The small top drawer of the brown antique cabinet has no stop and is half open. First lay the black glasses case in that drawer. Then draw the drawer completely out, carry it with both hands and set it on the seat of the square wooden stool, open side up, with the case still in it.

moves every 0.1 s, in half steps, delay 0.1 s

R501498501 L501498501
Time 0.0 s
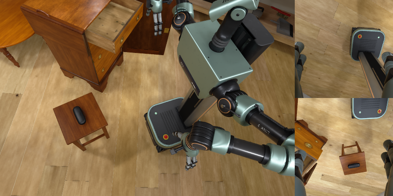C563 R519668446500600500537500407126t500425646i512574647m488574647e548634516 L553691287500600500463500593126t500575645i512426647m488426647e629618266

hold
R500498500
R496496496497498500500
R491494495494494500500
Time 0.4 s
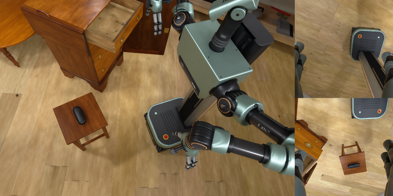C563 R518667446500600499537499407126t500425646i512574647m488574647e548633515 L553691287500600500463500593126t500575645i512426647m488426647e629617267

R487492494493492502500
R483490492492492503500
R480488490489490503500
R477486490486488503500
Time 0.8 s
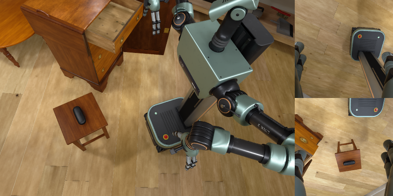C563 R515666444499600494542495410126t500425646i512574647m488574647e547634516 L553691287500600500463500593126t500575645i512426647m488426647e629617266

R470484489486488503500
R465484487486486503500
R464482486483484506500
R458480484480482507500
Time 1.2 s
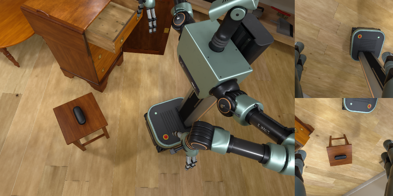C563 R507662440498598480554485417126t500425646i512574647m488574647e539640516 L553691287500600500463500593126t500575645i512426647m488426647e629617267

R453480487479484505500
R450480487478484507500
R444480487475482510500
R437480489475482512500e459540492
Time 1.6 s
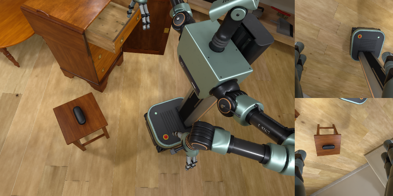C563 R495658437497593463565474428126t500425646i512574647m488574647e531647515 L553691287500600500463500593126t500575645i512426647m488426647e629617266

R434484489475482512500
R432486492475482512500e468534490
R426490495474484514500
R418494495474486514500
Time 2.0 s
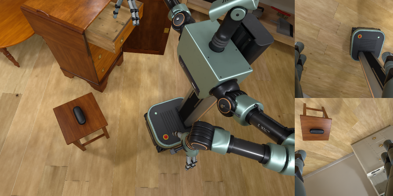C563 R479655435495584446576468444126t500425646i512574647m488574647e524655513 L553691287500600500463500593126t500575645i512426647m488426647e629618266

R414502497471488514500
R412508496471490514500
R418510492469494513500
R419510482465496509500
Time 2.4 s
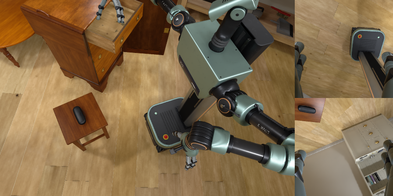C563 R460656433493568427583464458126t500425646i512574647m488574647e515667508 L553691287500600500463500593126t500575645i512426647m488426647e629617267

R425508472463502505500
R433504461457506499500
R438496455454508494500
R441490452451508488500
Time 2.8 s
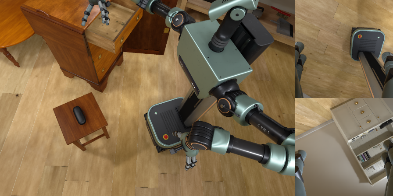C563 R444657425492543410582452470126t500425646i512574647m488574647e508680499 L553691287500600500463500593126t500575645i512426647m488426647e629618266

R441488449448510485500
R440492450450512484500
R437496450451512480500
R436500452451512477500
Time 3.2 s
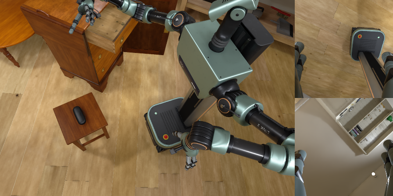C563 R430655413488508401572432486126t500425646i512574647m488574647e502693487 L553691287500600500463500593126t500575645i512426647m488426647e629618266

R434504451451512474500
R434512451451512471500
R434520448450512468500
R434530445453512465500
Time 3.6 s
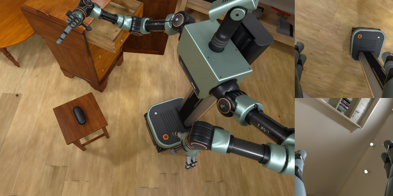C563 R414657402478475406555417509126t500425646i512574647m488574647e499704470 L553691287500600500463500593126t500575645i512426647m488426647e629618266

R436538442456512462500
R442546436459512459500
R447556427458510457500
R454558420460508455500
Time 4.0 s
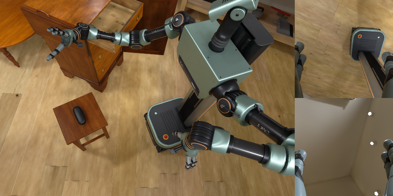C563 R400667388460456420530411534126t500425646i512574647m488574647e499713451 L553691287500600500463500593126t500575645i512426647m488426647e629618266

R463552412457504450500
R479532410448498444500
R492506417435492438500
R499484436425488434500
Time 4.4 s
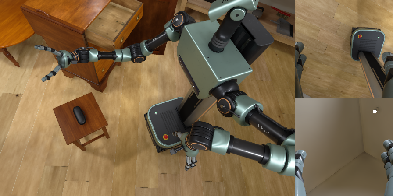C563 R394674369440448439493427568126t500425646i512574647m488574647e504718430 L553691287500600500463500593126t500575645i512426647m488426647e629618266

R497476468423490436500
R490484502435498443500
R484500526450504449500
R484514542462506452500
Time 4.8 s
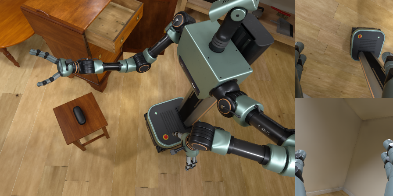C563 R391672368420455462469478592126t500425646i512574647m488574647e509720419 L553691286500600500463500593126t500575645i512426647m488426647e629618266

R486522545474508454500
R492522541482506457500
R500516535490502461500
R504510528497498465500
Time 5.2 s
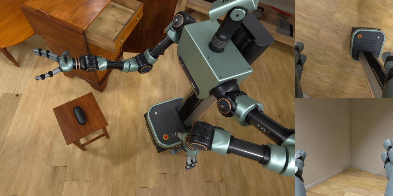C563 R389677375408475470469501595126t500425646i512574647m488574647e511721420 L553691287500600500463500593126t500575645i512426647m488426647e629618266

R509498519504494469500
R513484512512490475500
R519472506518486481500
R527462500525480485500
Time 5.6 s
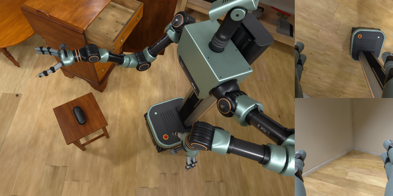C563 R391676378407499462462502593126t500425646i512574647m488574647e507720425 L553691287500600500463500593126t500575645i512426647m488426647e629618266

R535460497529476489500
R541464491529472492500
R542474490528472490500
R532492491523478483500
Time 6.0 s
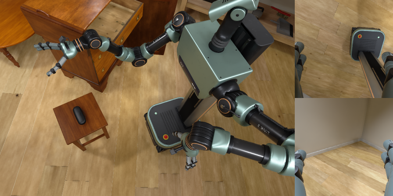C563 R400669376417516447445486582126t500425646i512574647m488574647e501715429 L553691287500600500463500593126t500575645i512426647m488426647e629618266

R507524493515494465500
R476558497503516452500
R462576498495532449500
R464578497494540454500
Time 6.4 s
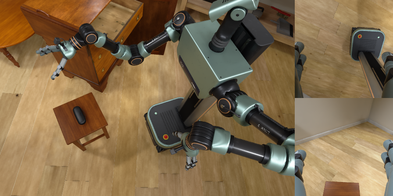C563 R397681375422543454449499586126t500425646i512574647m488574647e497709423 L553691287500600500463500593126t500575645i512426647m488426647e629618266

R474570498494542459500
R486564498496540466500
R493560496497538470500
R498552496500538473500
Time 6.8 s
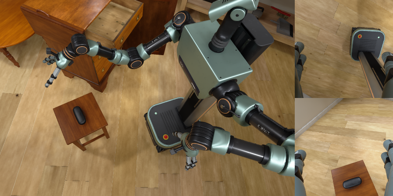C563 R392696374426563475478513597126t500425646i512574647m488574647e497704414 L553691287500600500463500593126t500575645i512426647m488426647e629618266

R504546496502538477500
R507540495502536480500
R510534495502532483500
R514528497504530487500
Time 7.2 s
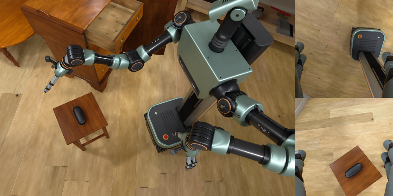C563 R393705373432573493503513599126t500425646i512574647m488574647e497700408 L553691286500600500463500593126t500575645i512426647m488426647e629618266

R517524496507530490500
R517518494507528493500
R517514496505526494500
R515510498506522497500
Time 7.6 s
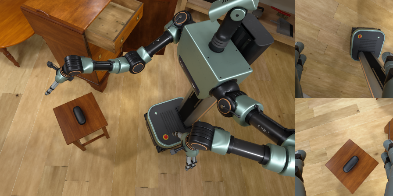C563 R397711372438578512528508596126t500425646i512574647m488574647e498695400 L553691286500600500463500593126t500575645i512426647m488426647e629618266

R515508498507520498500
R515504498506518500500
R515502498506518500500
R514502497506514500500
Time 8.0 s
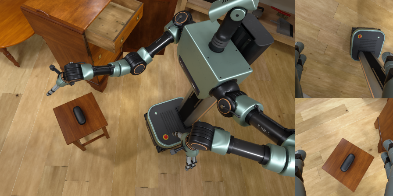C563 R400712371442578524542503591126t500425646i512574647m488574647e499692396 L553691286500600500463500593126t500575645i512426647m488426647e629618266

R511500499504512501500
R510498501504510501500
R508498500504508501500
R508498500501506501500
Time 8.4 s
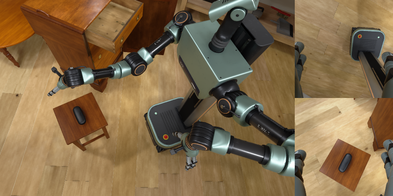C563 R402712371443576531549500587126t500425646i512574647m488574647e500690394 L553691286500600500463500593126t500575645i512426647m488426647e629618266

R507498501501504501500
R504498504501504501500
hold
hold
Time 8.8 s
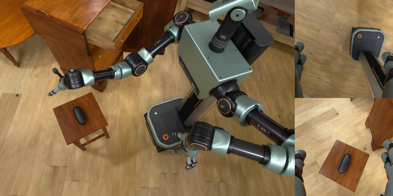C563 R403712371443575534551500586126t500425646i512574647m488574647e500690394 L553691286500600500463500593126t500575645i512426647m488426647e629618266

R501498501
hold
L501500501
R502504504e499504501 L501506501e499510499
R502516504e499516501 L503516503e499520499
R503528503e497526500 L503526503e499528501
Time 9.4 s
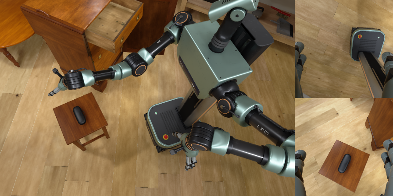C563 R403714371443575534551500586126t500425646i512574647m488574647e500691394 L553693286500600500463500593126t500575645i512426647m488426647e629620266

R501534501e497534500 L501534501e499536501
R500544503e499540501 L501544501e497546497
R500552503e499544501 L503554503e497558489
R503548503e499542501 L503548503e497550494
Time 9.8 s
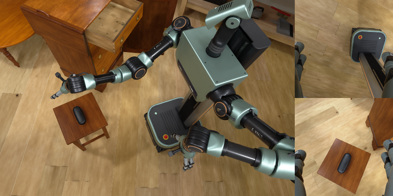C563 R403723371443575534551500586126t500425646i512574647m488574647e500698394 L553702286500600500463500593126t500575645i512426647m488426647e629627265

R503542503e499540501 L503540503e497540500
R502536504e499536501 L501536501e499536501
R502536504e497536500 L503534503e499536501
R501538501e497536500 L501538501e499538501
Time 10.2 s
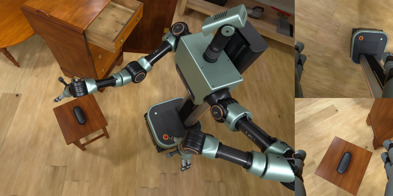C563 R403732371443575534551500586126t500425646i512574647m488574647e500707394 L553711287500600500463500593126t500575645i512426647m488426647e629638264

R501540501e497538500 L501540501e497540500
R501538501e499538501 L501538501e499536501
R502538504e499538501 L503538503e499538501
R502534504e497536500 L503534503e500534503
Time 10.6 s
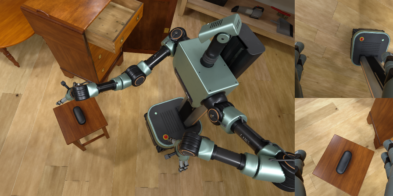C563 R403742371443575534551500586126t500425646i512574647m488574647e500718394 L553722286500600500463500593126t500575645i512426647m488426647e629649264

R503540503e499538501 L503538503e499540499
R501536501e497536500 L501536501e497536500
R501534501e497534500 L501536501e497534503
R500536503e497536500 L501536501e499536501
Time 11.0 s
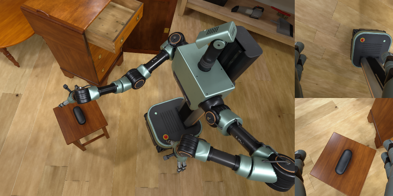C563 R403751371443575534551500586126t500425646i512574647m488574647e500727394 L553730286500600500463500593126t500575645i512426647m488426647e629658264

R502536504e499536501 L501536501e499536501
R503536503e499536501 L501536501e499536501
R501538501e499538501 L503536503e499536501
R501534501e497536500 L503534503e500532506
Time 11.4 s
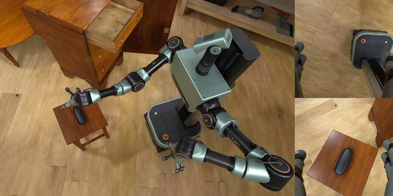C563 R403760371443575534551500586126t500425646i512574647m488574647e500736394 L553739286500600500463500593126t500575645i512426647m488426647e629666265

R500522503e496530499 L501524501e502520513
R502512504e497518500 L501512501e499510510
hold
R501498501
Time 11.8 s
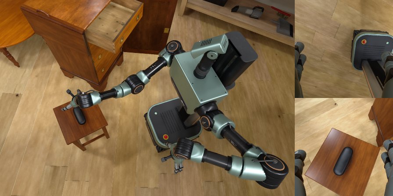C563 R403763371443575534551500586126t500425646i512574647m488574647e500740394 L553742286500600500463500593126t500575645i512426647m488426647e629669266

hold
hold
hold
R503500503 L503500503
R503508503e499508501 L503508503e497508500
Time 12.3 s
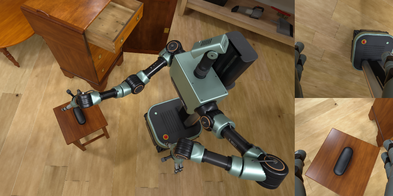C563 R403763371443575534551500586126t500425646i512574647m488574647e500740394 L553742286500600500463500593126t500575645i512426647m488426647e629669266

R501518501e497516500 L501518501e497516503
R500528503e497526500 L501528501e497526503
R500536503e499534501 L501536501e499536499
R500544503e499540501 L501544501e498548493
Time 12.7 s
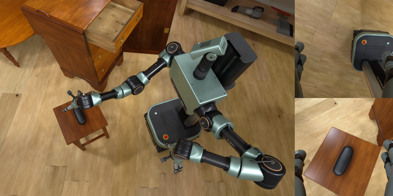C563 R403768371443575534551500586126t500425646i512574647m488574647e500746394 L553748286500600500463500593126t500575645i512426647m488426647e629676266

R501550501e500544503 L501550501e497554489
R503548503e500544500 L501546501e497548494
R501540501e499538501 L501538501e500538500
R500538503e497538500 L503536503e499538501
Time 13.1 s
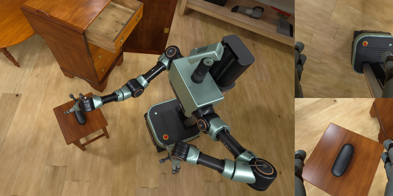C563 R403779371443575534551500586126t500425646i512574647m488574647e500756394 L553758286500600500463500593126t500575645i512426647m488426647e628686264

R501540501e499540501 L503540503e500540500
R501536501e499538501 L501538501e499536501
R501536501e499538501 L501538501e499538501
R500538503e499540501 L501538501e499540501
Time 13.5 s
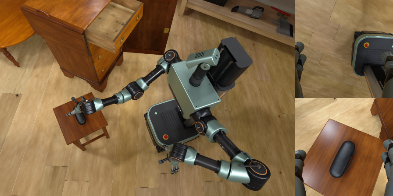C563 R403788371443575534551500586126t500425646i512574647m488574647e500765394 L553767286500600500463500593126t500575645i512426647m488426647e629695264

R502542504e499542501 L501540501e499542501
R501542501e499542501 L501540501e497540500
R501540501e499540501 L501540501e497540500
R501538501e499538501 L501540501e499538501
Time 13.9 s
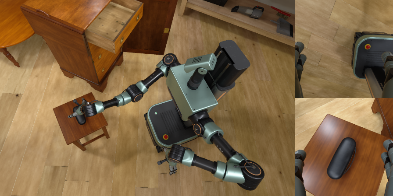C563 R403797371443575534551500586126t500425646i512574647m488574647e500774394 L553776286500600500463500593126t500575645i512426647m488426647e629705264

R501538501e499540501 L501538501e499538501
R501538501e499540501 L501538501e499538501
R501540501e499540501 L501540501e499542499
R500540503e499540501 L501540501e499540499
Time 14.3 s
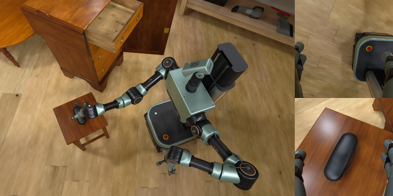C563 R403805371443575534551500586126t500425646i512574647m488574647e500781394 L553784286500600500463500593126t500575645i512426647m488426647e629712265

R500536503e499538501 L501536501e499534504
R501528501e497536500 L501528501e501524511
R501518501e497524500 L501516501e501514511
L501506501e500506506
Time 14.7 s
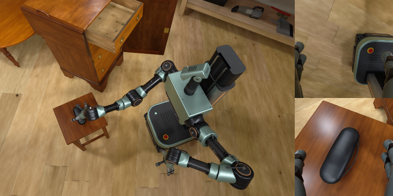C563 R403814371443575534551500586126t500425646i512574647m488574647e500791393 L553793286500600500463500593126t500575645i512426647m488426647e629720266

hold
hold
hold
hold
R493514505t500502501i500498501m500498501
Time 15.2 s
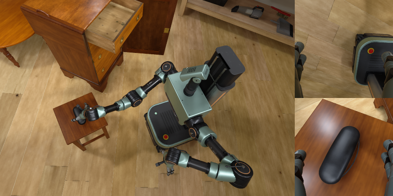C563 R403814371443575534551500586126t500425646i512574647m488574647e500791393 L553793286500600500463500593126t500575645i512426647m488426647e629720266

R485530508t500509503i500493502m500493502
R481542512t500505500i500495500m500495500
R482546514
R488542513t500500498i500499499m500499499
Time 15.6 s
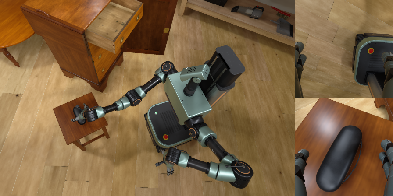C563 R399821372444575534551500586119t500431647i512568648m488568648e498791396 L553793286500600500463500593126t500575645i512426647m488426647e629720266

R495534514t500502499i500497499m500497499
R499528516t500503499
R502524515t500504500i500496500m500496500
R508516515t500504500i500496500m500496500
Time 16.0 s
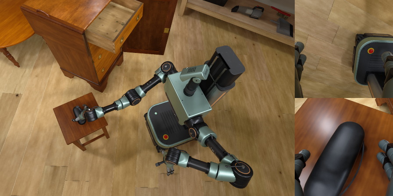C563 R398829375443575534551500586114t500433645i512565647m488565647e498795398 L553793286500600500463500593126t500575645i512426647m488426647e629720266

R515504513i500496500m500496500
R519500515t500503500i500496500m500496500
R521500516t500498500i500496500m500496500
R521500516t500497500i500496500m500496500
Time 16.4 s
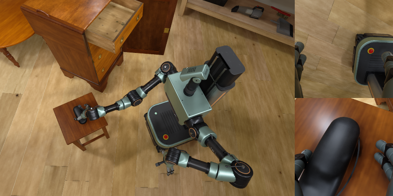C563 R401830378443575533551500586106t500437646i512560647m488560647e502802399 L553793286500600500463500593126t500575645i512426647m488426647e629720266

R519498515i500496500m500496500
R515498511i500496500m500496500
R509500508i500496500m500496500
R504500504t500508501
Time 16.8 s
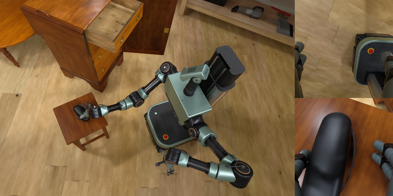C563 R404830381443575533551500586105t500433646i512556647m488556647e505806399 L553793286500600500463500593126t500575645i512426647m488426647e629720266

Rt500519502i500490501m500490501
Rt500531501i500481501m500481501
Rt500537497i500474498m500474498
Rt500528495
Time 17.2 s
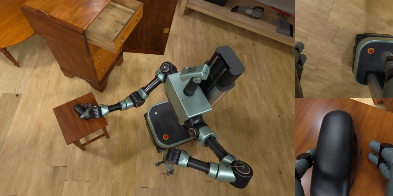C563 R405830381443575534551500586080t500450647i512547648m488548647e505806399 L553793286500600500463500593126t500575645i512426647m488426647e629720266

Rt500487498i500511499m500514499
Rt500482498i500514499m500521500
Rt500480498i500515499m500522499
Rt500492499i500506499m500513499
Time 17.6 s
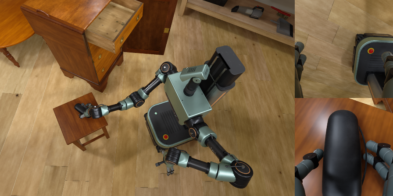C563 R405831381443575534551500586078t500452646i512549647m488546647e505806399 L553793286500600500463500593126t500575645i512426647m488426647e629720266

Rt500501500i500499500m500505499
Rt500512501i500494500m500496500
Rt500510501i500494501m500494501
Rt500505500i500494500m500494500
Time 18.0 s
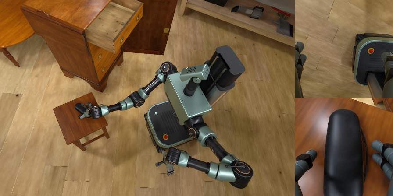C563 R405831381443575534551500586091t500447645i512553646m488557646e505806399 L553793286500600500463500593126t500575645i512426647m488426647e629720266

Rt500499500i500495500m500494500
Ri500495500m500495500
Rt500499500i500495500m500494500
Rt500502500i500495500m500494500
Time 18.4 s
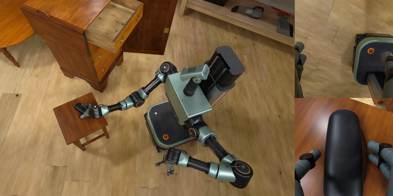C563 R405831381443575534551500586080t500451646i512546647m488549646e505806399 L553793286500600500463500593126t500575645i512426647m488426647e629720266

Rt500503500i500495500m500495500
Rt500504500i500495500m500495500
Ri500495500m500495500
Rt500503500i500495500m500495500
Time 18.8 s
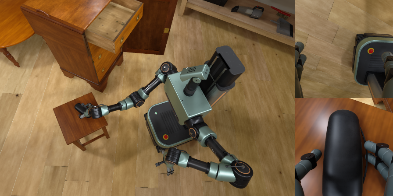C563 R405831381443575534551500586071t500454646i512541647m488543646e505806399 L553793286500600500463500593126t500575645i512426647m488426647e629720266

Rt500503500i500495500m500495500
Rt500505500i500495500m500495500
Rt500505500i500495500m500500501
Rt500502500i500498500m500499500
R501498501t500509499i500493499m500493499
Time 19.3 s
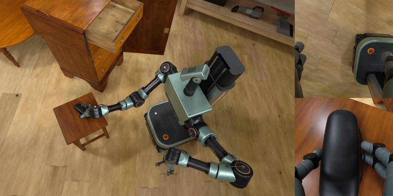C563 R405831381443575534551500586065t500457646i512537647m488540647e505806399 L553793286500600500463500593126t500575645i512426647m488426647e629720266

Rt500516498i500488498m500487498
Rt500519497i500485497m500486498
hold
Rt500519497i500482497m500487498
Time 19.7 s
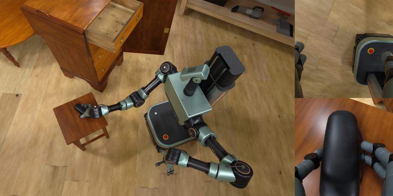C563 R405831381443575534551500586060t500459645i512536647m488537646e505806399 L553793286500600500463500593126t500575645i512426647m488426647e629720266

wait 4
R501498501
hold
hold
hold
R500494503 L501494501
R500488503e499488501 L501488501e499490499
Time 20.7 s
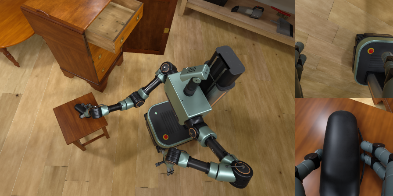C563 R405830381443575534551500586060t500459645i512536647m488536646e505806399 L553793286500600500463500593126t500575645i512426647m488426647e629720266

R500478503e499478501 L501480501e498482496
R501472501e499472501 L501474501e499474499
R501466501e499468501 L503468503e497466500
R501458501i500481496m500493499e497460500 L501458501e499458501
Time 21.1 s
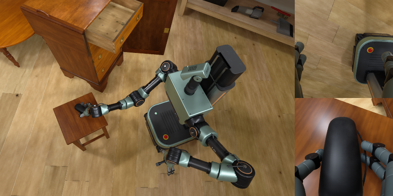C563 R405825381443575534551500586057t500460645i512536647m488533646e505801399 L553788286500600500463500593126t500575645i512426647m488426647e629714266

R501450501e497456500 L501452501e499450504
R501446501e497454500 L501448501e499444510
R500446500e496454499 L501448501e499444510
R501454501e497456500 L501454501e499452504
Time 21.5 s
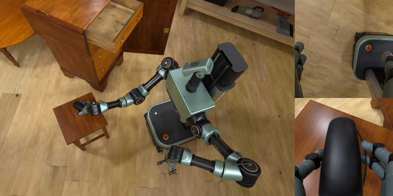C563 R405815381443575534551500586057t500460645i512536647m488533646e505793399 L553778286500600500463500593126t500575645i512426647m488426647e629706267

R501460501e499458501 L501458501e499460499
R501460501e499458501 L501458501e499458499
R501456501e499458501 L501458501e497456500
R500456503e499458501 L501456501e497454503
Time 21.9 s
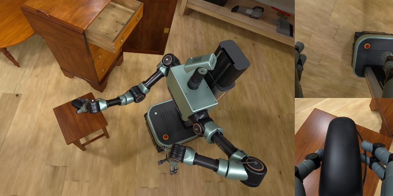C563 R405805381443575534551500586057t500460645i512536647m488533646e505782399 L553768286500600500463500593126t500575645i512426647m488426647e629694268

R500456503e499458501 L501458501e499458501
R501460501e499460501 L501460501e499460499
R501460501e500460500 L501460501e499460499
R501460501e499460501 L501460501e499460499
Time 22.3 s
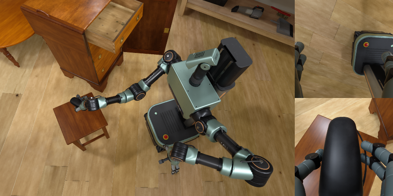C563 R405797381443575534551500586057t500460645i512536647m488533646e505775399 L553760286500600500463500593126t500575645i512426647m488426647e629688268

R501460501e499460501 L503462503e499460499
R501456501e499458501 L503458503e497456503
R501456501e499458501 L501456501e497454503
R501460501e499460501 L501458501e497458500
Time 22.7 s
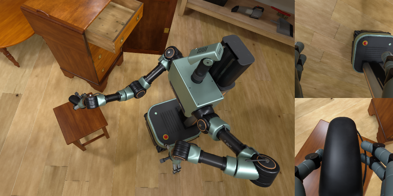C563 R405787381443575534551500586057t500460645i512536647m488533646e505764399 L553750286500600500463500593126t500575645i512426647m488426647e629677268

R501460501e499458501 L501460501e499460499
R501456501e499458501 L501458501e499456501
R500456503e499458501 L503458503e499456501
R500460503e499460501 L503460503e499460499
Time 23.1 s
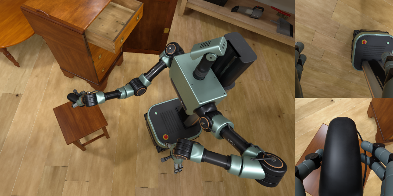C563 R405779381443575534551500586057t500460645i512536647m488533646e505756399 L553742286500600500463500593126t500575645i512426647m488426647e629668268

R503458503e499460501 L501458501e499458501
R501458501e499458501 L501458501e497458500
R501460501e499458501 L501458501e497458500
R500458503e499458501 L501458501e497458500
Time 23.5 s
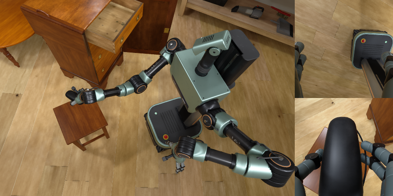C563 R405770381443575534551500586057t500460645i512536647m488533646e505747399 L553733286500600500463500593126t500575645i512426647m488426647e629659268

R501458501e499458501 L503460503e497458500
R501456501e499458501 L503458503e497456500
R501456501e499458501 L501458501e497456500
R502454504e499456501 L501456501e499454501
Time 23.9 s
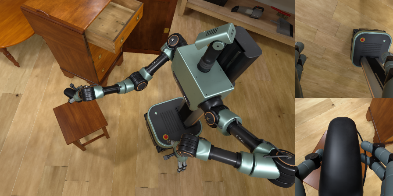C563 R405761381443575534551500586057t500460645i512536647m488533646e505738399 L553724286500600500463500593126t500575645i512426647m488426647e629651268

R502456504e499456501 L503456503e497456500
R501458501e499456501 L503456503e497456500
R501458501e499456501 L501458501e497458497
R501464501e499458501 L501464501e495466493
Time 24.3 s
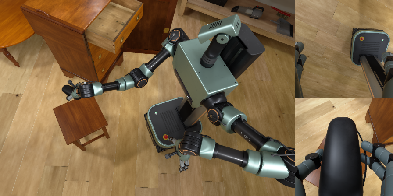C563 R405752381443575534551500586057t500460645i512536647m488533646e505729399 L553715286500600500463500593126t500575645i512426647m488426647e629642267

R501472501e499464501 L503472503e495474490
R501478501e499476501 L503480503e496480496
R502486504e499488501 L503488503e497486500
R500492503
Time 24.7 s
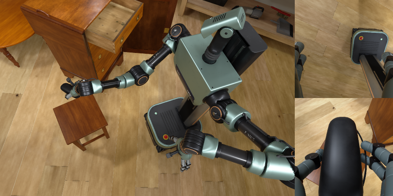C563 R405748381443575534551500586057t500460645i512536647m488533646e505724399 L553711286500600500463500593126t500575645i512426647m488426647e629638266

hold
hold
hold
R494494513498496496500
R483492531498490493500
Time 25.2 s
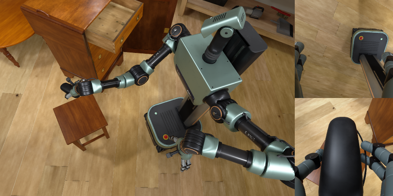C563 R405748381444576533550500586057t500460645i512536647m488533646e504723400 L553711286500600500463500593126t500575645i512426647m488426647e629638266

R467486554497482489500
R455482573496474483500
R452474586495470485500
R455466591494468486500
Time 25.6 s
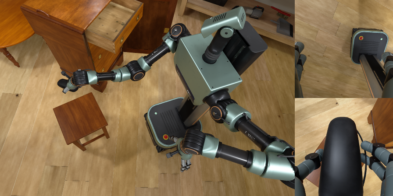C563 R396745393447582523537497593057t500460645i512536647m488533646e496721412 L553711287500600500463500593126t500575645i512426647m488426647e629638266

R461458597494466489500
R468454595494466492500
R472452599493464493500 L503498500
R480450596493464496500
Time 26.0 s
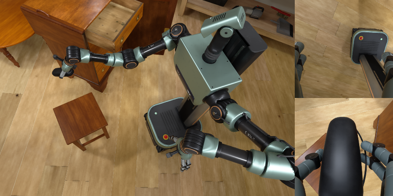C563 R388737413450586506511499599057t500460645i512536647m488533646e487716431 L553711287500600500463500593126t500575645i512426647m488426647e629638266

R489450595494466497500
R495444598493466499500
R503446598493464502500
R510446599493464505500
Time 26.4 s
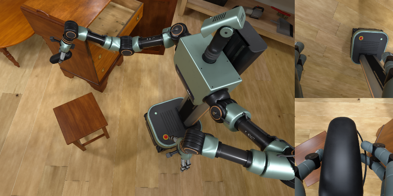C563 R385728431452587491488503599057t500460645i512536647m488533646e485711445 L553711287500600500463500593126t500575645i512426647m488426647e629638266

R519446595492464506500
R526448594493466507500i500480495m500494500
R533450592495466509500
R537452590496466510500
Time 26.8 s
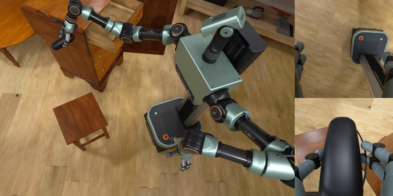C563 R389715455453584472458507591057t500460645i512536647m488533646e487703469 L553710287500600500463500593126t500575645i512426647m488426647e629638266

R544456586495466512500
R551458584495466512500
R556462584496466513500
R560464579498466514500
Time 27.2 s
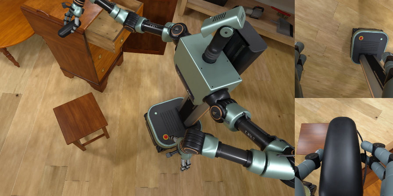C563 R399706473455578457436505577057t500460645i512536647m488533646e494697485 L553710287500600500463500593126t500575645i512426647m488426647e629638266

R567468578498466514500
R571474573499466513500
R573482569499466513500
R577490567501466511500
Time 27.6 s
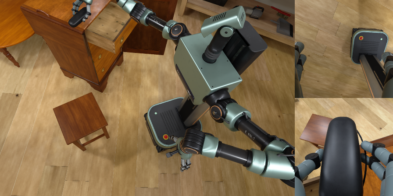C563 R411700488459574447420499560057t500460645i512536647m488533646e502693496 L553710287500600500463500593126t500575645i512426647m488426647e629638266

R579502562500466508500
R582514559502464507500
R582528553503466503500
R580542546504468496500
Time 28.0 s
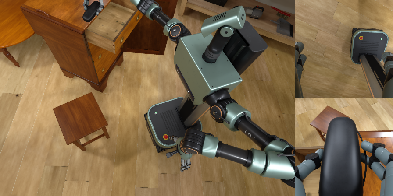C563 R430702504470572437406492534057t500460645i512536647m488533646e515686508 L553710287500600500463500593126t500575645i512426647m488426647e629637266

R574554538505472491500
R567562531505476488500
R549560520502484489500
R532560510501490493500e515490508
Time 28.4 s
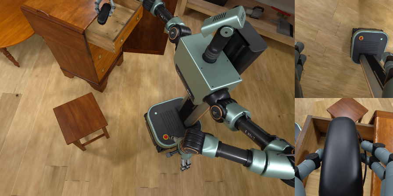C563 R445715512488575435401497515057t500460645i512536647m488533646e520683511 L553710287500600500463500593126t500575645i512426647m488426647e629637266

R517560499501496496500e516482509
R508560494e507488504 Le500502500
R504558493e506508503
R503558494e501528499
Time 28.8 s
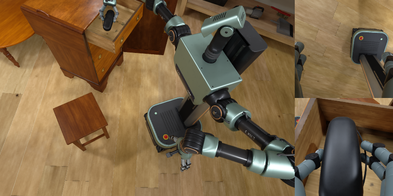C563 R448729512492575435401500512057t500460645i512536647m488533646e522682512 L553710287500600500463500593126t500575645i512426647m488426647e629637266

R501554496e498542496
R501550496
R500542494
R501538496
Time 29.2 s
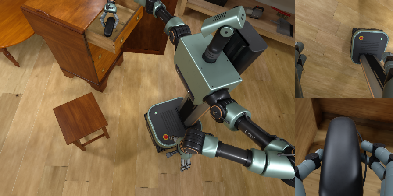C563 R448741511492575435401500513057t500460645i512536647m488533646e522690511 L553710287500600500463500593126t500575645i512426647m488426647e629637266

R501534496
R501530496
R501526496
R503522497
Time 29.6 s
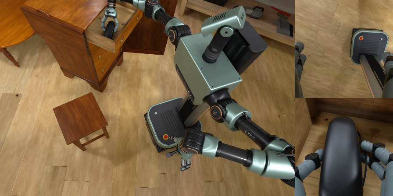C563 R448749510492575435401500513057t500460645i512536647m488533646e521696509 L553710287500600500463500593126t500575645i512426647m488426647e629637266

R503514497
R501508499t500513498i500485496m500495499
R501504499t500504500i500495500m500498500
Rt500499500i500501501m500501500
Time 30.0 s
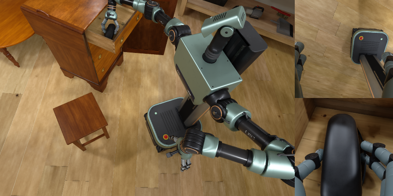C563 R448752510492575434401500513058t500460645i512536646m488534647e521698509 L553710287500600500463500593126t500575645i512426647m488426647e629637266

Rt500498500i500502501m500502500
Rt500497500i500504501m500502500
Rt500496500i500506500m500503499
Rt500488500i500516500m500515499
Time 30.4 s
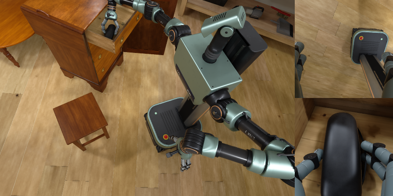C563 R448752510492575434401500513063t500457645i512537647m488538647e521698509 L553710287500600500463500593126t500575645i512426647m488426647e629637266

Ri500520499m500518499
Rt500493500
Ri500504500m500505500
Ri500498500m500499500
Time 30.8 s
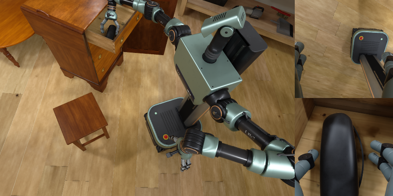C563 R448752510492575435401500513090t500447645i512554646m488553647e521698509 L553710287500600500463500593126t500575645i512426647m488426647e629637266

hold
hold
hold
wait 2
R504496498
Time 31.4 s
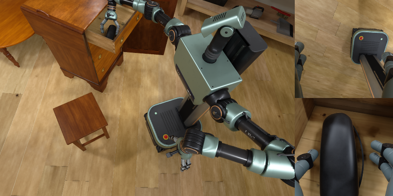C563 R448752510492575435401500513089t500447645i512553646m488553647e521698509 L553710287500600500463500593126t500575645i512426647m488426647e629637266

hold
hold
hold
R501486501
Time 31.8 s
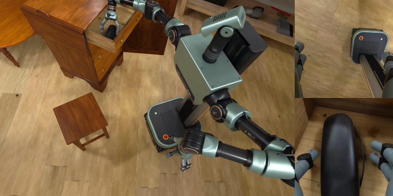C563 R448752510492575435401500513089t500447645i512553646m488553647e521697509 L553710287500600500463500593126t500575645i512426647m488426647e629637266

R501474501
R503454497501496501500
R501436490501492501500
R499422477503484503500
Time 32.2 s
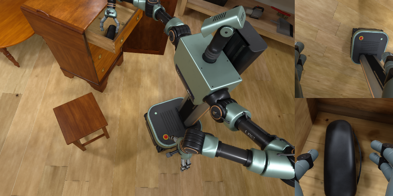C563 R448743509493576435401500510089t500447645i512553646m488553647e522691511 L553710287500600500463500593126t500575645i512426647m488426647e629637266

R498414463504476504500
R498416458509474505500
R498422458512476505500t500499500i500501500m500501500
R491426451516480506500t500490500i500509500m500509500
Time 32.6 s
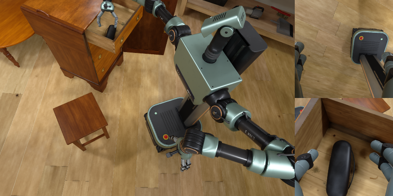C563 R447728502501579439400497494089t500447645i512553646m488553647e521686511 L553710287500600500463500593126t500575645i512426647m488426647e629637266

R480432441523488510500t500482500i500518500m500518500
R468446428526500513500t500481500i500519500m500519500
R460468420526510516500
R454488414521518519500t500494500
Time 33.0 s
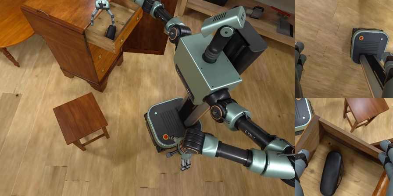C563 R440715486495590457401489488126t500427646i512573646m488573647e517689509 L553710287500600500463500593126t500575645i512426647m488426647e629637266

R452502410514524521500t500498500
R456514409507524522500
R460522407503524524500
R466532407500524524500
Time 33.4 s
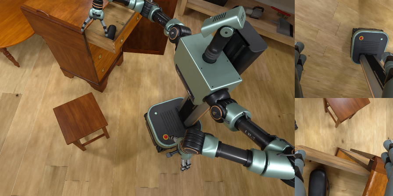C563 R429718466474590467404474505126t500425646i512574647m488574647e515696506 L553710287500600500463500593126t500575645i512426647m488426647e629637266

R473542411495522523500
R479552410493522526500
R486560414490520526500
R496568421487518526500
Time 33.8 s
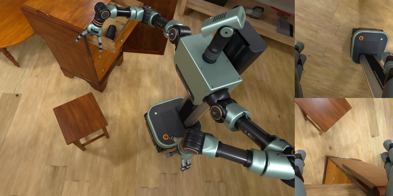C563 R424728447453582469412457521126t500425646i512574647m488574647e516707503 L553710287500600500463500593126t500575645i512426647m488426647e629637266

R502576426484516529500
R511576437482514529500
R519580444477510528500
R523576456477508525500
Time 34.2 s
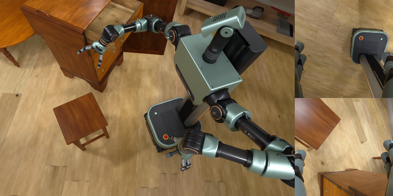C563 R425745432433565465426444537126t500425646i512574647m488574647e526721501 L553710287500600500463500593126t500575645i512426647m488426647e629637266

R525572469476506524500
R526568483474504522500
R525566493473502521500
R521556503474502520500
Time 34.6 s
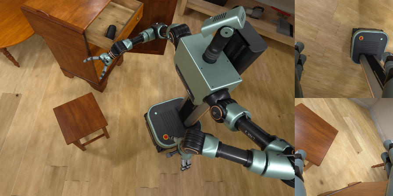C563 R430760427422546456437442551126t500425646i512574647m488574647e541732498 L553710287500600500463500593126t500575645i512426647m488426647e629637266

R520550510475504518500
R518538513481504515500
R512522511488502510500
R507512507492500506500
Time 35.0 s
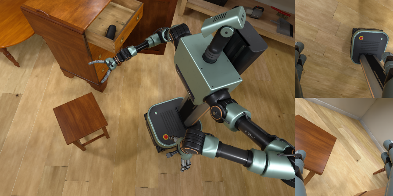C563 R433769430417530453445443561126t500425646i512574647m488574647e549736496 L553710287500600500463500593126t500575645i512426647m488426647e629637266

hold
hold
hold
R501498501
R503504506496502502500
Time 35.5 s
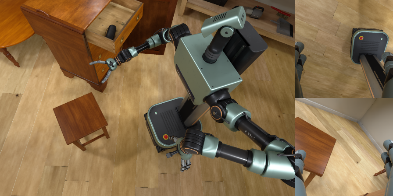C563 R433769430417529452445444562126t500425646i512574647m488574647e550737496 L553711286500600500463500593126t500575645i512426647m488426647e629637266

R508516512490502505500
R514524521486504509500
R514526529484506512500
R516524533484508512500
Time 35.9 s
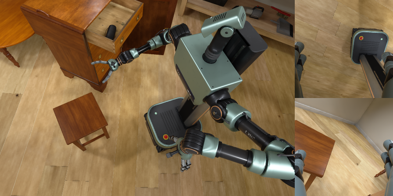C563 R435774434414519452450447569126t500425646i512574647m488574647e554738494 L553710287500600500463500593126t500575645i512426647m488426647e629637266

R516520533486508512500
R511514524492508509500
R506506511
hold
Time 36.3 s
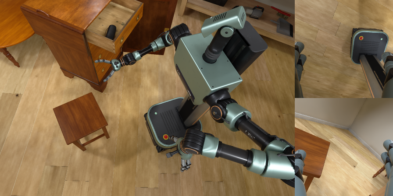C563 R437777439411511456457449574126t500425646i512574647m488574647e557740492 L553710287500600500463500593126t500575645i512426647m488426647e629637266

hold
R506504511494502503500
R510510525490506508500
R518518546486512512500
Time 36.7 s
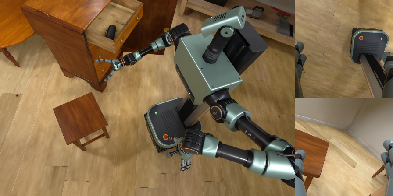C563 R438778442410507457459451577126t500425646i512574647m488574647e558740492 L553711286500600500463500593126t500575645i512426647m488426647e629637266

R527524565480516517500
R535526578478520518500
R538524586478524521500
R538516589480524522500
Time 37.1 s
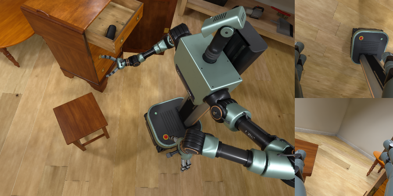C563 R445783458405490471477459588126t500425646i512574647m488574647e563742489 L553710287500600500463500593126t500575645i512426647m488426647e629637266

R540514593481524521500
R541508592481524521500
R541502592480526522500
R541498594480526522500
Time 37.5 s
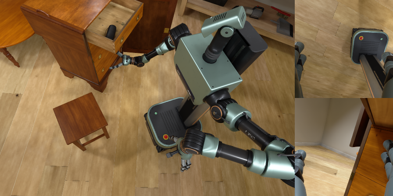C563 R454785479405472491500471596126t500425646i512574647m488574647e564744487 L553710287500600500463500593126t500575645i512426647m488426647e629637266

R541492594481524524500
R541488592483522525500
R541484589483522525500
R539480582484520526500
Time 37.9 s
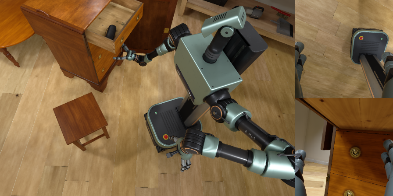C563 R463783500411456511519486597126t500425646i512574647m488574647e562745485 L553710287500600500463500593126t500575645i512426647m488426647e629637266

R540476577487518526500
R538476568488516525500
R537476561490514523500
R534476555491512522500
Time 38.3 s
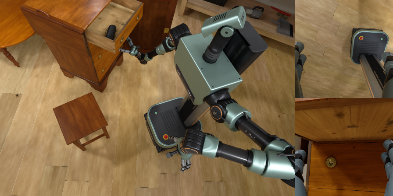C563 R471778514421443524531497595126t500425646i512574647m488574647e559746485 L553710287500600500463500593126t500575645i512426647m488426647e629637266

R532478545492510520500
R524484530496508516500
R515490519499504510500
R506494508499502504500
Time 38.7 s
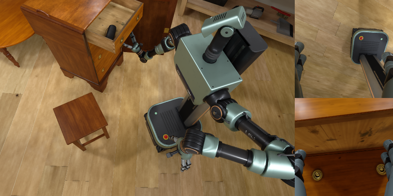C563 R477774523431435531537506593126t500425646i512574647m488574647e556746484 L553710287500600500463500593126t500575645i512426647m488426647e629637266

hold
hold
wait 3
R500500500
hold
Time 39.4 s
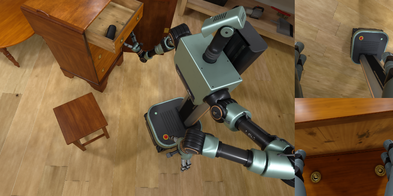C563 R477774524432434532537506593126t500425646i512574647m488574647e555746484 L553710287500600500463500593126t500575645i512426647m488426647e629637266

R500500500
hold
hold
hold
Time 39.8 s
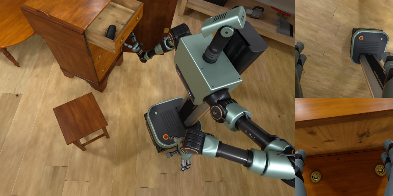C563 R477774524432434532537506593126t500425646i512574647m488574647e555746484 L553710287500600500463500593126t500575645i512426647m488426647e629637266

L499498501501500501500
L494498500503498503500
L487498502506494508500
L480496504509492511500
L475494501513490512500
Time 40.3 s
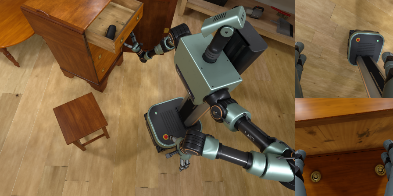C563 R477774524432434532537506593126t500425646i512574647m488574647e555746484 L550710287495600504460494592126t500575645i512426647m488426647e629642264

L468492503516488515500
L462490506519486518500
L459490506524484519500
L455488508526482519500
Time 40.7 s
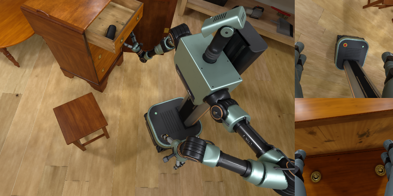C563 R477774524432434532537506593126t500425646i512574647m488574647e555746484 L542708288482597518453476585126t500575645i512426647m488426647e629657257

L454488506526482519500
L457486509526484516500e483588480
L457484512529484516500e476586481
L457484509529486513500e478578488
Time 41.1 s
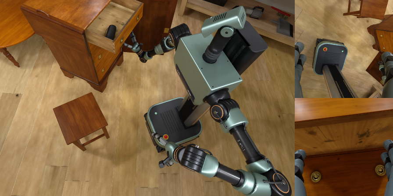C563 R477774524432434532537506593126t500425646i512574647m488574647e555746484 L531705291467588534447453570126t500575645i512426647m488426647e625675253

L461486510527488511500e471576493
L465488512526488510500e470568497
L469488510522490509500e474556498
L475488510519492506500e475548501
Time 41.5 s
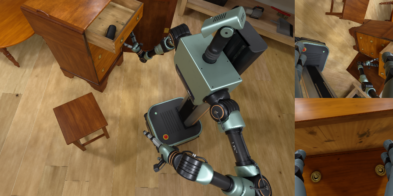C563 R477774524432434532537506593126t500425646i512574647m488574647e555746484 L524703293458578546446438556126t500575645i512426647m488426647e621687252

L483490506514496505500
L487494505509498502500
L494496503504498501500
hold
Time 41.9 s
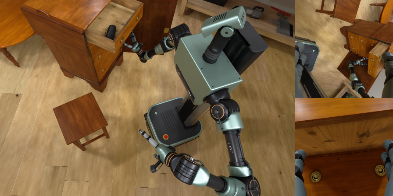C563 R477774524432434532537506593126t500425646i512574647m488574647e555746484 L520701294454572552446431549126t500575645i512426647m488426647e616695252

R501498501
hold
hold
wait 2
L504498501
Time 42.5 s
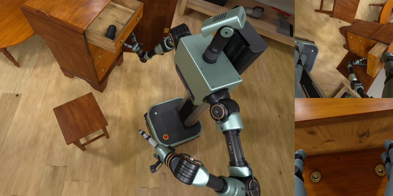C563 R477774524432434532537506593126t500425646i512574647m488574647e555746484 L520701294454572552446431548126t500575645i512426647m488426647e616695252

L504496501
hold
hold
hold
R497484500 L502502504506498497500
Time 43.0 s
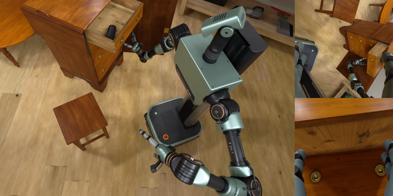C563 R477774524432434532537506593126t500425646i512574647m488574647e555746484 L520701294454572552446431548126t500575645i512426647m488426647e617694252

R494472500 L500504508510496492500
R496466499 L499506513515494487500
R499466499 L495508514520490481500
R500466500 L492512517524488476500
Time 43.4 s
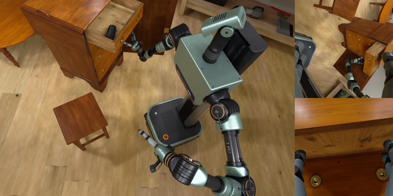C563 R476768524432434532537506593126t500425646i512574647m488574647e561742490 L520702296458571557439431540126t500575645i512426647m488426647e609705254

R501472501 L488512519524488476500
R503476500 L485512519524486476500
R507478495 L484512518523486475500
R518480492t500501500 L482512516523486475500
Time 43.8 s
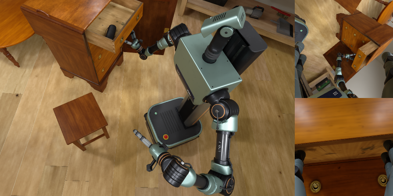C563 R476764524431435532538505592126t500424645i512574646m488574647e564738494 L516705300464566566424439520126t500575645i512426647m488426647e597719260

R525480488 L481512515523488475500
R535482483t500502501 L479514514523486475500
R540484480i500498501 L479512514520486475500
R548486477t500503501 L478512515521486474500
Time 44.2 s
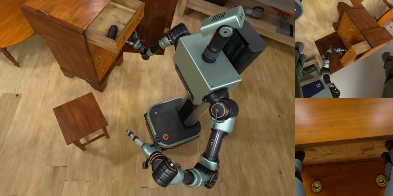C563 R482763521431435532538505592126t500423645i512576646m488574647e569736496 L511708305469561573412453502126t500575645i512426647m488426647e585727267

R553488475i500497502 L474514517521486474500
R555488475t500504501i500496502 L474514517520488472500
R557490473i500495502 L473512518520488472500
R557490473t500505502 L471512520520488472500
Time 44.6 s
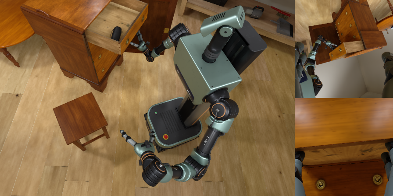C563 R493763517431435532537505593126t500423644i512576646m488574647e578734496 L504711309475555580404474487126t500575645i512426647m488426647e576733276

R555490475i500495502 L471512520520488472500
R555490475i500494502 L468512520520488472500
R553490475t500506503 L468512520520488472500
R544494478 L468514523518488471500
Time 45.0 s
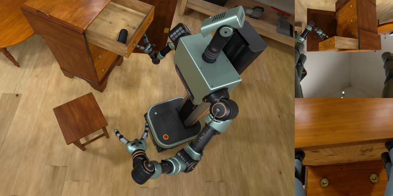C563 R505763511431435531537505593126t500423644i512576646m488574647e586732494 L497714314478547586403498476126t500575645i512426647m488426647e568736285

R533502484i500494503 L468512523518490471500
R518510492t500507503i500493503 L466512526518490471500
R504518498 L466512526518490471500
R500522500 L464514527520490469500
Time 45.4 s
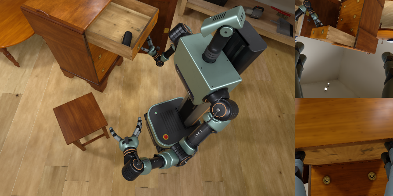C563 R510766509431435531537505593126t500424645i512575647m488574647e587735491 L489717320481539590407524471126t500575645i512426647m488426647e561738293

R497524500 L463514529518492471500
R492524503 L465512530517492469500
R485532508t500501500i500499500 L462512533517492469500
R468528517t500496498i500503498 L459512536517492469500
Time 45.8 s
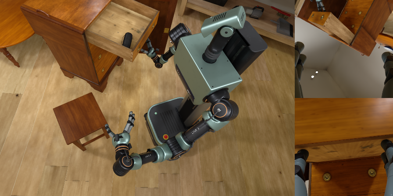C563 R509771509432434531537506593125t500429648i512570648m488574647e584739487 L482719326484531594416546470126t500575645i512426647m488426647e556737299

R447518525i500504498 L459512539518494468500
R431508531i500504499 L458514540518494468500
R425502535t500498499 L458514543517494469500
R424498536i500501500 L458512543516494468500
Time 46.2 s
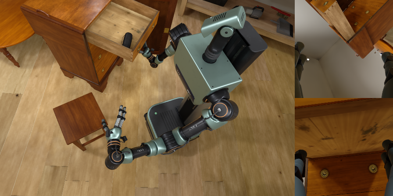C563 R498776514432434531537506593126t500426646i512573647m488574647e574744485 L472722335486521597432569475126t500575645i512426647m488426647e550736306

R422496535499500499500 L458512546517494467500
R426496533497500494500 L458512549516494468500
R433496531495500487500 L457514553516494468500
R442494528491502481500 L454512556516494468500
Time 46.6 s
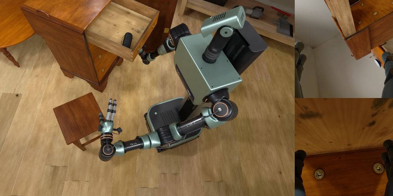C563 R479776522430436532537506593126t500425645i512574647m488574647e558746485 L461726346486511598455588484126t500575645i512426647m488426647e543731315

R449492524489500476500 L455512559516494468500
R461492516491500481500 L456512563514494467500
R474494511494500486500 L455514567514494467500
R487496505 L455514570513492468500
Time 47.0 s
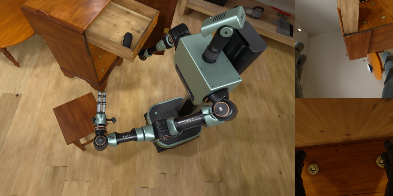C563 R469775527422448536538507592126t500425645i512574647m488574647e560742491 L452729358485504599476597492126t500575645i512426647m488426647e538727320

L462512565510492471500
L475508551506494478500
L486502533501496487500
R501496499500500500500 L495500514500498494500
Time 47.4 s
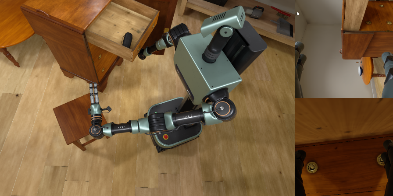C563 R467775528421451537538507592126t500425645i512574647m488574647e560740492 L443732372481499598497600500126t500575645i512426647m488426647e532719325

hold
hold
L501498499500500500500
hold
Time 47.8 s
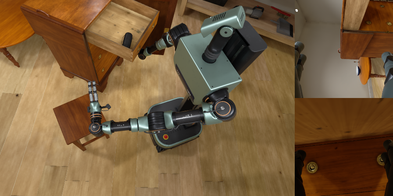C563 R467775528421451537538507592126t500425645i512574647m488574647e560740492 L442732374480500598500600500126t500575645i512426647m488426647e532718326

hold
hold
hold
R504496498 L506496497
hold
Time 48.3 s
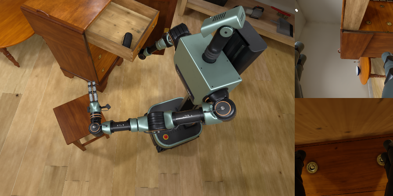C563 R467775528421451537538507592126t500425645i512574647m488574647e560740492 L442732374480500598500600500126t500575645i512426647m488426647e531717326

hold
R501496499
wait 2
R503494500 L504498498
Re505500510 L504506498e499506499
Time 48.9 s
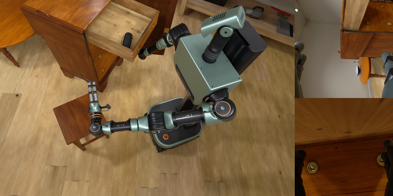C563 R468775527421451537538507592126t500425645i512574647m488574647e561740492 L442732374480500598500600500126t500575645i512426647m488426647e532718326

Re509504517 L503516500e499516499
Re512506525 L503524500e499526499
Re511504529 L503528500e500532500
Re508504529 L503530500e500534500
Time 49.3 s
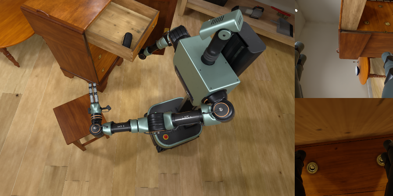C563 R468775528421452537538507592126t500425645i512574647m488574647e563741496 L442737374480500598500600500126t500575645i512426647m488426647e532721326

R501496499e507504528 L503530500e499532499
Re504504525 L501528499e499530499
R501498499e501502520 L503524497e499524499
Re501502511 L504514498e500516500
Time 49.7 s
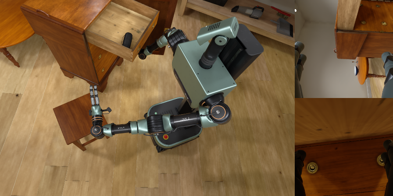C563 R468775527421452537538507592126t500425645i512574647m488574647e564741503 L442744374480500598500600500126t500575645i512426647m488426647e531730326

L504506498e500506500
hold
L503498500
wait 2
R503486500499500499500
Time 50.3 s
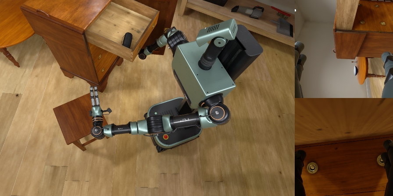C563 R467775527421451537538507592126t500425645i512574647m488574647e564741504 L442745374480500598500600500126t500575645i512426647m488426647e532731326

R503474500500500497500
R501466499501500496500
R503464497500500494500
R503470497
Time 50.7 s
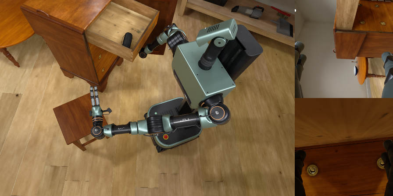C563 R468770527419454537539506592126t500425645i512574647m488574647e563732510 L442745374480500598500600500126t500575645i512426647m488426647e532731326

R501474499
R501470499
R501470499
R503472497
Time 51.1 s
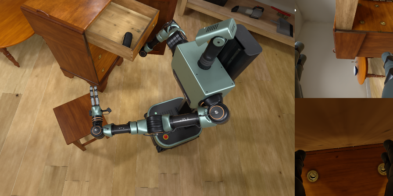C563 R468766528421451536538506592126t500425645i512574647m488574647e563731510 L442745374480500598500600500126t500575645i512426647m488426647e532731326

R506476497
R510478492
R517482491
R522484488
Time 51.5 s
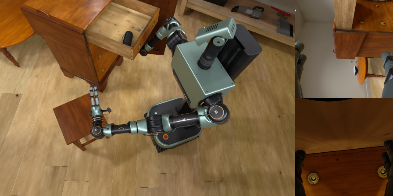C563 R469764527420452536538506592126t500425645i512575647m488574647e561726513 L441745374480500598500600500126t500575645i512426647m488426647e532731326

R523484486t500500501i500499500
R522486488
R521488489
R517488491
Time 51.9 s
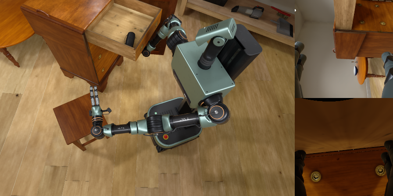C563 R475763524420453537539506592126t500425646i512575646m488574647e564724514 L442745374480500598500600500126t500575645i512426647m488426647e532731326

R511488494t500501500i500498501
R506486497
Ri500497501
Rt500501500
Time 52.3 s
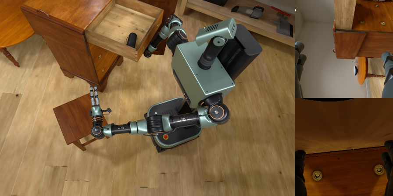C563 R477763523420453536539506592126t500424646i512575646m488574647e565723514 L442745374480500598500600500126t500575645i512426647m488426647e532731326

hold
R501488499i500496502
R504490496t500502500
R509490490498502496500
R512490484497506494500i500495502
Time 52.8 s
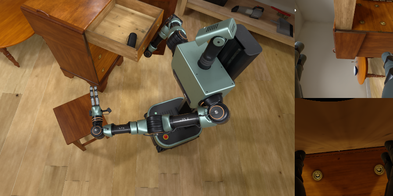C563 R477763523420453536538506592126t500424645i512575646m488574647e565723514 L442745374480500598500600500126t500575645i512426647m488426647e532731326

R512490478497508494500
R513490471498510493500
R514490467498512493500t500503502i500495502
R512490463498512493500
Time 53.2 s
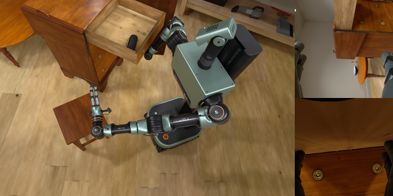C563 R480764519423452541544506590126t500424644i512575646m488574647e568727512 L442745374480500598500600500126t500575645i512426647m488426647e532731326

R512490460498514493500t500503502
R511490456498516493500i500494502
R512488451498516493500t500503501i500494502
R510486447497516492500t500503501
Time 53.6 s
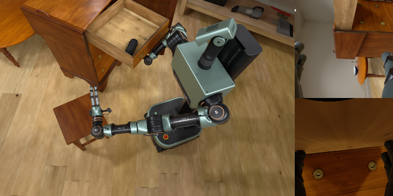C563 R483765509430452552556507582126t500425645i512575646m488574647e577739503 L442745374480500598500600500126t500575645i512426647m488426647e532731326

R509486443497518492500i500493503
R504486442497520492500
R502486442498520493500i500492503
R500484441497518492500
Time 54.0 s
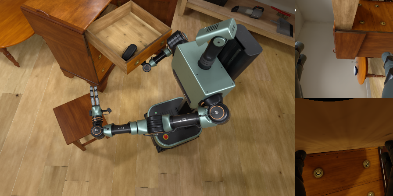C563 R485765497439452564569507572126t500425646i512575646m488574647e581753488 L442745374480500598500600500126t500575645i512426647m488426647e532731326

R497484441497518492500i500492503
R494484441497518492500
R492484441497518492500t500502501i500491503
R490484442495518493500
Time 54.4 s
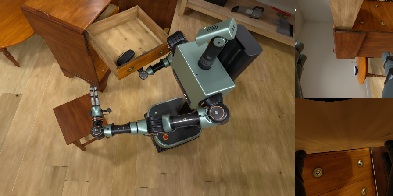C563 R484765484451452572580507559126t500425646i512575646m488574647e581764469 L442745374480500598500600500126t500575645i512426647m488426647e532731326

R489486447495518493500
R487484452494516492500i500491503
R484484453493516493500i500491503
R484484455493516493500i500491503
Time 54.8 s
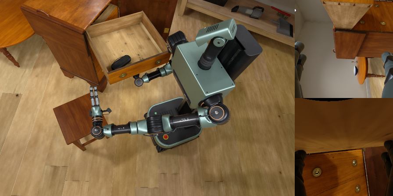C563 R482765473462452579588507546126t500426646i512574646m488574647e574770453 L442745374480500598500600500126t500575645i512426647m488426647e532731326

R484484458495516493500t500501500
R484484464498514493500
R486486468500512492500t500499499
R487486472500512492500
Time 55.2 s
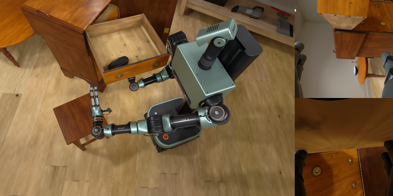C563 R479765465472454584593509536126t500427646i512575646m488574647e567772443 L442745374480500598500600500126t500575645i512426647m488426647e532731326

R489486479500510492500t500498500i500490504
R492486488500508492500t500498500
R498488493i500490504
R500490497
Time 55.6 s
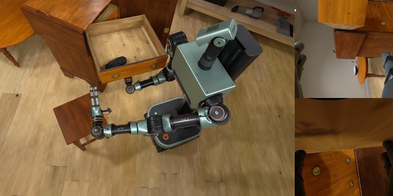C563 R477764461477454586595509530126t500425646i512571648m488574647e563773440 L442745374480500598500600500126t500575645i512426647m488426647e532731326

Rt500501500i500496501
Ri500497501
Ri500498500
Rt500501500i500499500
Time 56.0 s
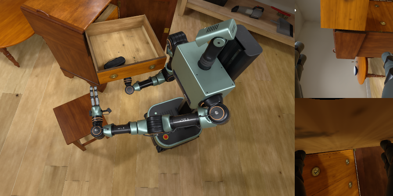C563 R477764461478453586595508529126t500425645i512569648m488574647e563773439 L442746374480500598500600500126t500575645i512426647m488426647e532731326

Ri500499500
R504486501i500501500e510506501 L506502497e499502499
Re513516501 L506512497e499512499
Ri500502500e513524501 L506518497e499520499
R503486500e514526502 L506520500e499522499
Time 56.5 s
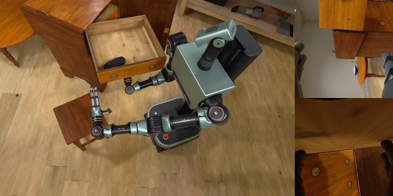C563 R477764461478453586595508529126t500425645i512571648m488574647e563776439 L442748374480500598500600500126t500575645i512426647m488426647e532734326

Ri500501499e514524502 L506520500e499522499
R504486501 L506512500e499514499
hold
Ri500499500
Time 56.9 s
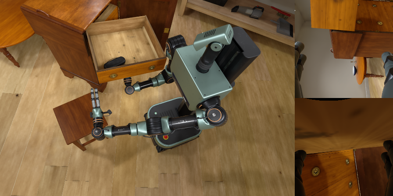C563 R477765461478453586595509529126t500425645i512574646m488574647e564780439 L442752374480500598500600500126t500575645i512426647m488426647e532739326

Rt500499500i500499501
L506496497
hold
hold
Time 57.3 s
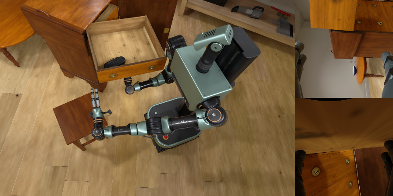C563 R477764461478453586595508530126t500425645i512575646m488574647e564779439 L442752374480500598500600500126t500575645i512426647m488426647e532738326

R503488500 L506494503497502500500
R503488497498500493500 L505492507
R503488494500500492500i500497502 L503488511494504500500
R501488493501500493500 L503486514490506499500
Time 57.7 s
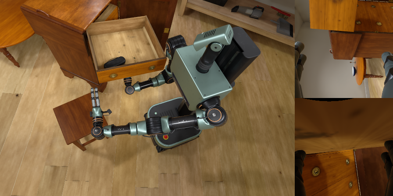C563 R477764461478453586595508529126t500425645i512575646m488574647e564779439 L441752375481502598500600498126t500575645i512426647m488426647e531737326

R501486490501502493500i500496502 L504480517487506499500
R501486490501502493500i500495502 L505480521486508498500
R501486487503502494500i500494502 L504478522484508499500
R501486487503504494500i500493503 L505480521484508499500
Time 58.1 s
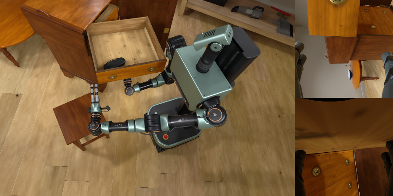C563 R477765458479452585596507528126t500425646i512578645m488574647e563779437 L441748381488514598501599487126t500575645i512426647m488426647e528730328

R501484487504504496500i500492503 L507482520484508499500
R501484487504502496500i500491503 L508482518484508499500
R501484487506502497500i500490503 L511482515486506498500
R501482487506502497500i500489504 L510484509487504499500
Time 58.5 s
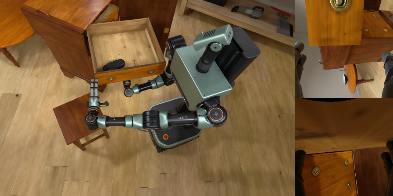C563 R477765455481450585596506526126t500424645i512577645m488574647e561779434 L441746385493525597502597475126t500575645i512426647m488426647e525723330

R501484487506502497500t500501500i500489504 L510490507492504500500
R502484489506502497500i500488505 L509490505
R502484491506502497500t500502501
R501484493i500487505 L507494498500500500500
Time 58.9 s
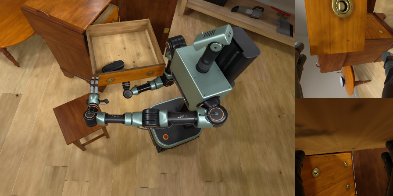C563 R476764453482449584597506524126t500423645i512577646m488574647e560779433 L442745386495529596501596471126t500575645i512426647m488426647e525721331

R501486496504500498500
R503484497t500503501i500487504
R503484500i500487505
R503484500t500504502i500486505
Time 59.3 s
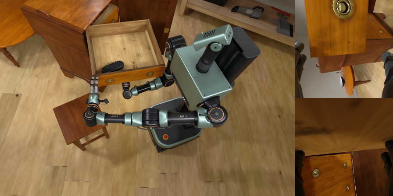C563 R476764452483448584597506524126t500423645i512576646m488574647e559779432 L441745386495529596502596471126t500575645i512426647m488426647e524721331

Rt500505502
Ri500485505
Rt500505502
Rt500506502
Ri500484505
R501484499
R501484496t500507503i500483505
R503486494506500497500
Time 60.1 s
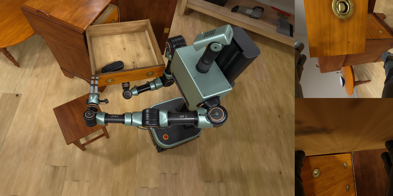C563 R476764451483448584597506524126t500424645i512576646m488574647e559779432 L441745386495529596502596471126t500575645i512426647m488426647e524721331

R501486493i500482505
R500486492
R501484490504498498500
R501484490
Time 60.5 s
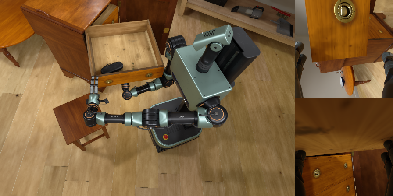C563 R476765449483446583597505524126t500425646i512573647m488574647e558779431 L441745386495529596502596471126t500575645i512426647m488426647e524721331

R501484490506500500500
R501484490506500500500t500506502 L508498500
R504484490
R505484491504498498500
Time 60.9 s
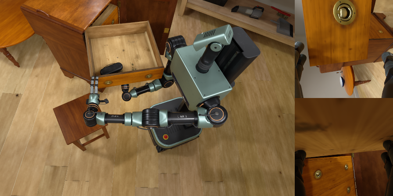C563 R475764447483445582597506524126t500425646i512573647m488574647e557779429 L441745386495529596502596471126t500575645i512426647m488426647e524721331

R507484493506500500500 L508496497
R505484494t500505502i500486505 L508498497
R504484496503498500500
R503484497
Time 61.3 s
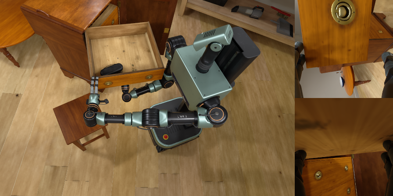C563 R476764446484444581597506524126t500426646i512573647m488574647e557779428 L441746386495529596502596471126t500575645i512426646m488426646e524720331

hold
R503482500503500500500
Rt500504502i500487504
hold
Ri500488504
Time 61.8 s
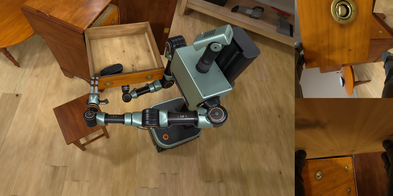C563 R476764445483443581597506524126t500425646i512572647m488574647e558779428 L441746386495529596502596471126t500575645i512425646m488425646e524720331

Rt500504501
Ri500489503 Lm500501500
R503484500 Li500501501
L507496498501498501500m500502501
R504484498503500500500i500490503 L507498498504498501500i500501500
R504484496506500500500 L507498498507498501500
R504484496 L507498498510496501500
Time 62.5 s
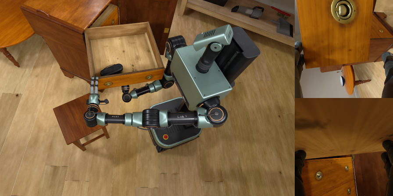C563 R476764445484443580597506524126t500425645i512572647m488574647e557779428 L441746386494527596502596473126t500575645i512426647m488426647e525722331

R504484496504500501500i500490503 L507498498510496501500m500501500
R505484494507500501500 L507498498511496502500m500499500
R505484494i500491503 L506498497513496501500
R505484494506500500500 L506500497513496501500
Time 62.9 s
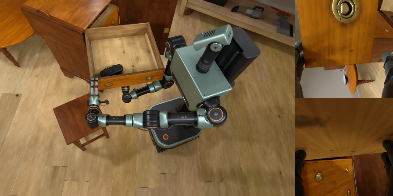C563 R477764444484441579597506524126t500425645i512573647m488574647e557779428 L441746386492520598501598480126t500575645i512426646m488426647e526726331

R504482493507498501500 L504498498513494504500m500501500
R504482493507498501500 L507500498514494502500
R504482496506500503500i500492503 L506498497513496501500
R504482496506500503500 L504498498511496502500i500502501m500502501
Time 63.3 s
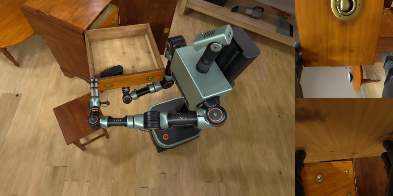C563 R477764442484438576597505525126t500425645i512573647m488574647e557779428 L441747386488509599501600491126t500575645i512425646m488425646e527729331

R504482496 L504498498509496502500m500502501
R504482496504500501500i500492503 L507498498509496502500
R504482496504500504500t500503501 L507496498507498501500i500502502m500503501
L507496498506498500500m500503501
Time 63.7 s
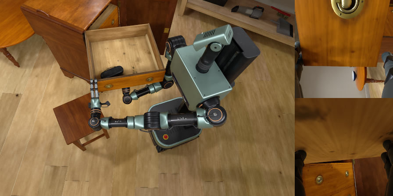C563 R477764441484436575597504524126t500426646i512573647m488574647e557779427 L440747386485503599500600497126t500575645i512425646m488425646e528730331

R503482500i500493503 Lt500495500i500502501m500502501
L508494500501500501500i500502500m500501500
L508492500t500495500
Ri500493502 L507490498t500496500
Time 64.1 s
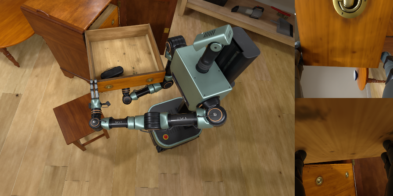C563 R477764440485435575597505524126t500426645i512573647m488574647e556779427 L440747386484500599500600500126t500571646i512426647m488426646e528730331

L507490498
Rt500502501 Lt500497500
Ri500494502 Lt500499500m500502501
Rt500503502 Lt500494502i500508503m500509503
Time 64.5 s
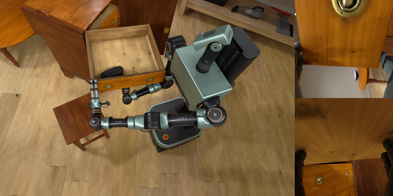C563 R477764440485435575597505524126t500425645i512573647m488574647e556779427 L440746386484500599500600500125t500567646i512425646m488425646e528730331

Lt500482504i500518505m500518505
Rt500504502 Lt500469503i500528506m500528506
Ri500495502 Lt500467502i500527506m500528506
Rt500503501 Lt500466501i500526505m500527505
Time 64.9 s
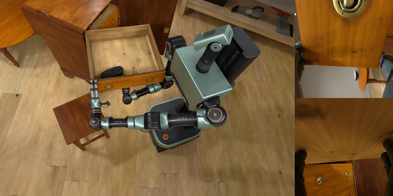C563 R477765440484435575597505524126t500426646i512573647m488574647e556779427 L440746386484500599500600500118t500565647i512430648m488430647e528730331

L507498498
Rt500502500 L507500498
Rt500501500 L507500498
L507500498
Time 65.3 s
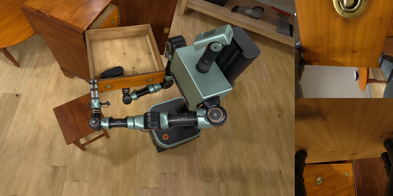C563 R477765440484435575597505524126t500427646i512574647m488574647e557779427 L440747386484500599500600500117t500564647i512430647m488430647e527729330

R504482501 L507500498
R504482504
R507482507503498503500
R510480509
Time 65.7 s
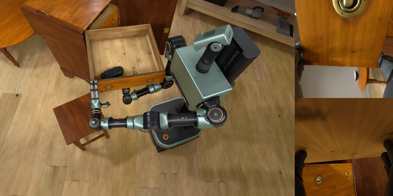C563 R478765441484435575597504524126t500426646i512573647m488574647e557779428 L440748386484499599500600501117t500564647i512429647m488429647e526727330

R510482509
R510482509t500505502 L508494497
R508482510i500495502
R506482508t500508503
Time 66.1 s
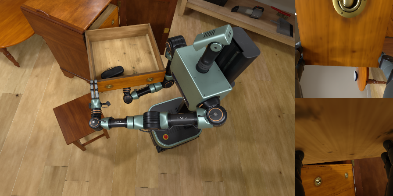C563 R479764442484434574597504525126t500422644i512573647m488574647e558779429 L440748387485499599501600501117t500564647i512429647m488430647e527729330

Rt500509504
hold
Rt500510505i500495502
Rt500511505
hold
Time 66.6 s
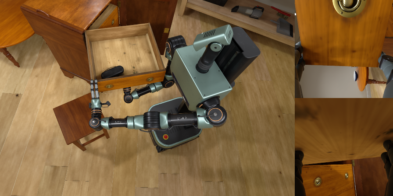C563 R479764443484434574597504525126t500421644i512574647m488574647e559779430 L440748387485500599501600501117t500564647i512429647m488430647e527729330

R507484507t500512504
R510484509499500501500
R512484514i500495502
R515482516497500503500t500508503i500497501
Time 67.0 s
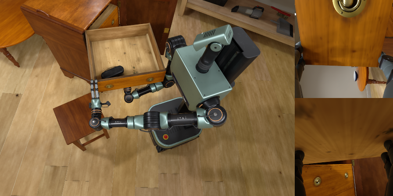C563 R480764444483435574597504525126t500423645i512575647m488574647e560779430 L440748387485500599500600500117t500564647i512429647m488430647e527729330

R518484522497500503500t500511504i500493502m500494502
R519484523497500503500t500518506i500487504m500488504
R519484523497500503500t500523507i500483505m500485504
R519484523497502503500t500528507i500479506m500484504
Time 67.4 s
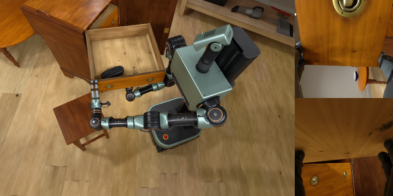C563 R482764447483436575597504526126t500424645i512573647m488566649e563779432 L440748387485500599500600501117t500564647i512429647m488430647e527729330

R521484525497500503500t500535506i500474506m500480503 L504492493
R521484525496500504500t500531503i500477503 L504490493
R519484523496500504500t500522501i500483502m500491500
R519486523497500503500t500515499i500487500m500495499
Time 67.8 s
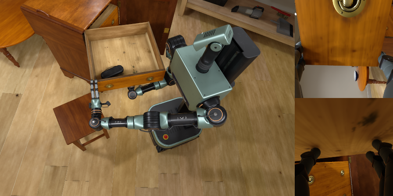C563 R486764453483439577597505525077t500455651i512552651m488545653e568779436 L440748387485499599501600501117t500564647i512430647m488430647e527728330

R519486523t500506498i500492499m500499498
R519488523499500501500t500495498i500501499m500507498 L505490494
R518488522497500500500t500487498i500508499m500512498
R518488522497500500500t500486499i500511499m500513498
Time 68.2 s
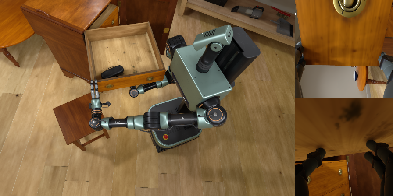C563 R489764457484441579597506525077t500455649i512548650m488549651e571779439 L440748387485500599501600501117t500565647i512430648m488431647e527729330

R517488520t500487498i500511498m500510498
R515488519499500501500t500487498i500510498m500509498
R512488514t500488497i500509497m500508497
R508488510t500490498i500507498m500506498
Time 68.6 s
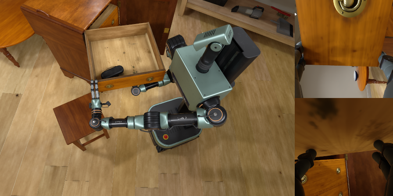C563 R492765460483442580597506525104t500440647i512561648m488561648e574778441 L440748387484500599500600501117t500565647i512430648m488431647e527729330

Rt500492498i500505499
Rt500494498i500503499
R504486501t500495498
Ri500501500
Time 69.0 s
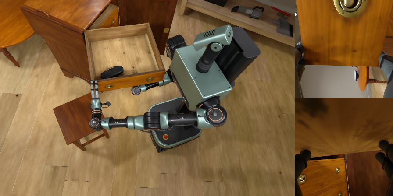C563 R492765461483442580597506525114t500434645i512566646m488564647e574778442 L440748387484500599500600500117t500565647i512431648m488431647e527729330

hold
R504486501t500498500 L507490495
R506486503i500499501
R510488504499500504500t500499501 L508492491
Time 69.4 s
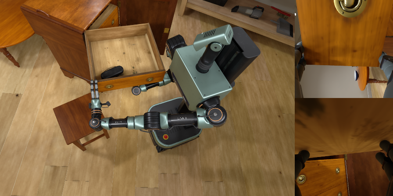C563 R493765461483442580597506525117t500431644i512567646m488564647e575778442 L440747386484500599500600500117t500566647i512431648m488431648e528730330

R514488505t500503502i500498501 L509492490
R517486508497500503500t500514503i500490502m500493501 L509494484i500523505m500524505
R519486509t500527504i500482503m500485502 L509494484
R520488508497502503500t500538503i500473503m500477502 L509492481
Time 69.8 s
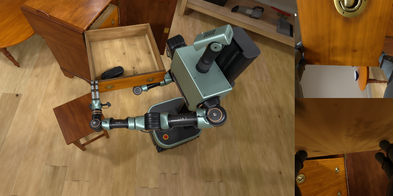C563 R495765462482443581596506526108t500435645i512563647m488558648e578777442 L441747385484500599500600500117t500566647i512431648m488431648e529733330

R520488508497502506500t500536501i500474502m500478501 L509492484
R520488508497500506500t500527498i500477500m500483499 L508492485
R517488508497500503500t500510499i500487500m500493499 L509490487
R515490508t500494500i500497500m500505499 L508490485
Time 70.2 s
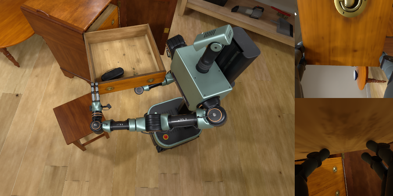C563 R498764463484445582596509525054t500469646i512544648m488537648e580777443 L442748382484500599501600500117t500566646i512432648m488432648e530735329

R515492508499498499500t500487501i500504500m500510500 L506490484i500522504m500522504
R516490509499498499500t500484501i500508500m500512500 L506490481
R517488508t500480500i500512499m500513499 L506490481
R516488506499500501500t500480499i500513499m500512498 L506490481
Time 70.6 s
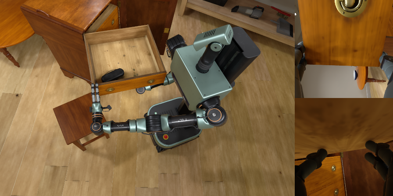C563 R502765465483447583596509525072t500458646i512547647m488548648e584776443 L442747380484500599500600500117t500567646i512432648m488432648e531736328

R515490508497500503500t500491499i500502499m500501498 L506492481500498500500
R512488508497500503500t500489499i500504499m500503499 L505492483
R512488508i500501500m500499500 L505492483
R513490506497500506500i500502500m500501500 L505490486
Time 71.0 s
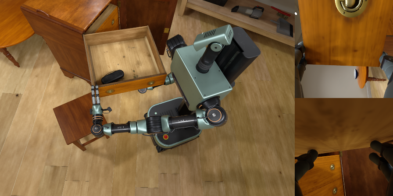C563 R504765466482448584596508526093t500443644i512553646m488553646e587775444 L443747377484499599500600501117t500567646i512432648m488432648e531738327

R512490508 L505490488
R509488505497502506500t500503501 L504490490
R507488504t500506502 Lt500463502i500520504m500521504
Rt500508502
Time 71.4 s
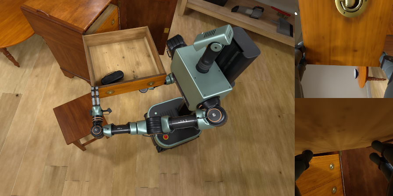C563 R505765466482449584596508526098t500438644i512554646m488553646e588774444 L443747375484499599500600500117t500567646i512432648m488432648e531738327

R506490503t500510502
Rt500511502
Rt500512502i500499501
Rt500512502
R506490505496500510500 L504492496500500500500
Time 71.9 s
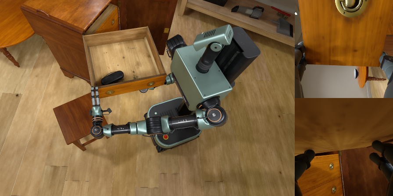C563 R505765466482449584596508526094t500443645i512555646m488553646e588774444 L443747375484499599500600500117t500567646i512432648m488432648e531738327

R508492510494498513500t500505500i500497500m500498500
R509494514491496516500t500506500i500495500m500495500 L504490496501500501500
R509496517491496519500t500499500i500500499m500501501
R509496517488498519500i500501500m500502500 L504490496501498501500
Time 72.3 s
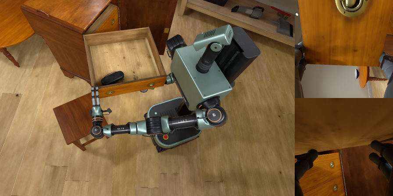C563 R506765468482452586595514528086t500447645i512551647m488550646e589774445 L443747375484498599498600502117t500567646i512432648m488432648e531737326

R509494517488498516500
R514492521491498513500 L504490496503500500500
R520490526
R523490529
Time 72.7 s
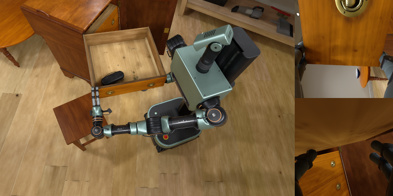C563 R507766472484455588594521528091t500445645i512553647m488553646e590773449 L443747375483497599498600502117t500567646i512432648m488432648e531737326

R521492527496502504500t500501500
R521492527496502504500t500502500
R521490527
R520490529
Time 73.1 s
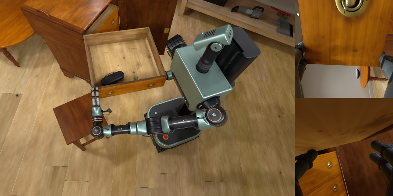C563 R511767478485455588594521527090t500446645i512553647m488553646e592771456 L443747375483498599498600502117t500567646i512432648m488432648e531737326

R521490527
R520490526
R518490522497502503500m500499500
R515488516503504497500t500504500i500497500m500496500 Lt500462502i500519504m500520504
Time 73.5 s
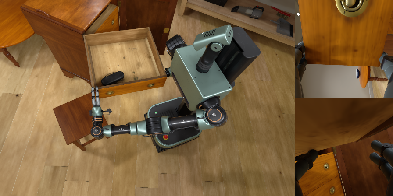C563 R514766483485455588594521527089t500447645i512553647m488553646e593768461 L443747375483498599498600502117t500567646i512432648m488432648e531737326

R513486512505508491500t500510501i500492501m500491501
R512482511508508488500t500520500i500485500m500485500
R512482511508508488500t500520500i500485500m500485500
R512482511506508487500t500522497i500483498m500484498
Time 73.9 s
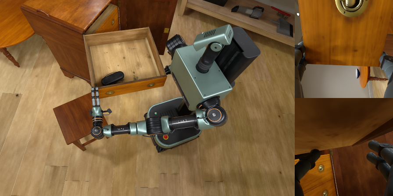C563 R516765486484451586596512524075t500454646i512546647m488545647e594766466 L443747375483498599498600502117t500567646i512432648m488432648e531737326

R510484509506508487500t500489500i500507500m500508500
R509484508507508490500t500481500 L504486498503500503500
R507486507504506493500t500486501i500504500m500504500
R506488503503504497500t500486500i500504500m500504500
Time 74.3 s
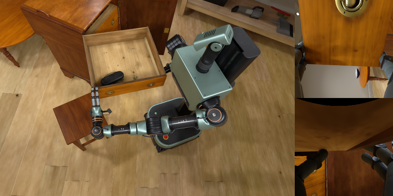C563 R518763488484446583598498518072t500455645i512544647m488544647e594764471 L442747375483498599498600502118t500567646i512432648m488432648e531737326

R504490501500502500500t500491500
Ri500503500
R503490500t500496500
Rt500499500 Lt500461502i500518504m500519504
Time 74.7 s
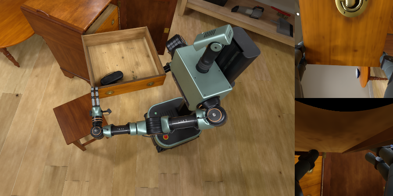C563 R518763489484445582599495516081t500447645i512545647m488545647e594764472 L442747375483498599498600502118t500567646i512432648m488432648e531737326

Rt500501501
R504490498497498503500t500502501
R504488501500500500500t500503501
R503488503503502497500t500507500i500497500m500497500
R504488504503504494500
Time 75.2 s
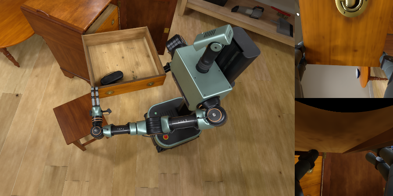C563 R518762489483444581598492516081t500447646i512546647m488546647e595763473 L442747375483498599498600502118t500567646i512432648m488432648e531737326

R506486505504506490500t500508500i500496500m500495500
R507486507505508488500i500496500m500496500
R506486508505510488500t500512500i500495500m500495500
R506486508504508490500t500503500i500500499m500499500
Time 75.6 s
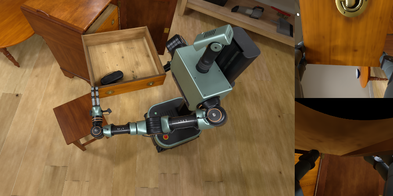C563 R519761490480442579598481511075t500449645i512542647m488541647e595761476 L442747375483498599498600502117t500567646i512432648m488432648e531737326

R506486508504508490500t500511500i500495499m500494499
R506486508502508491500t500522498i500487498m500486498
R505488510501506493500t500525498i500485498m500485498
R505488510500504494500t500534494i500479496m500480496 Lt500460502i500517503m500518503
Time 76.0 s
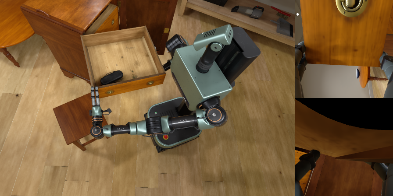C563 R519760492478441577595470505060t500455645i512533646m488532646e596759479 L442747375483498599498600502117t500567646i512432648m488432648e531737326

R508490510503504494500t500530493i500482496m500482496
R508490510504504496500t500526494i500486497
R505490510503504494500t500497503i500506503m500510504
R503490508501504493500t500494503i500504502m500509504
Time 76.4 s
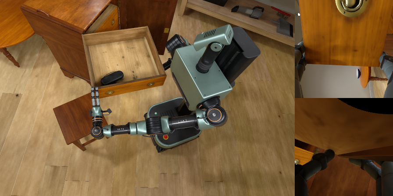C563 R519760494476441577593464502022t500478642i512521643m488514642e596757481 L442747375483497599497600503117t500567646i512432648m488432648e531737326

R503490508503504494500t500495503i500504502m500507503
R503490508503502497500i500501501m500501501
R505492507501502499500t500505500i500499501m500501501
R506492508500502500500 L506490497
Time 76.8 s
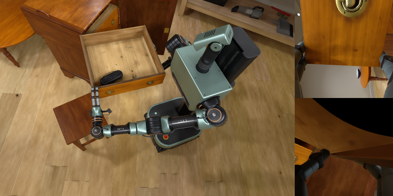C563 R519760496473442577591458499040t500467646i512525646m488523646e596755484 L442747375483497599497600502117t500567646i512432648m488432648e531737326

R506492508500500500500t500511499i500497500m500498500
R505492507500500500500t500506499m500496499
R503492508499502499500t500514497i500492498m500490498
R503492508t500524493i500485495m500484495
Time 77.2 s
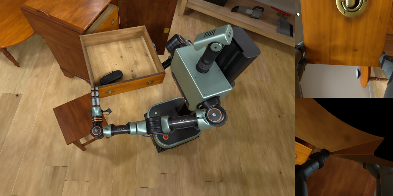C563 R519760497472443577589455499037t500467646i512522646m488521646e596753486 L442747375483497599498600502117t500567646i512432648m488432648e531737326

R503494508497502500500t500525492i500485495m500485495
R506494508t500527490i500486495m500486494
R506492508500502500500t500521491i500490496m500491496 Lt500459502i500516504
Rt500523491i500484494m500489496
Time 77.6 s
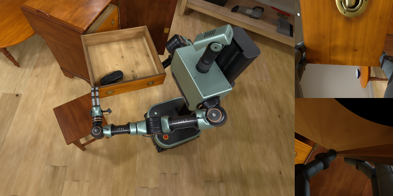C563 R519761498471444578588453499010t500480642i512511643m488504640e595753488 L443747375484497599498600503117t500567646i512432648m488433648e531737326

Ri500482493
Ri500481492
R506492503t500518493i500479491m500497500
Rt500516494i500485494m500498501
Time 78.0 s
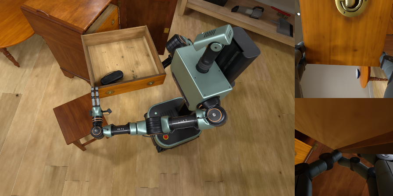C563 R519761499471444578588453499000t500487640i512509643m488496638e595752488 L442747375483497599498600503117t500567646i512432648m488432648e531737326

Rt500510497i500492497m500505503
R503492497t500498502i500505501m500518506
R501490496501500501500t500490504i500513503m500522507
R500488494502500504500t500488504i500515503m500522506
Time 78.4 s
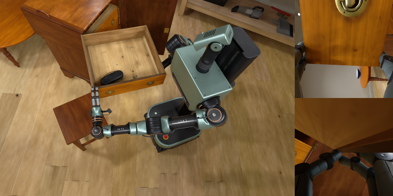C563 R519761499471444578588453499005t500485642i512511644m488505642e596753488 L442747375483497599498600503117t500567646i512432648m488432648e531737326

R500488492502500504500t500490503i500511502m500514503
R498490490t500496501i500505500
R502490491502500504500t500503500i500501500
R501486493t500505500
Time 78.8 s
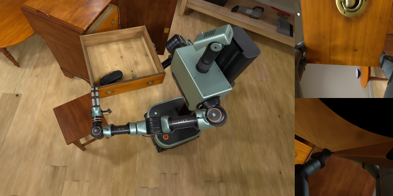C563 R519761498472443577588453498037t500469647i512523647m488522647e596754486 L442747375483497599498600502117t500567646i512432648m488432648e531737326

Rt500508499
Rt500509499
Rt500511498 Lt500458502i500515503m500517504
Rt500511498
R501492499i500497500m500498500
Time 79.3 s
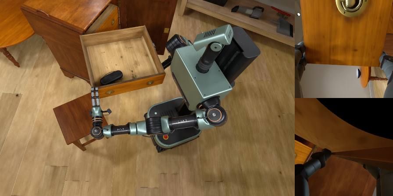C563 R519760497472443577589454498035t500471647i512523647m488523647e596754486 L442747375483497599497600503117t500566646i512432648m488432648e531737326

R499494499t500505498i500497499m500497499
R499494499t500508498i500495499m500494499
R497494500t500511497i500493498m500492498
R496494499t500509498i500496499m500495499
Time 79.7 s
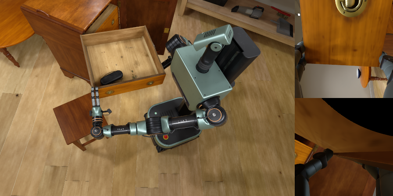C563 R518760497472443577589454498029t500473645i512520646m488519646e595755486 L442747375483497599497600503118t500566647i512431648m488431648e531737326

R496494499499498504500t500511497i500495499m500495499
R499494499t500511497i500495499m500496499
R499492499
R499492499500498503500t500511497i500494498m500497499
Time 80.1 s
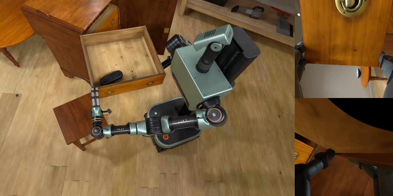C563 R517761497472444578589454499021t500477645i512517646m488513645e594755485 L442747375483497599497600502118t500566647i512431648m488431648e531737326

hold
Rt500511497
Rm500499500
Ri500493498
R503490497500500503500m500499500
hold
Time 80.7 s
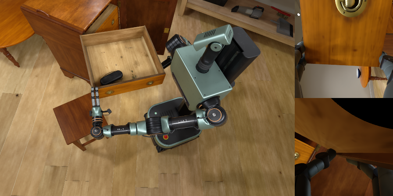C563 R516761497471445578589454500019t500478645i512518646m488511644e594755485 L442747375483497599497600502118t500566647i512431648m488431648e531737326

hold
R503492500t500513496i500491497m500498499
R504492501t500516494i500488496m500495498
Rt500517494
Ri500487496
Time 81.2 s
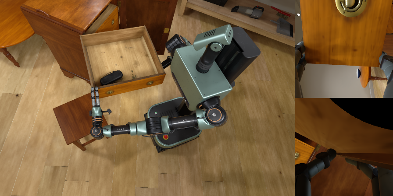C563 R516761497471445578589454500015t500481644i512517646m488508643e594755486 L442747375483497599497600502118t500566647i512431648m488431648e531737326

Rt500514495m500497499
Rt500514495i500487496
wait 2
Ri500486495m500499500 L506490497
R500490494 L507490493503498500500
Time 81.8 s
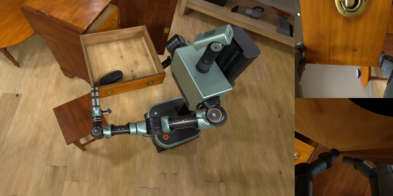C563 R516761497471445578589455501010t500483644i512516646m488504642e594755486 L442747375483497599497600503118t500566647i512431648m488431648e531737326

R494490489501498501500t500514495 L509490481503496500500
R489490482501496501500 L510490471501494499500
R482490475501494501500 L510488463501490499500
R475488471501492501500 L509488457501488501500
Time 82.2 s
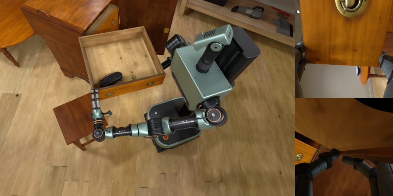C563 R513761494469445577589454503009t500484644i512516646m488504642e594758482 L443746369478497598498600502118t500566647i512432648m488431648e535743325

R468488470501492501500 L506488454501488501500
R465488470501492501500 L504488455503488500500
R463488469501492501500 L501488455503488500500
R462486468501492501500 L498488455501488501500
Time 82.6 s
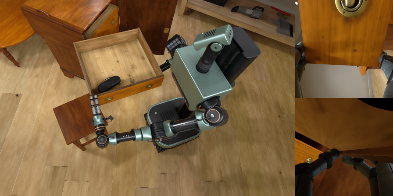C563 R505761487464445575589454509009t500484644i512516646m488504642e592762476 L443746359469497595498600502118t500566647i512431648m488431648e539748321

R458486469501492501500i500485495m500499500 L497486456501488501500
R456486471501492501500 L495486458501486499500
R455482472500492503500 L493486461500486500500
R456480474500492503500 L491486462501488501500
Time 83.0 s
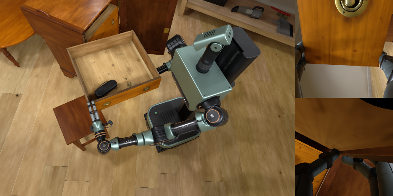C563 R495759481460445573588455514008t500484644i512516647m488503642e587768471 L441745349461498592498600501118t500566647i512431648m488431648e541750317

R461484475501494501500 L493486466501490501500
R471488482501496501500 L496488475501492501500
R481488488501496501500 L498484485501494501500
R491488492t500514495i500484494m500499500 L501484493
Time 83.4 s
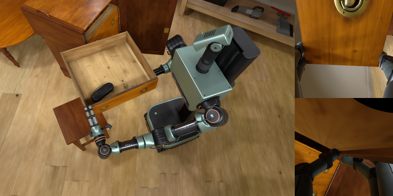C563 R488758477457445572587454517008t500484644i512516647m488503642e583771468 L438744343455498589498600501118t500566647i512431648m488431648e541750315

L503488497
hold
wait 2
R501490499 L503490500501498501500
R496490496 L503490497
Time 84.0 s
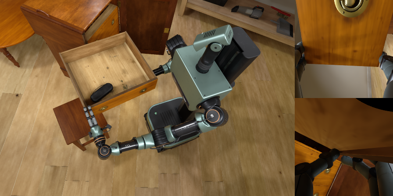C563 R487758477457445572587454518007t500484644i512516647m488502642e583771467 L438744343455498589498600501118t500566647i512431648m488431648e541750314

R487488491501498501500 L499488489500496500500
R475486486501496501500 L495486482500492500500
R462484479503494503500 L490484472501490501500
R452484475503492503500 L487486467501488501500
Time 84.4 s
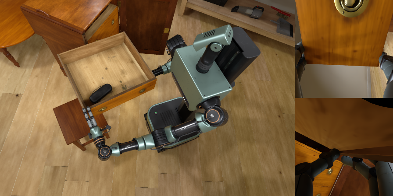C563 R482758475455445571587454520007t500485644i512516647m488502642e579773465 L437743339451498587498600501118t500566647i512431648m488431648e541749313

R442482471501492501500 L484484461500486500500
R438482470501492501500 L483482460500486500500
R438480470500490503500 L483480463501486501500
R438480470500490503500t500514494i500483493m500499500 L483480463501484501500
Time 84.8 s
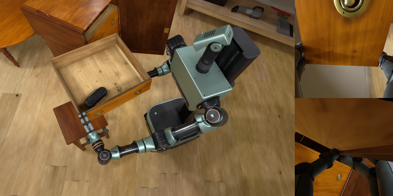C563 R469757468451445567585454525007t500485644i512516647m488502642e569777460 L432742331443499582499600501118t500566647i512431648m488431648e541747309

R438482470501492501500 L483480463500484500500
R436480469501490501500 L483480463500484500500
R438480470501490501500 L483482465499486501500
R435480470501490501500 L483480465499484501500
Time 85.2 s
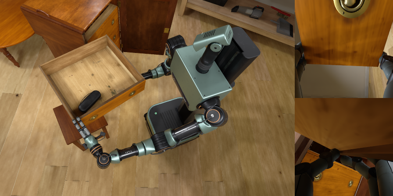C563 R456755463447445564584454530007t500485644i512516647m488501642e561778455 L428741323436499576499600500118t500566647i512431648m488431648e541746307

R436480472500490500500 L482480467501484501500
R436480472499490501500 L482480467501486501500
R435480470500490503500 L480478468499484501500
R435478470501492501500 L480478468499484501500
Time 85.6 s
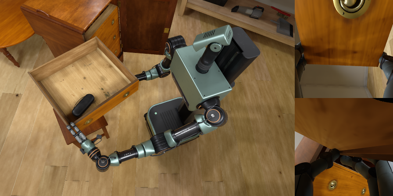C563 R440754456441446560581454537007t500485644i512516647m488501642e547778449 L422739315427500568499600500118t500566647i512431647m488431648e540743304

R434478472501492501500 L482480470500484500500
R436478472500490503500 L482480473500484500500
R439478474500490503500 L483480474499486501500
R444478476500492503500 L483480477500488503500
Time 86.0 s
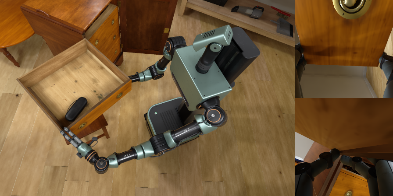C563 R425752450437445556578454542007t500485644i512516647m488501642e536776443 L417737308420501560500600500118t500566647i512431647m488431647e538741303

R455480481501494501500 L488480484500488503500
R468482484501494501500 L492482488499490501500
R481482491 L498482493
R493482496 L503482497
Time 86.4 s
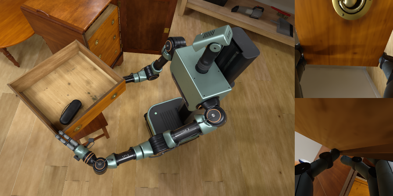C563 R416751446435446553576453545007t500485644i512516647m488501642e530774441 L414737304416501554500600499118t500566647i512431647m488431648e538739303

R500484497
L504486501
hold
hold
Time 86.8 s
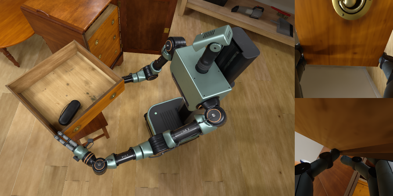C563 R414751445434446552575453546007t500485644i512516647m488501642e528774440 L413736303416501554500600499118t500566647i512431647m488431647e537738302

hold
R506488500 L506488503
R506496500e493508496 L506496503e496506502
R506504500e493520496 L506506503e496518502
R503512500e493526496 L506514503e496524502
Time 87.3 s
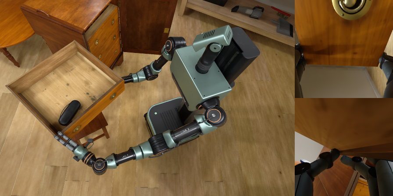C563 R414753446434446552575453546007t500485644i512516647m488501642e528776440 L413738303416501554500600499118t500566647i512431647m488431647e537741302

R503518500500500503500e491530498 L504518501e496526502
R506524500e493536496 L506526503e496532502
R506530500e493538496 L506532503e496536502
R506536500e491538495 L504538501e496534502
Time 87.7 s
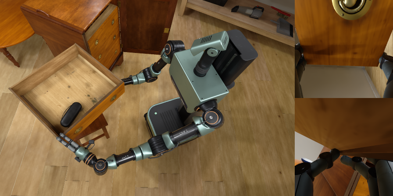C563 R414761446434446552575453546007t500485644i512516647m488501642e528785440 L413746303416501554501600499118t500566647i512431647m488431648e537750302

R506536500e491538495 L504536501e496534502
R503530500e491536495 L504530501e496534502
R504526501e490538496 L506526503e496534502
R506524500e493538496 L506526503e496534502
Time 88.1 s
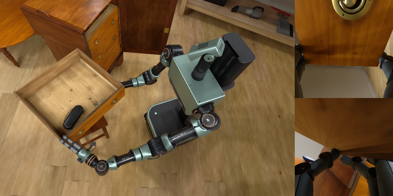C563 R414772445434446552575453546007t500485644i512516647m488501642e528794440 L413757303416501554500600499118t500566647i512431647m488431647e537759302

R506526500e493538496 L504528501i500516504m500517504e496534502
R503524500e493538496 L504526501e496534502
R503526500e493538496 L503526503e496536502
R504526501e493538496 L503526503e496536502
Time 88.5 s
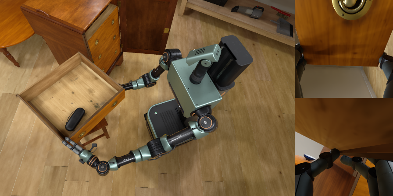C563 R414781445434446552575453546007t500485644i512516647m488501642e528803440 L413766303416501554500600499118t500566647i512431647m488431647e537768302

R506530500e493538496 L506530503e496536502
R506528500e493538496 L506528503e497536500
R503524500e493538496 L504524501e496534502
R503524500e491538498 L503524503e496534502
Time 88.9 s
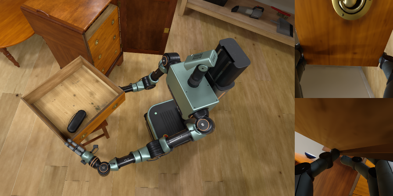C563 R414790445434446552575453546007t500485644i512516647m488501642e528813440 L413776303416501554501600499118t500566647i512431647m488431647e537777302

R503528500e493538496 L503530503e496536502
R503526500e493538496 L503528503e496536502
R503524500i500482493e493538496 L503526503e496536502
R506526500e493540496 L504526501e496538502
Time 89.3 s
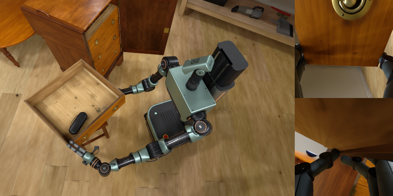C563 R414800445434446552575453546007t500485644i512516647m488501642e528822440 L413785303416501554500600499118t500566647i512431647m488431647e537787302

R506528500e494540497 L504528501e497538500
R503526500e493538496 L503528503e496536502
R503528500e493538496 L503528503e496536502
R503528500e493538496 L503528503e496538502
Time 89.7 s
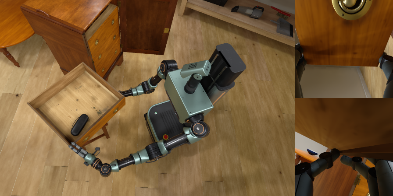C563 R414809445434446552575453546007t500485644i512516647m488501642e528832440 L413795303416501554500600499118t500566647i512431647m488431647e537796302

R503526500e493538496 L503526503e497538500
R503526500e493540496 L503528503e497538500
R503528500e493540496 L503530503e497538500
R503528500e494540497 L503530503e497538500
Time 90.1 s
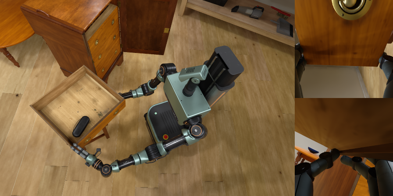C563 R414819445434446552575453546007t500485644i512516647m488501642e528841440 L413804303416501554500600499118t500566647i512431647m488431647e537806302

R503526500e494540497 L503528503e497538500
R503522500e494540497 L503522503e497538500
R503514500e494538497 L503514503e497536500
R503506500e494526497 L503506503e497524500
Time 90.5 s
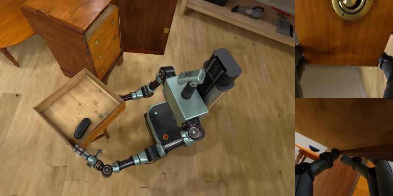C563 R414827446434446552575453546007t500485644i512516647m488501642e528851440 L413813303416501554501600499118t500566647i512431647m488431647e537815302

R503496500e496512496 L503498503e497510500
R503490500
hold
hold
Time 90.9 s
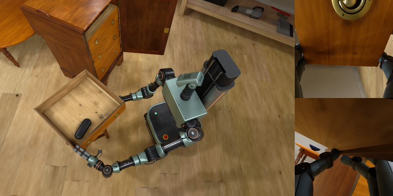C563 R414830446434446552575453546007t500485644i512516647m488501642e528853440 L413815303416501554500600499118t500566647i512431647m488431647e537817302

hold
R503488500 L503490503
R503494500 L503496503
R503500500 L503502503
R503506500 L503506503
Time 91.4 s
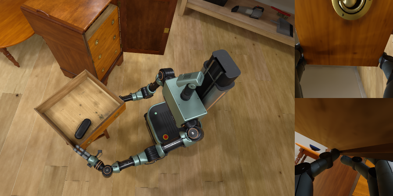C563 R414831446434446552575453546007t500485644i512516647m488501642e528853440 L413816303416501554500600499118t500566647i512431647m488431647e537817302

R501508499 L503508503
R501506499 L501506501500498503500
R501504499499500504500 L501502501
R503502500 L503500503
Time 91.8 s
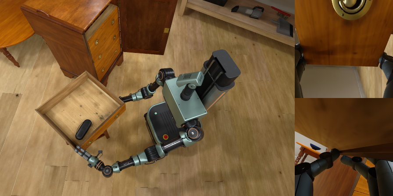C563 R414836445434446552575453546007t500485644i512516647m488501642e527852439 L413821303415500553500600499118t500566647i512431647m488431647e537817303

R503498500499502504500 L503496503
R503496500 L503496503500500503500
R501494499
L503494503500500500500
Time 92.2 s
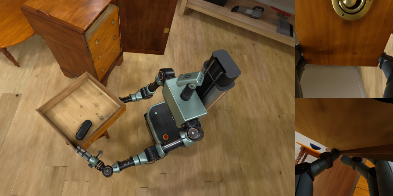C563 R414838445435445553576455547007t500485644i512516647m488501642e526852438 L413822303415500553499600499118t500565647i512430647m488430647e537817303

hold
hold
R503498500t500510497i500486495 L503498503t500470502i500513503m500513503
R503500500t500503499i500495499 Lt500490502i500504501m500504501
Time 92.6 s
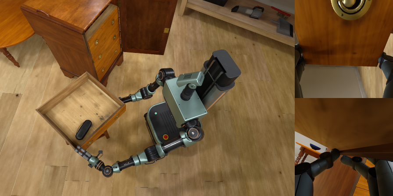C563 R414838445435445553576455547006t500485644i512516647m488501642e526852438 L413822303415500553499600498118t500564647i512429647m488430647e537817303

R504502501t500499500i500501500m500501500 Lt500501500i500499500m500499500
R506504503t500497500i500502500m500502500 Lt500502500i500499500m500499500
R504508504t500496500i500503500m500504501 L503498500t500502501
R504510504500500500500t500496500i500504500m500505501 Lt500501501
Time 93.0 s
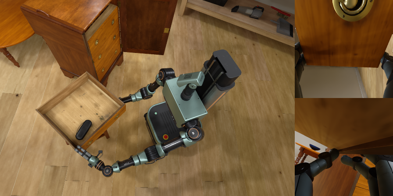C563 R415839446436445553577455546011t500482645i512518647m488503642e526852438 L413821304415499553498600499124t500570646i512428647m488428647e537817303

R506512503t500493501i500506500m500516503 L504500498
R509512502i500505499m500517503 L507500495
R513510506m500515503 L512500492
R522508512m500509502 L519498488
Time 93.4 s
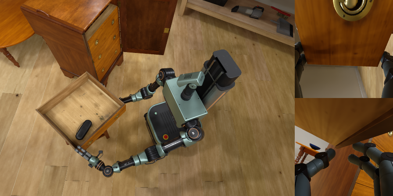C563 R416842446436445553576455546028t500476645i512523647m488519645e527852439 L415821303415500553499600499125t500570647i512428647m488428647e538818302

R533506517t500499500 L530498482
R544504523 L541498475t500502500i500499501
R552498529m500502500 L551492471t500504499i500499500m500499500
R558492534 L559484465t500504499i500499500m500498500
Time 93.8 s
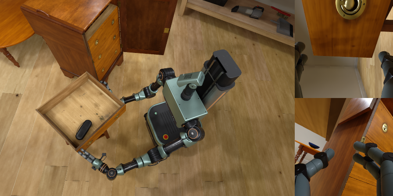C563 R424843450435445553576455546031t500475646i512524646m488523646e533854442 L421821299415500553499600499126t500571647i512427647m488428647e542824301

R562488535m500501500 L562480462t500503499
R561484534 L559480465t500502499
R552482529 L550482469
R539484522 L540486477i500499500
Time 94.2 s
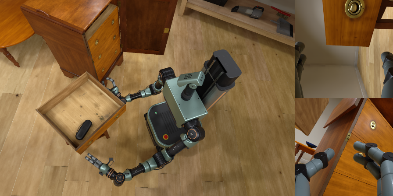C563 R438840459435445553576455547032t500475646i512524646m488524646e549857454 L435817290415500553499600499126t500575646i512427647m488426647e554833295

R526488516 L528490485
R516492509 L514494491
R507496504 L506496497
hold
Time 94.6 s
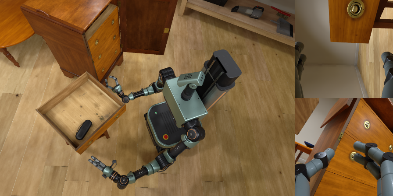C563 R442839461435445553576455546032t500475646i512524646m488524646e553856457 L439816288415500553499600499126t500575646i512426647m488426647e557834292

hold
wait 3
R500498503 L499496501
hold
hold
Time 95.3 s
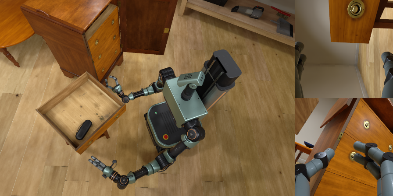C563 R442839461436445553576455546032t500475646i512524646m488524646e553856458 L439816288415500553499600499126t500575646i512426647m488426647e557834292

hold
hold
hold
hold
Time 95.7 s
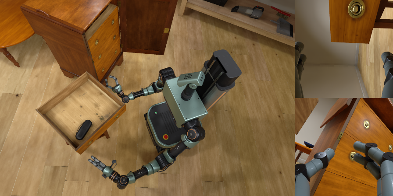C563 R442839461436445553576455546032t500475646i512524646m488524646e553856458 L439816288415500553499600499126t500575646i512426647m488426647e557834293

hold
hold
hold
hold
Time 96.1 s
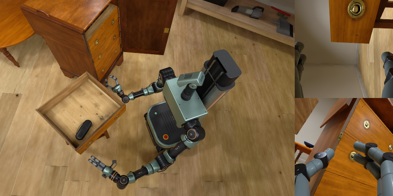C563 R442839461436445553576455546032t500475646i512524646m488524646e553856458 L439816288415500553499600499126t500575646i512426647m488426647e557834293

done
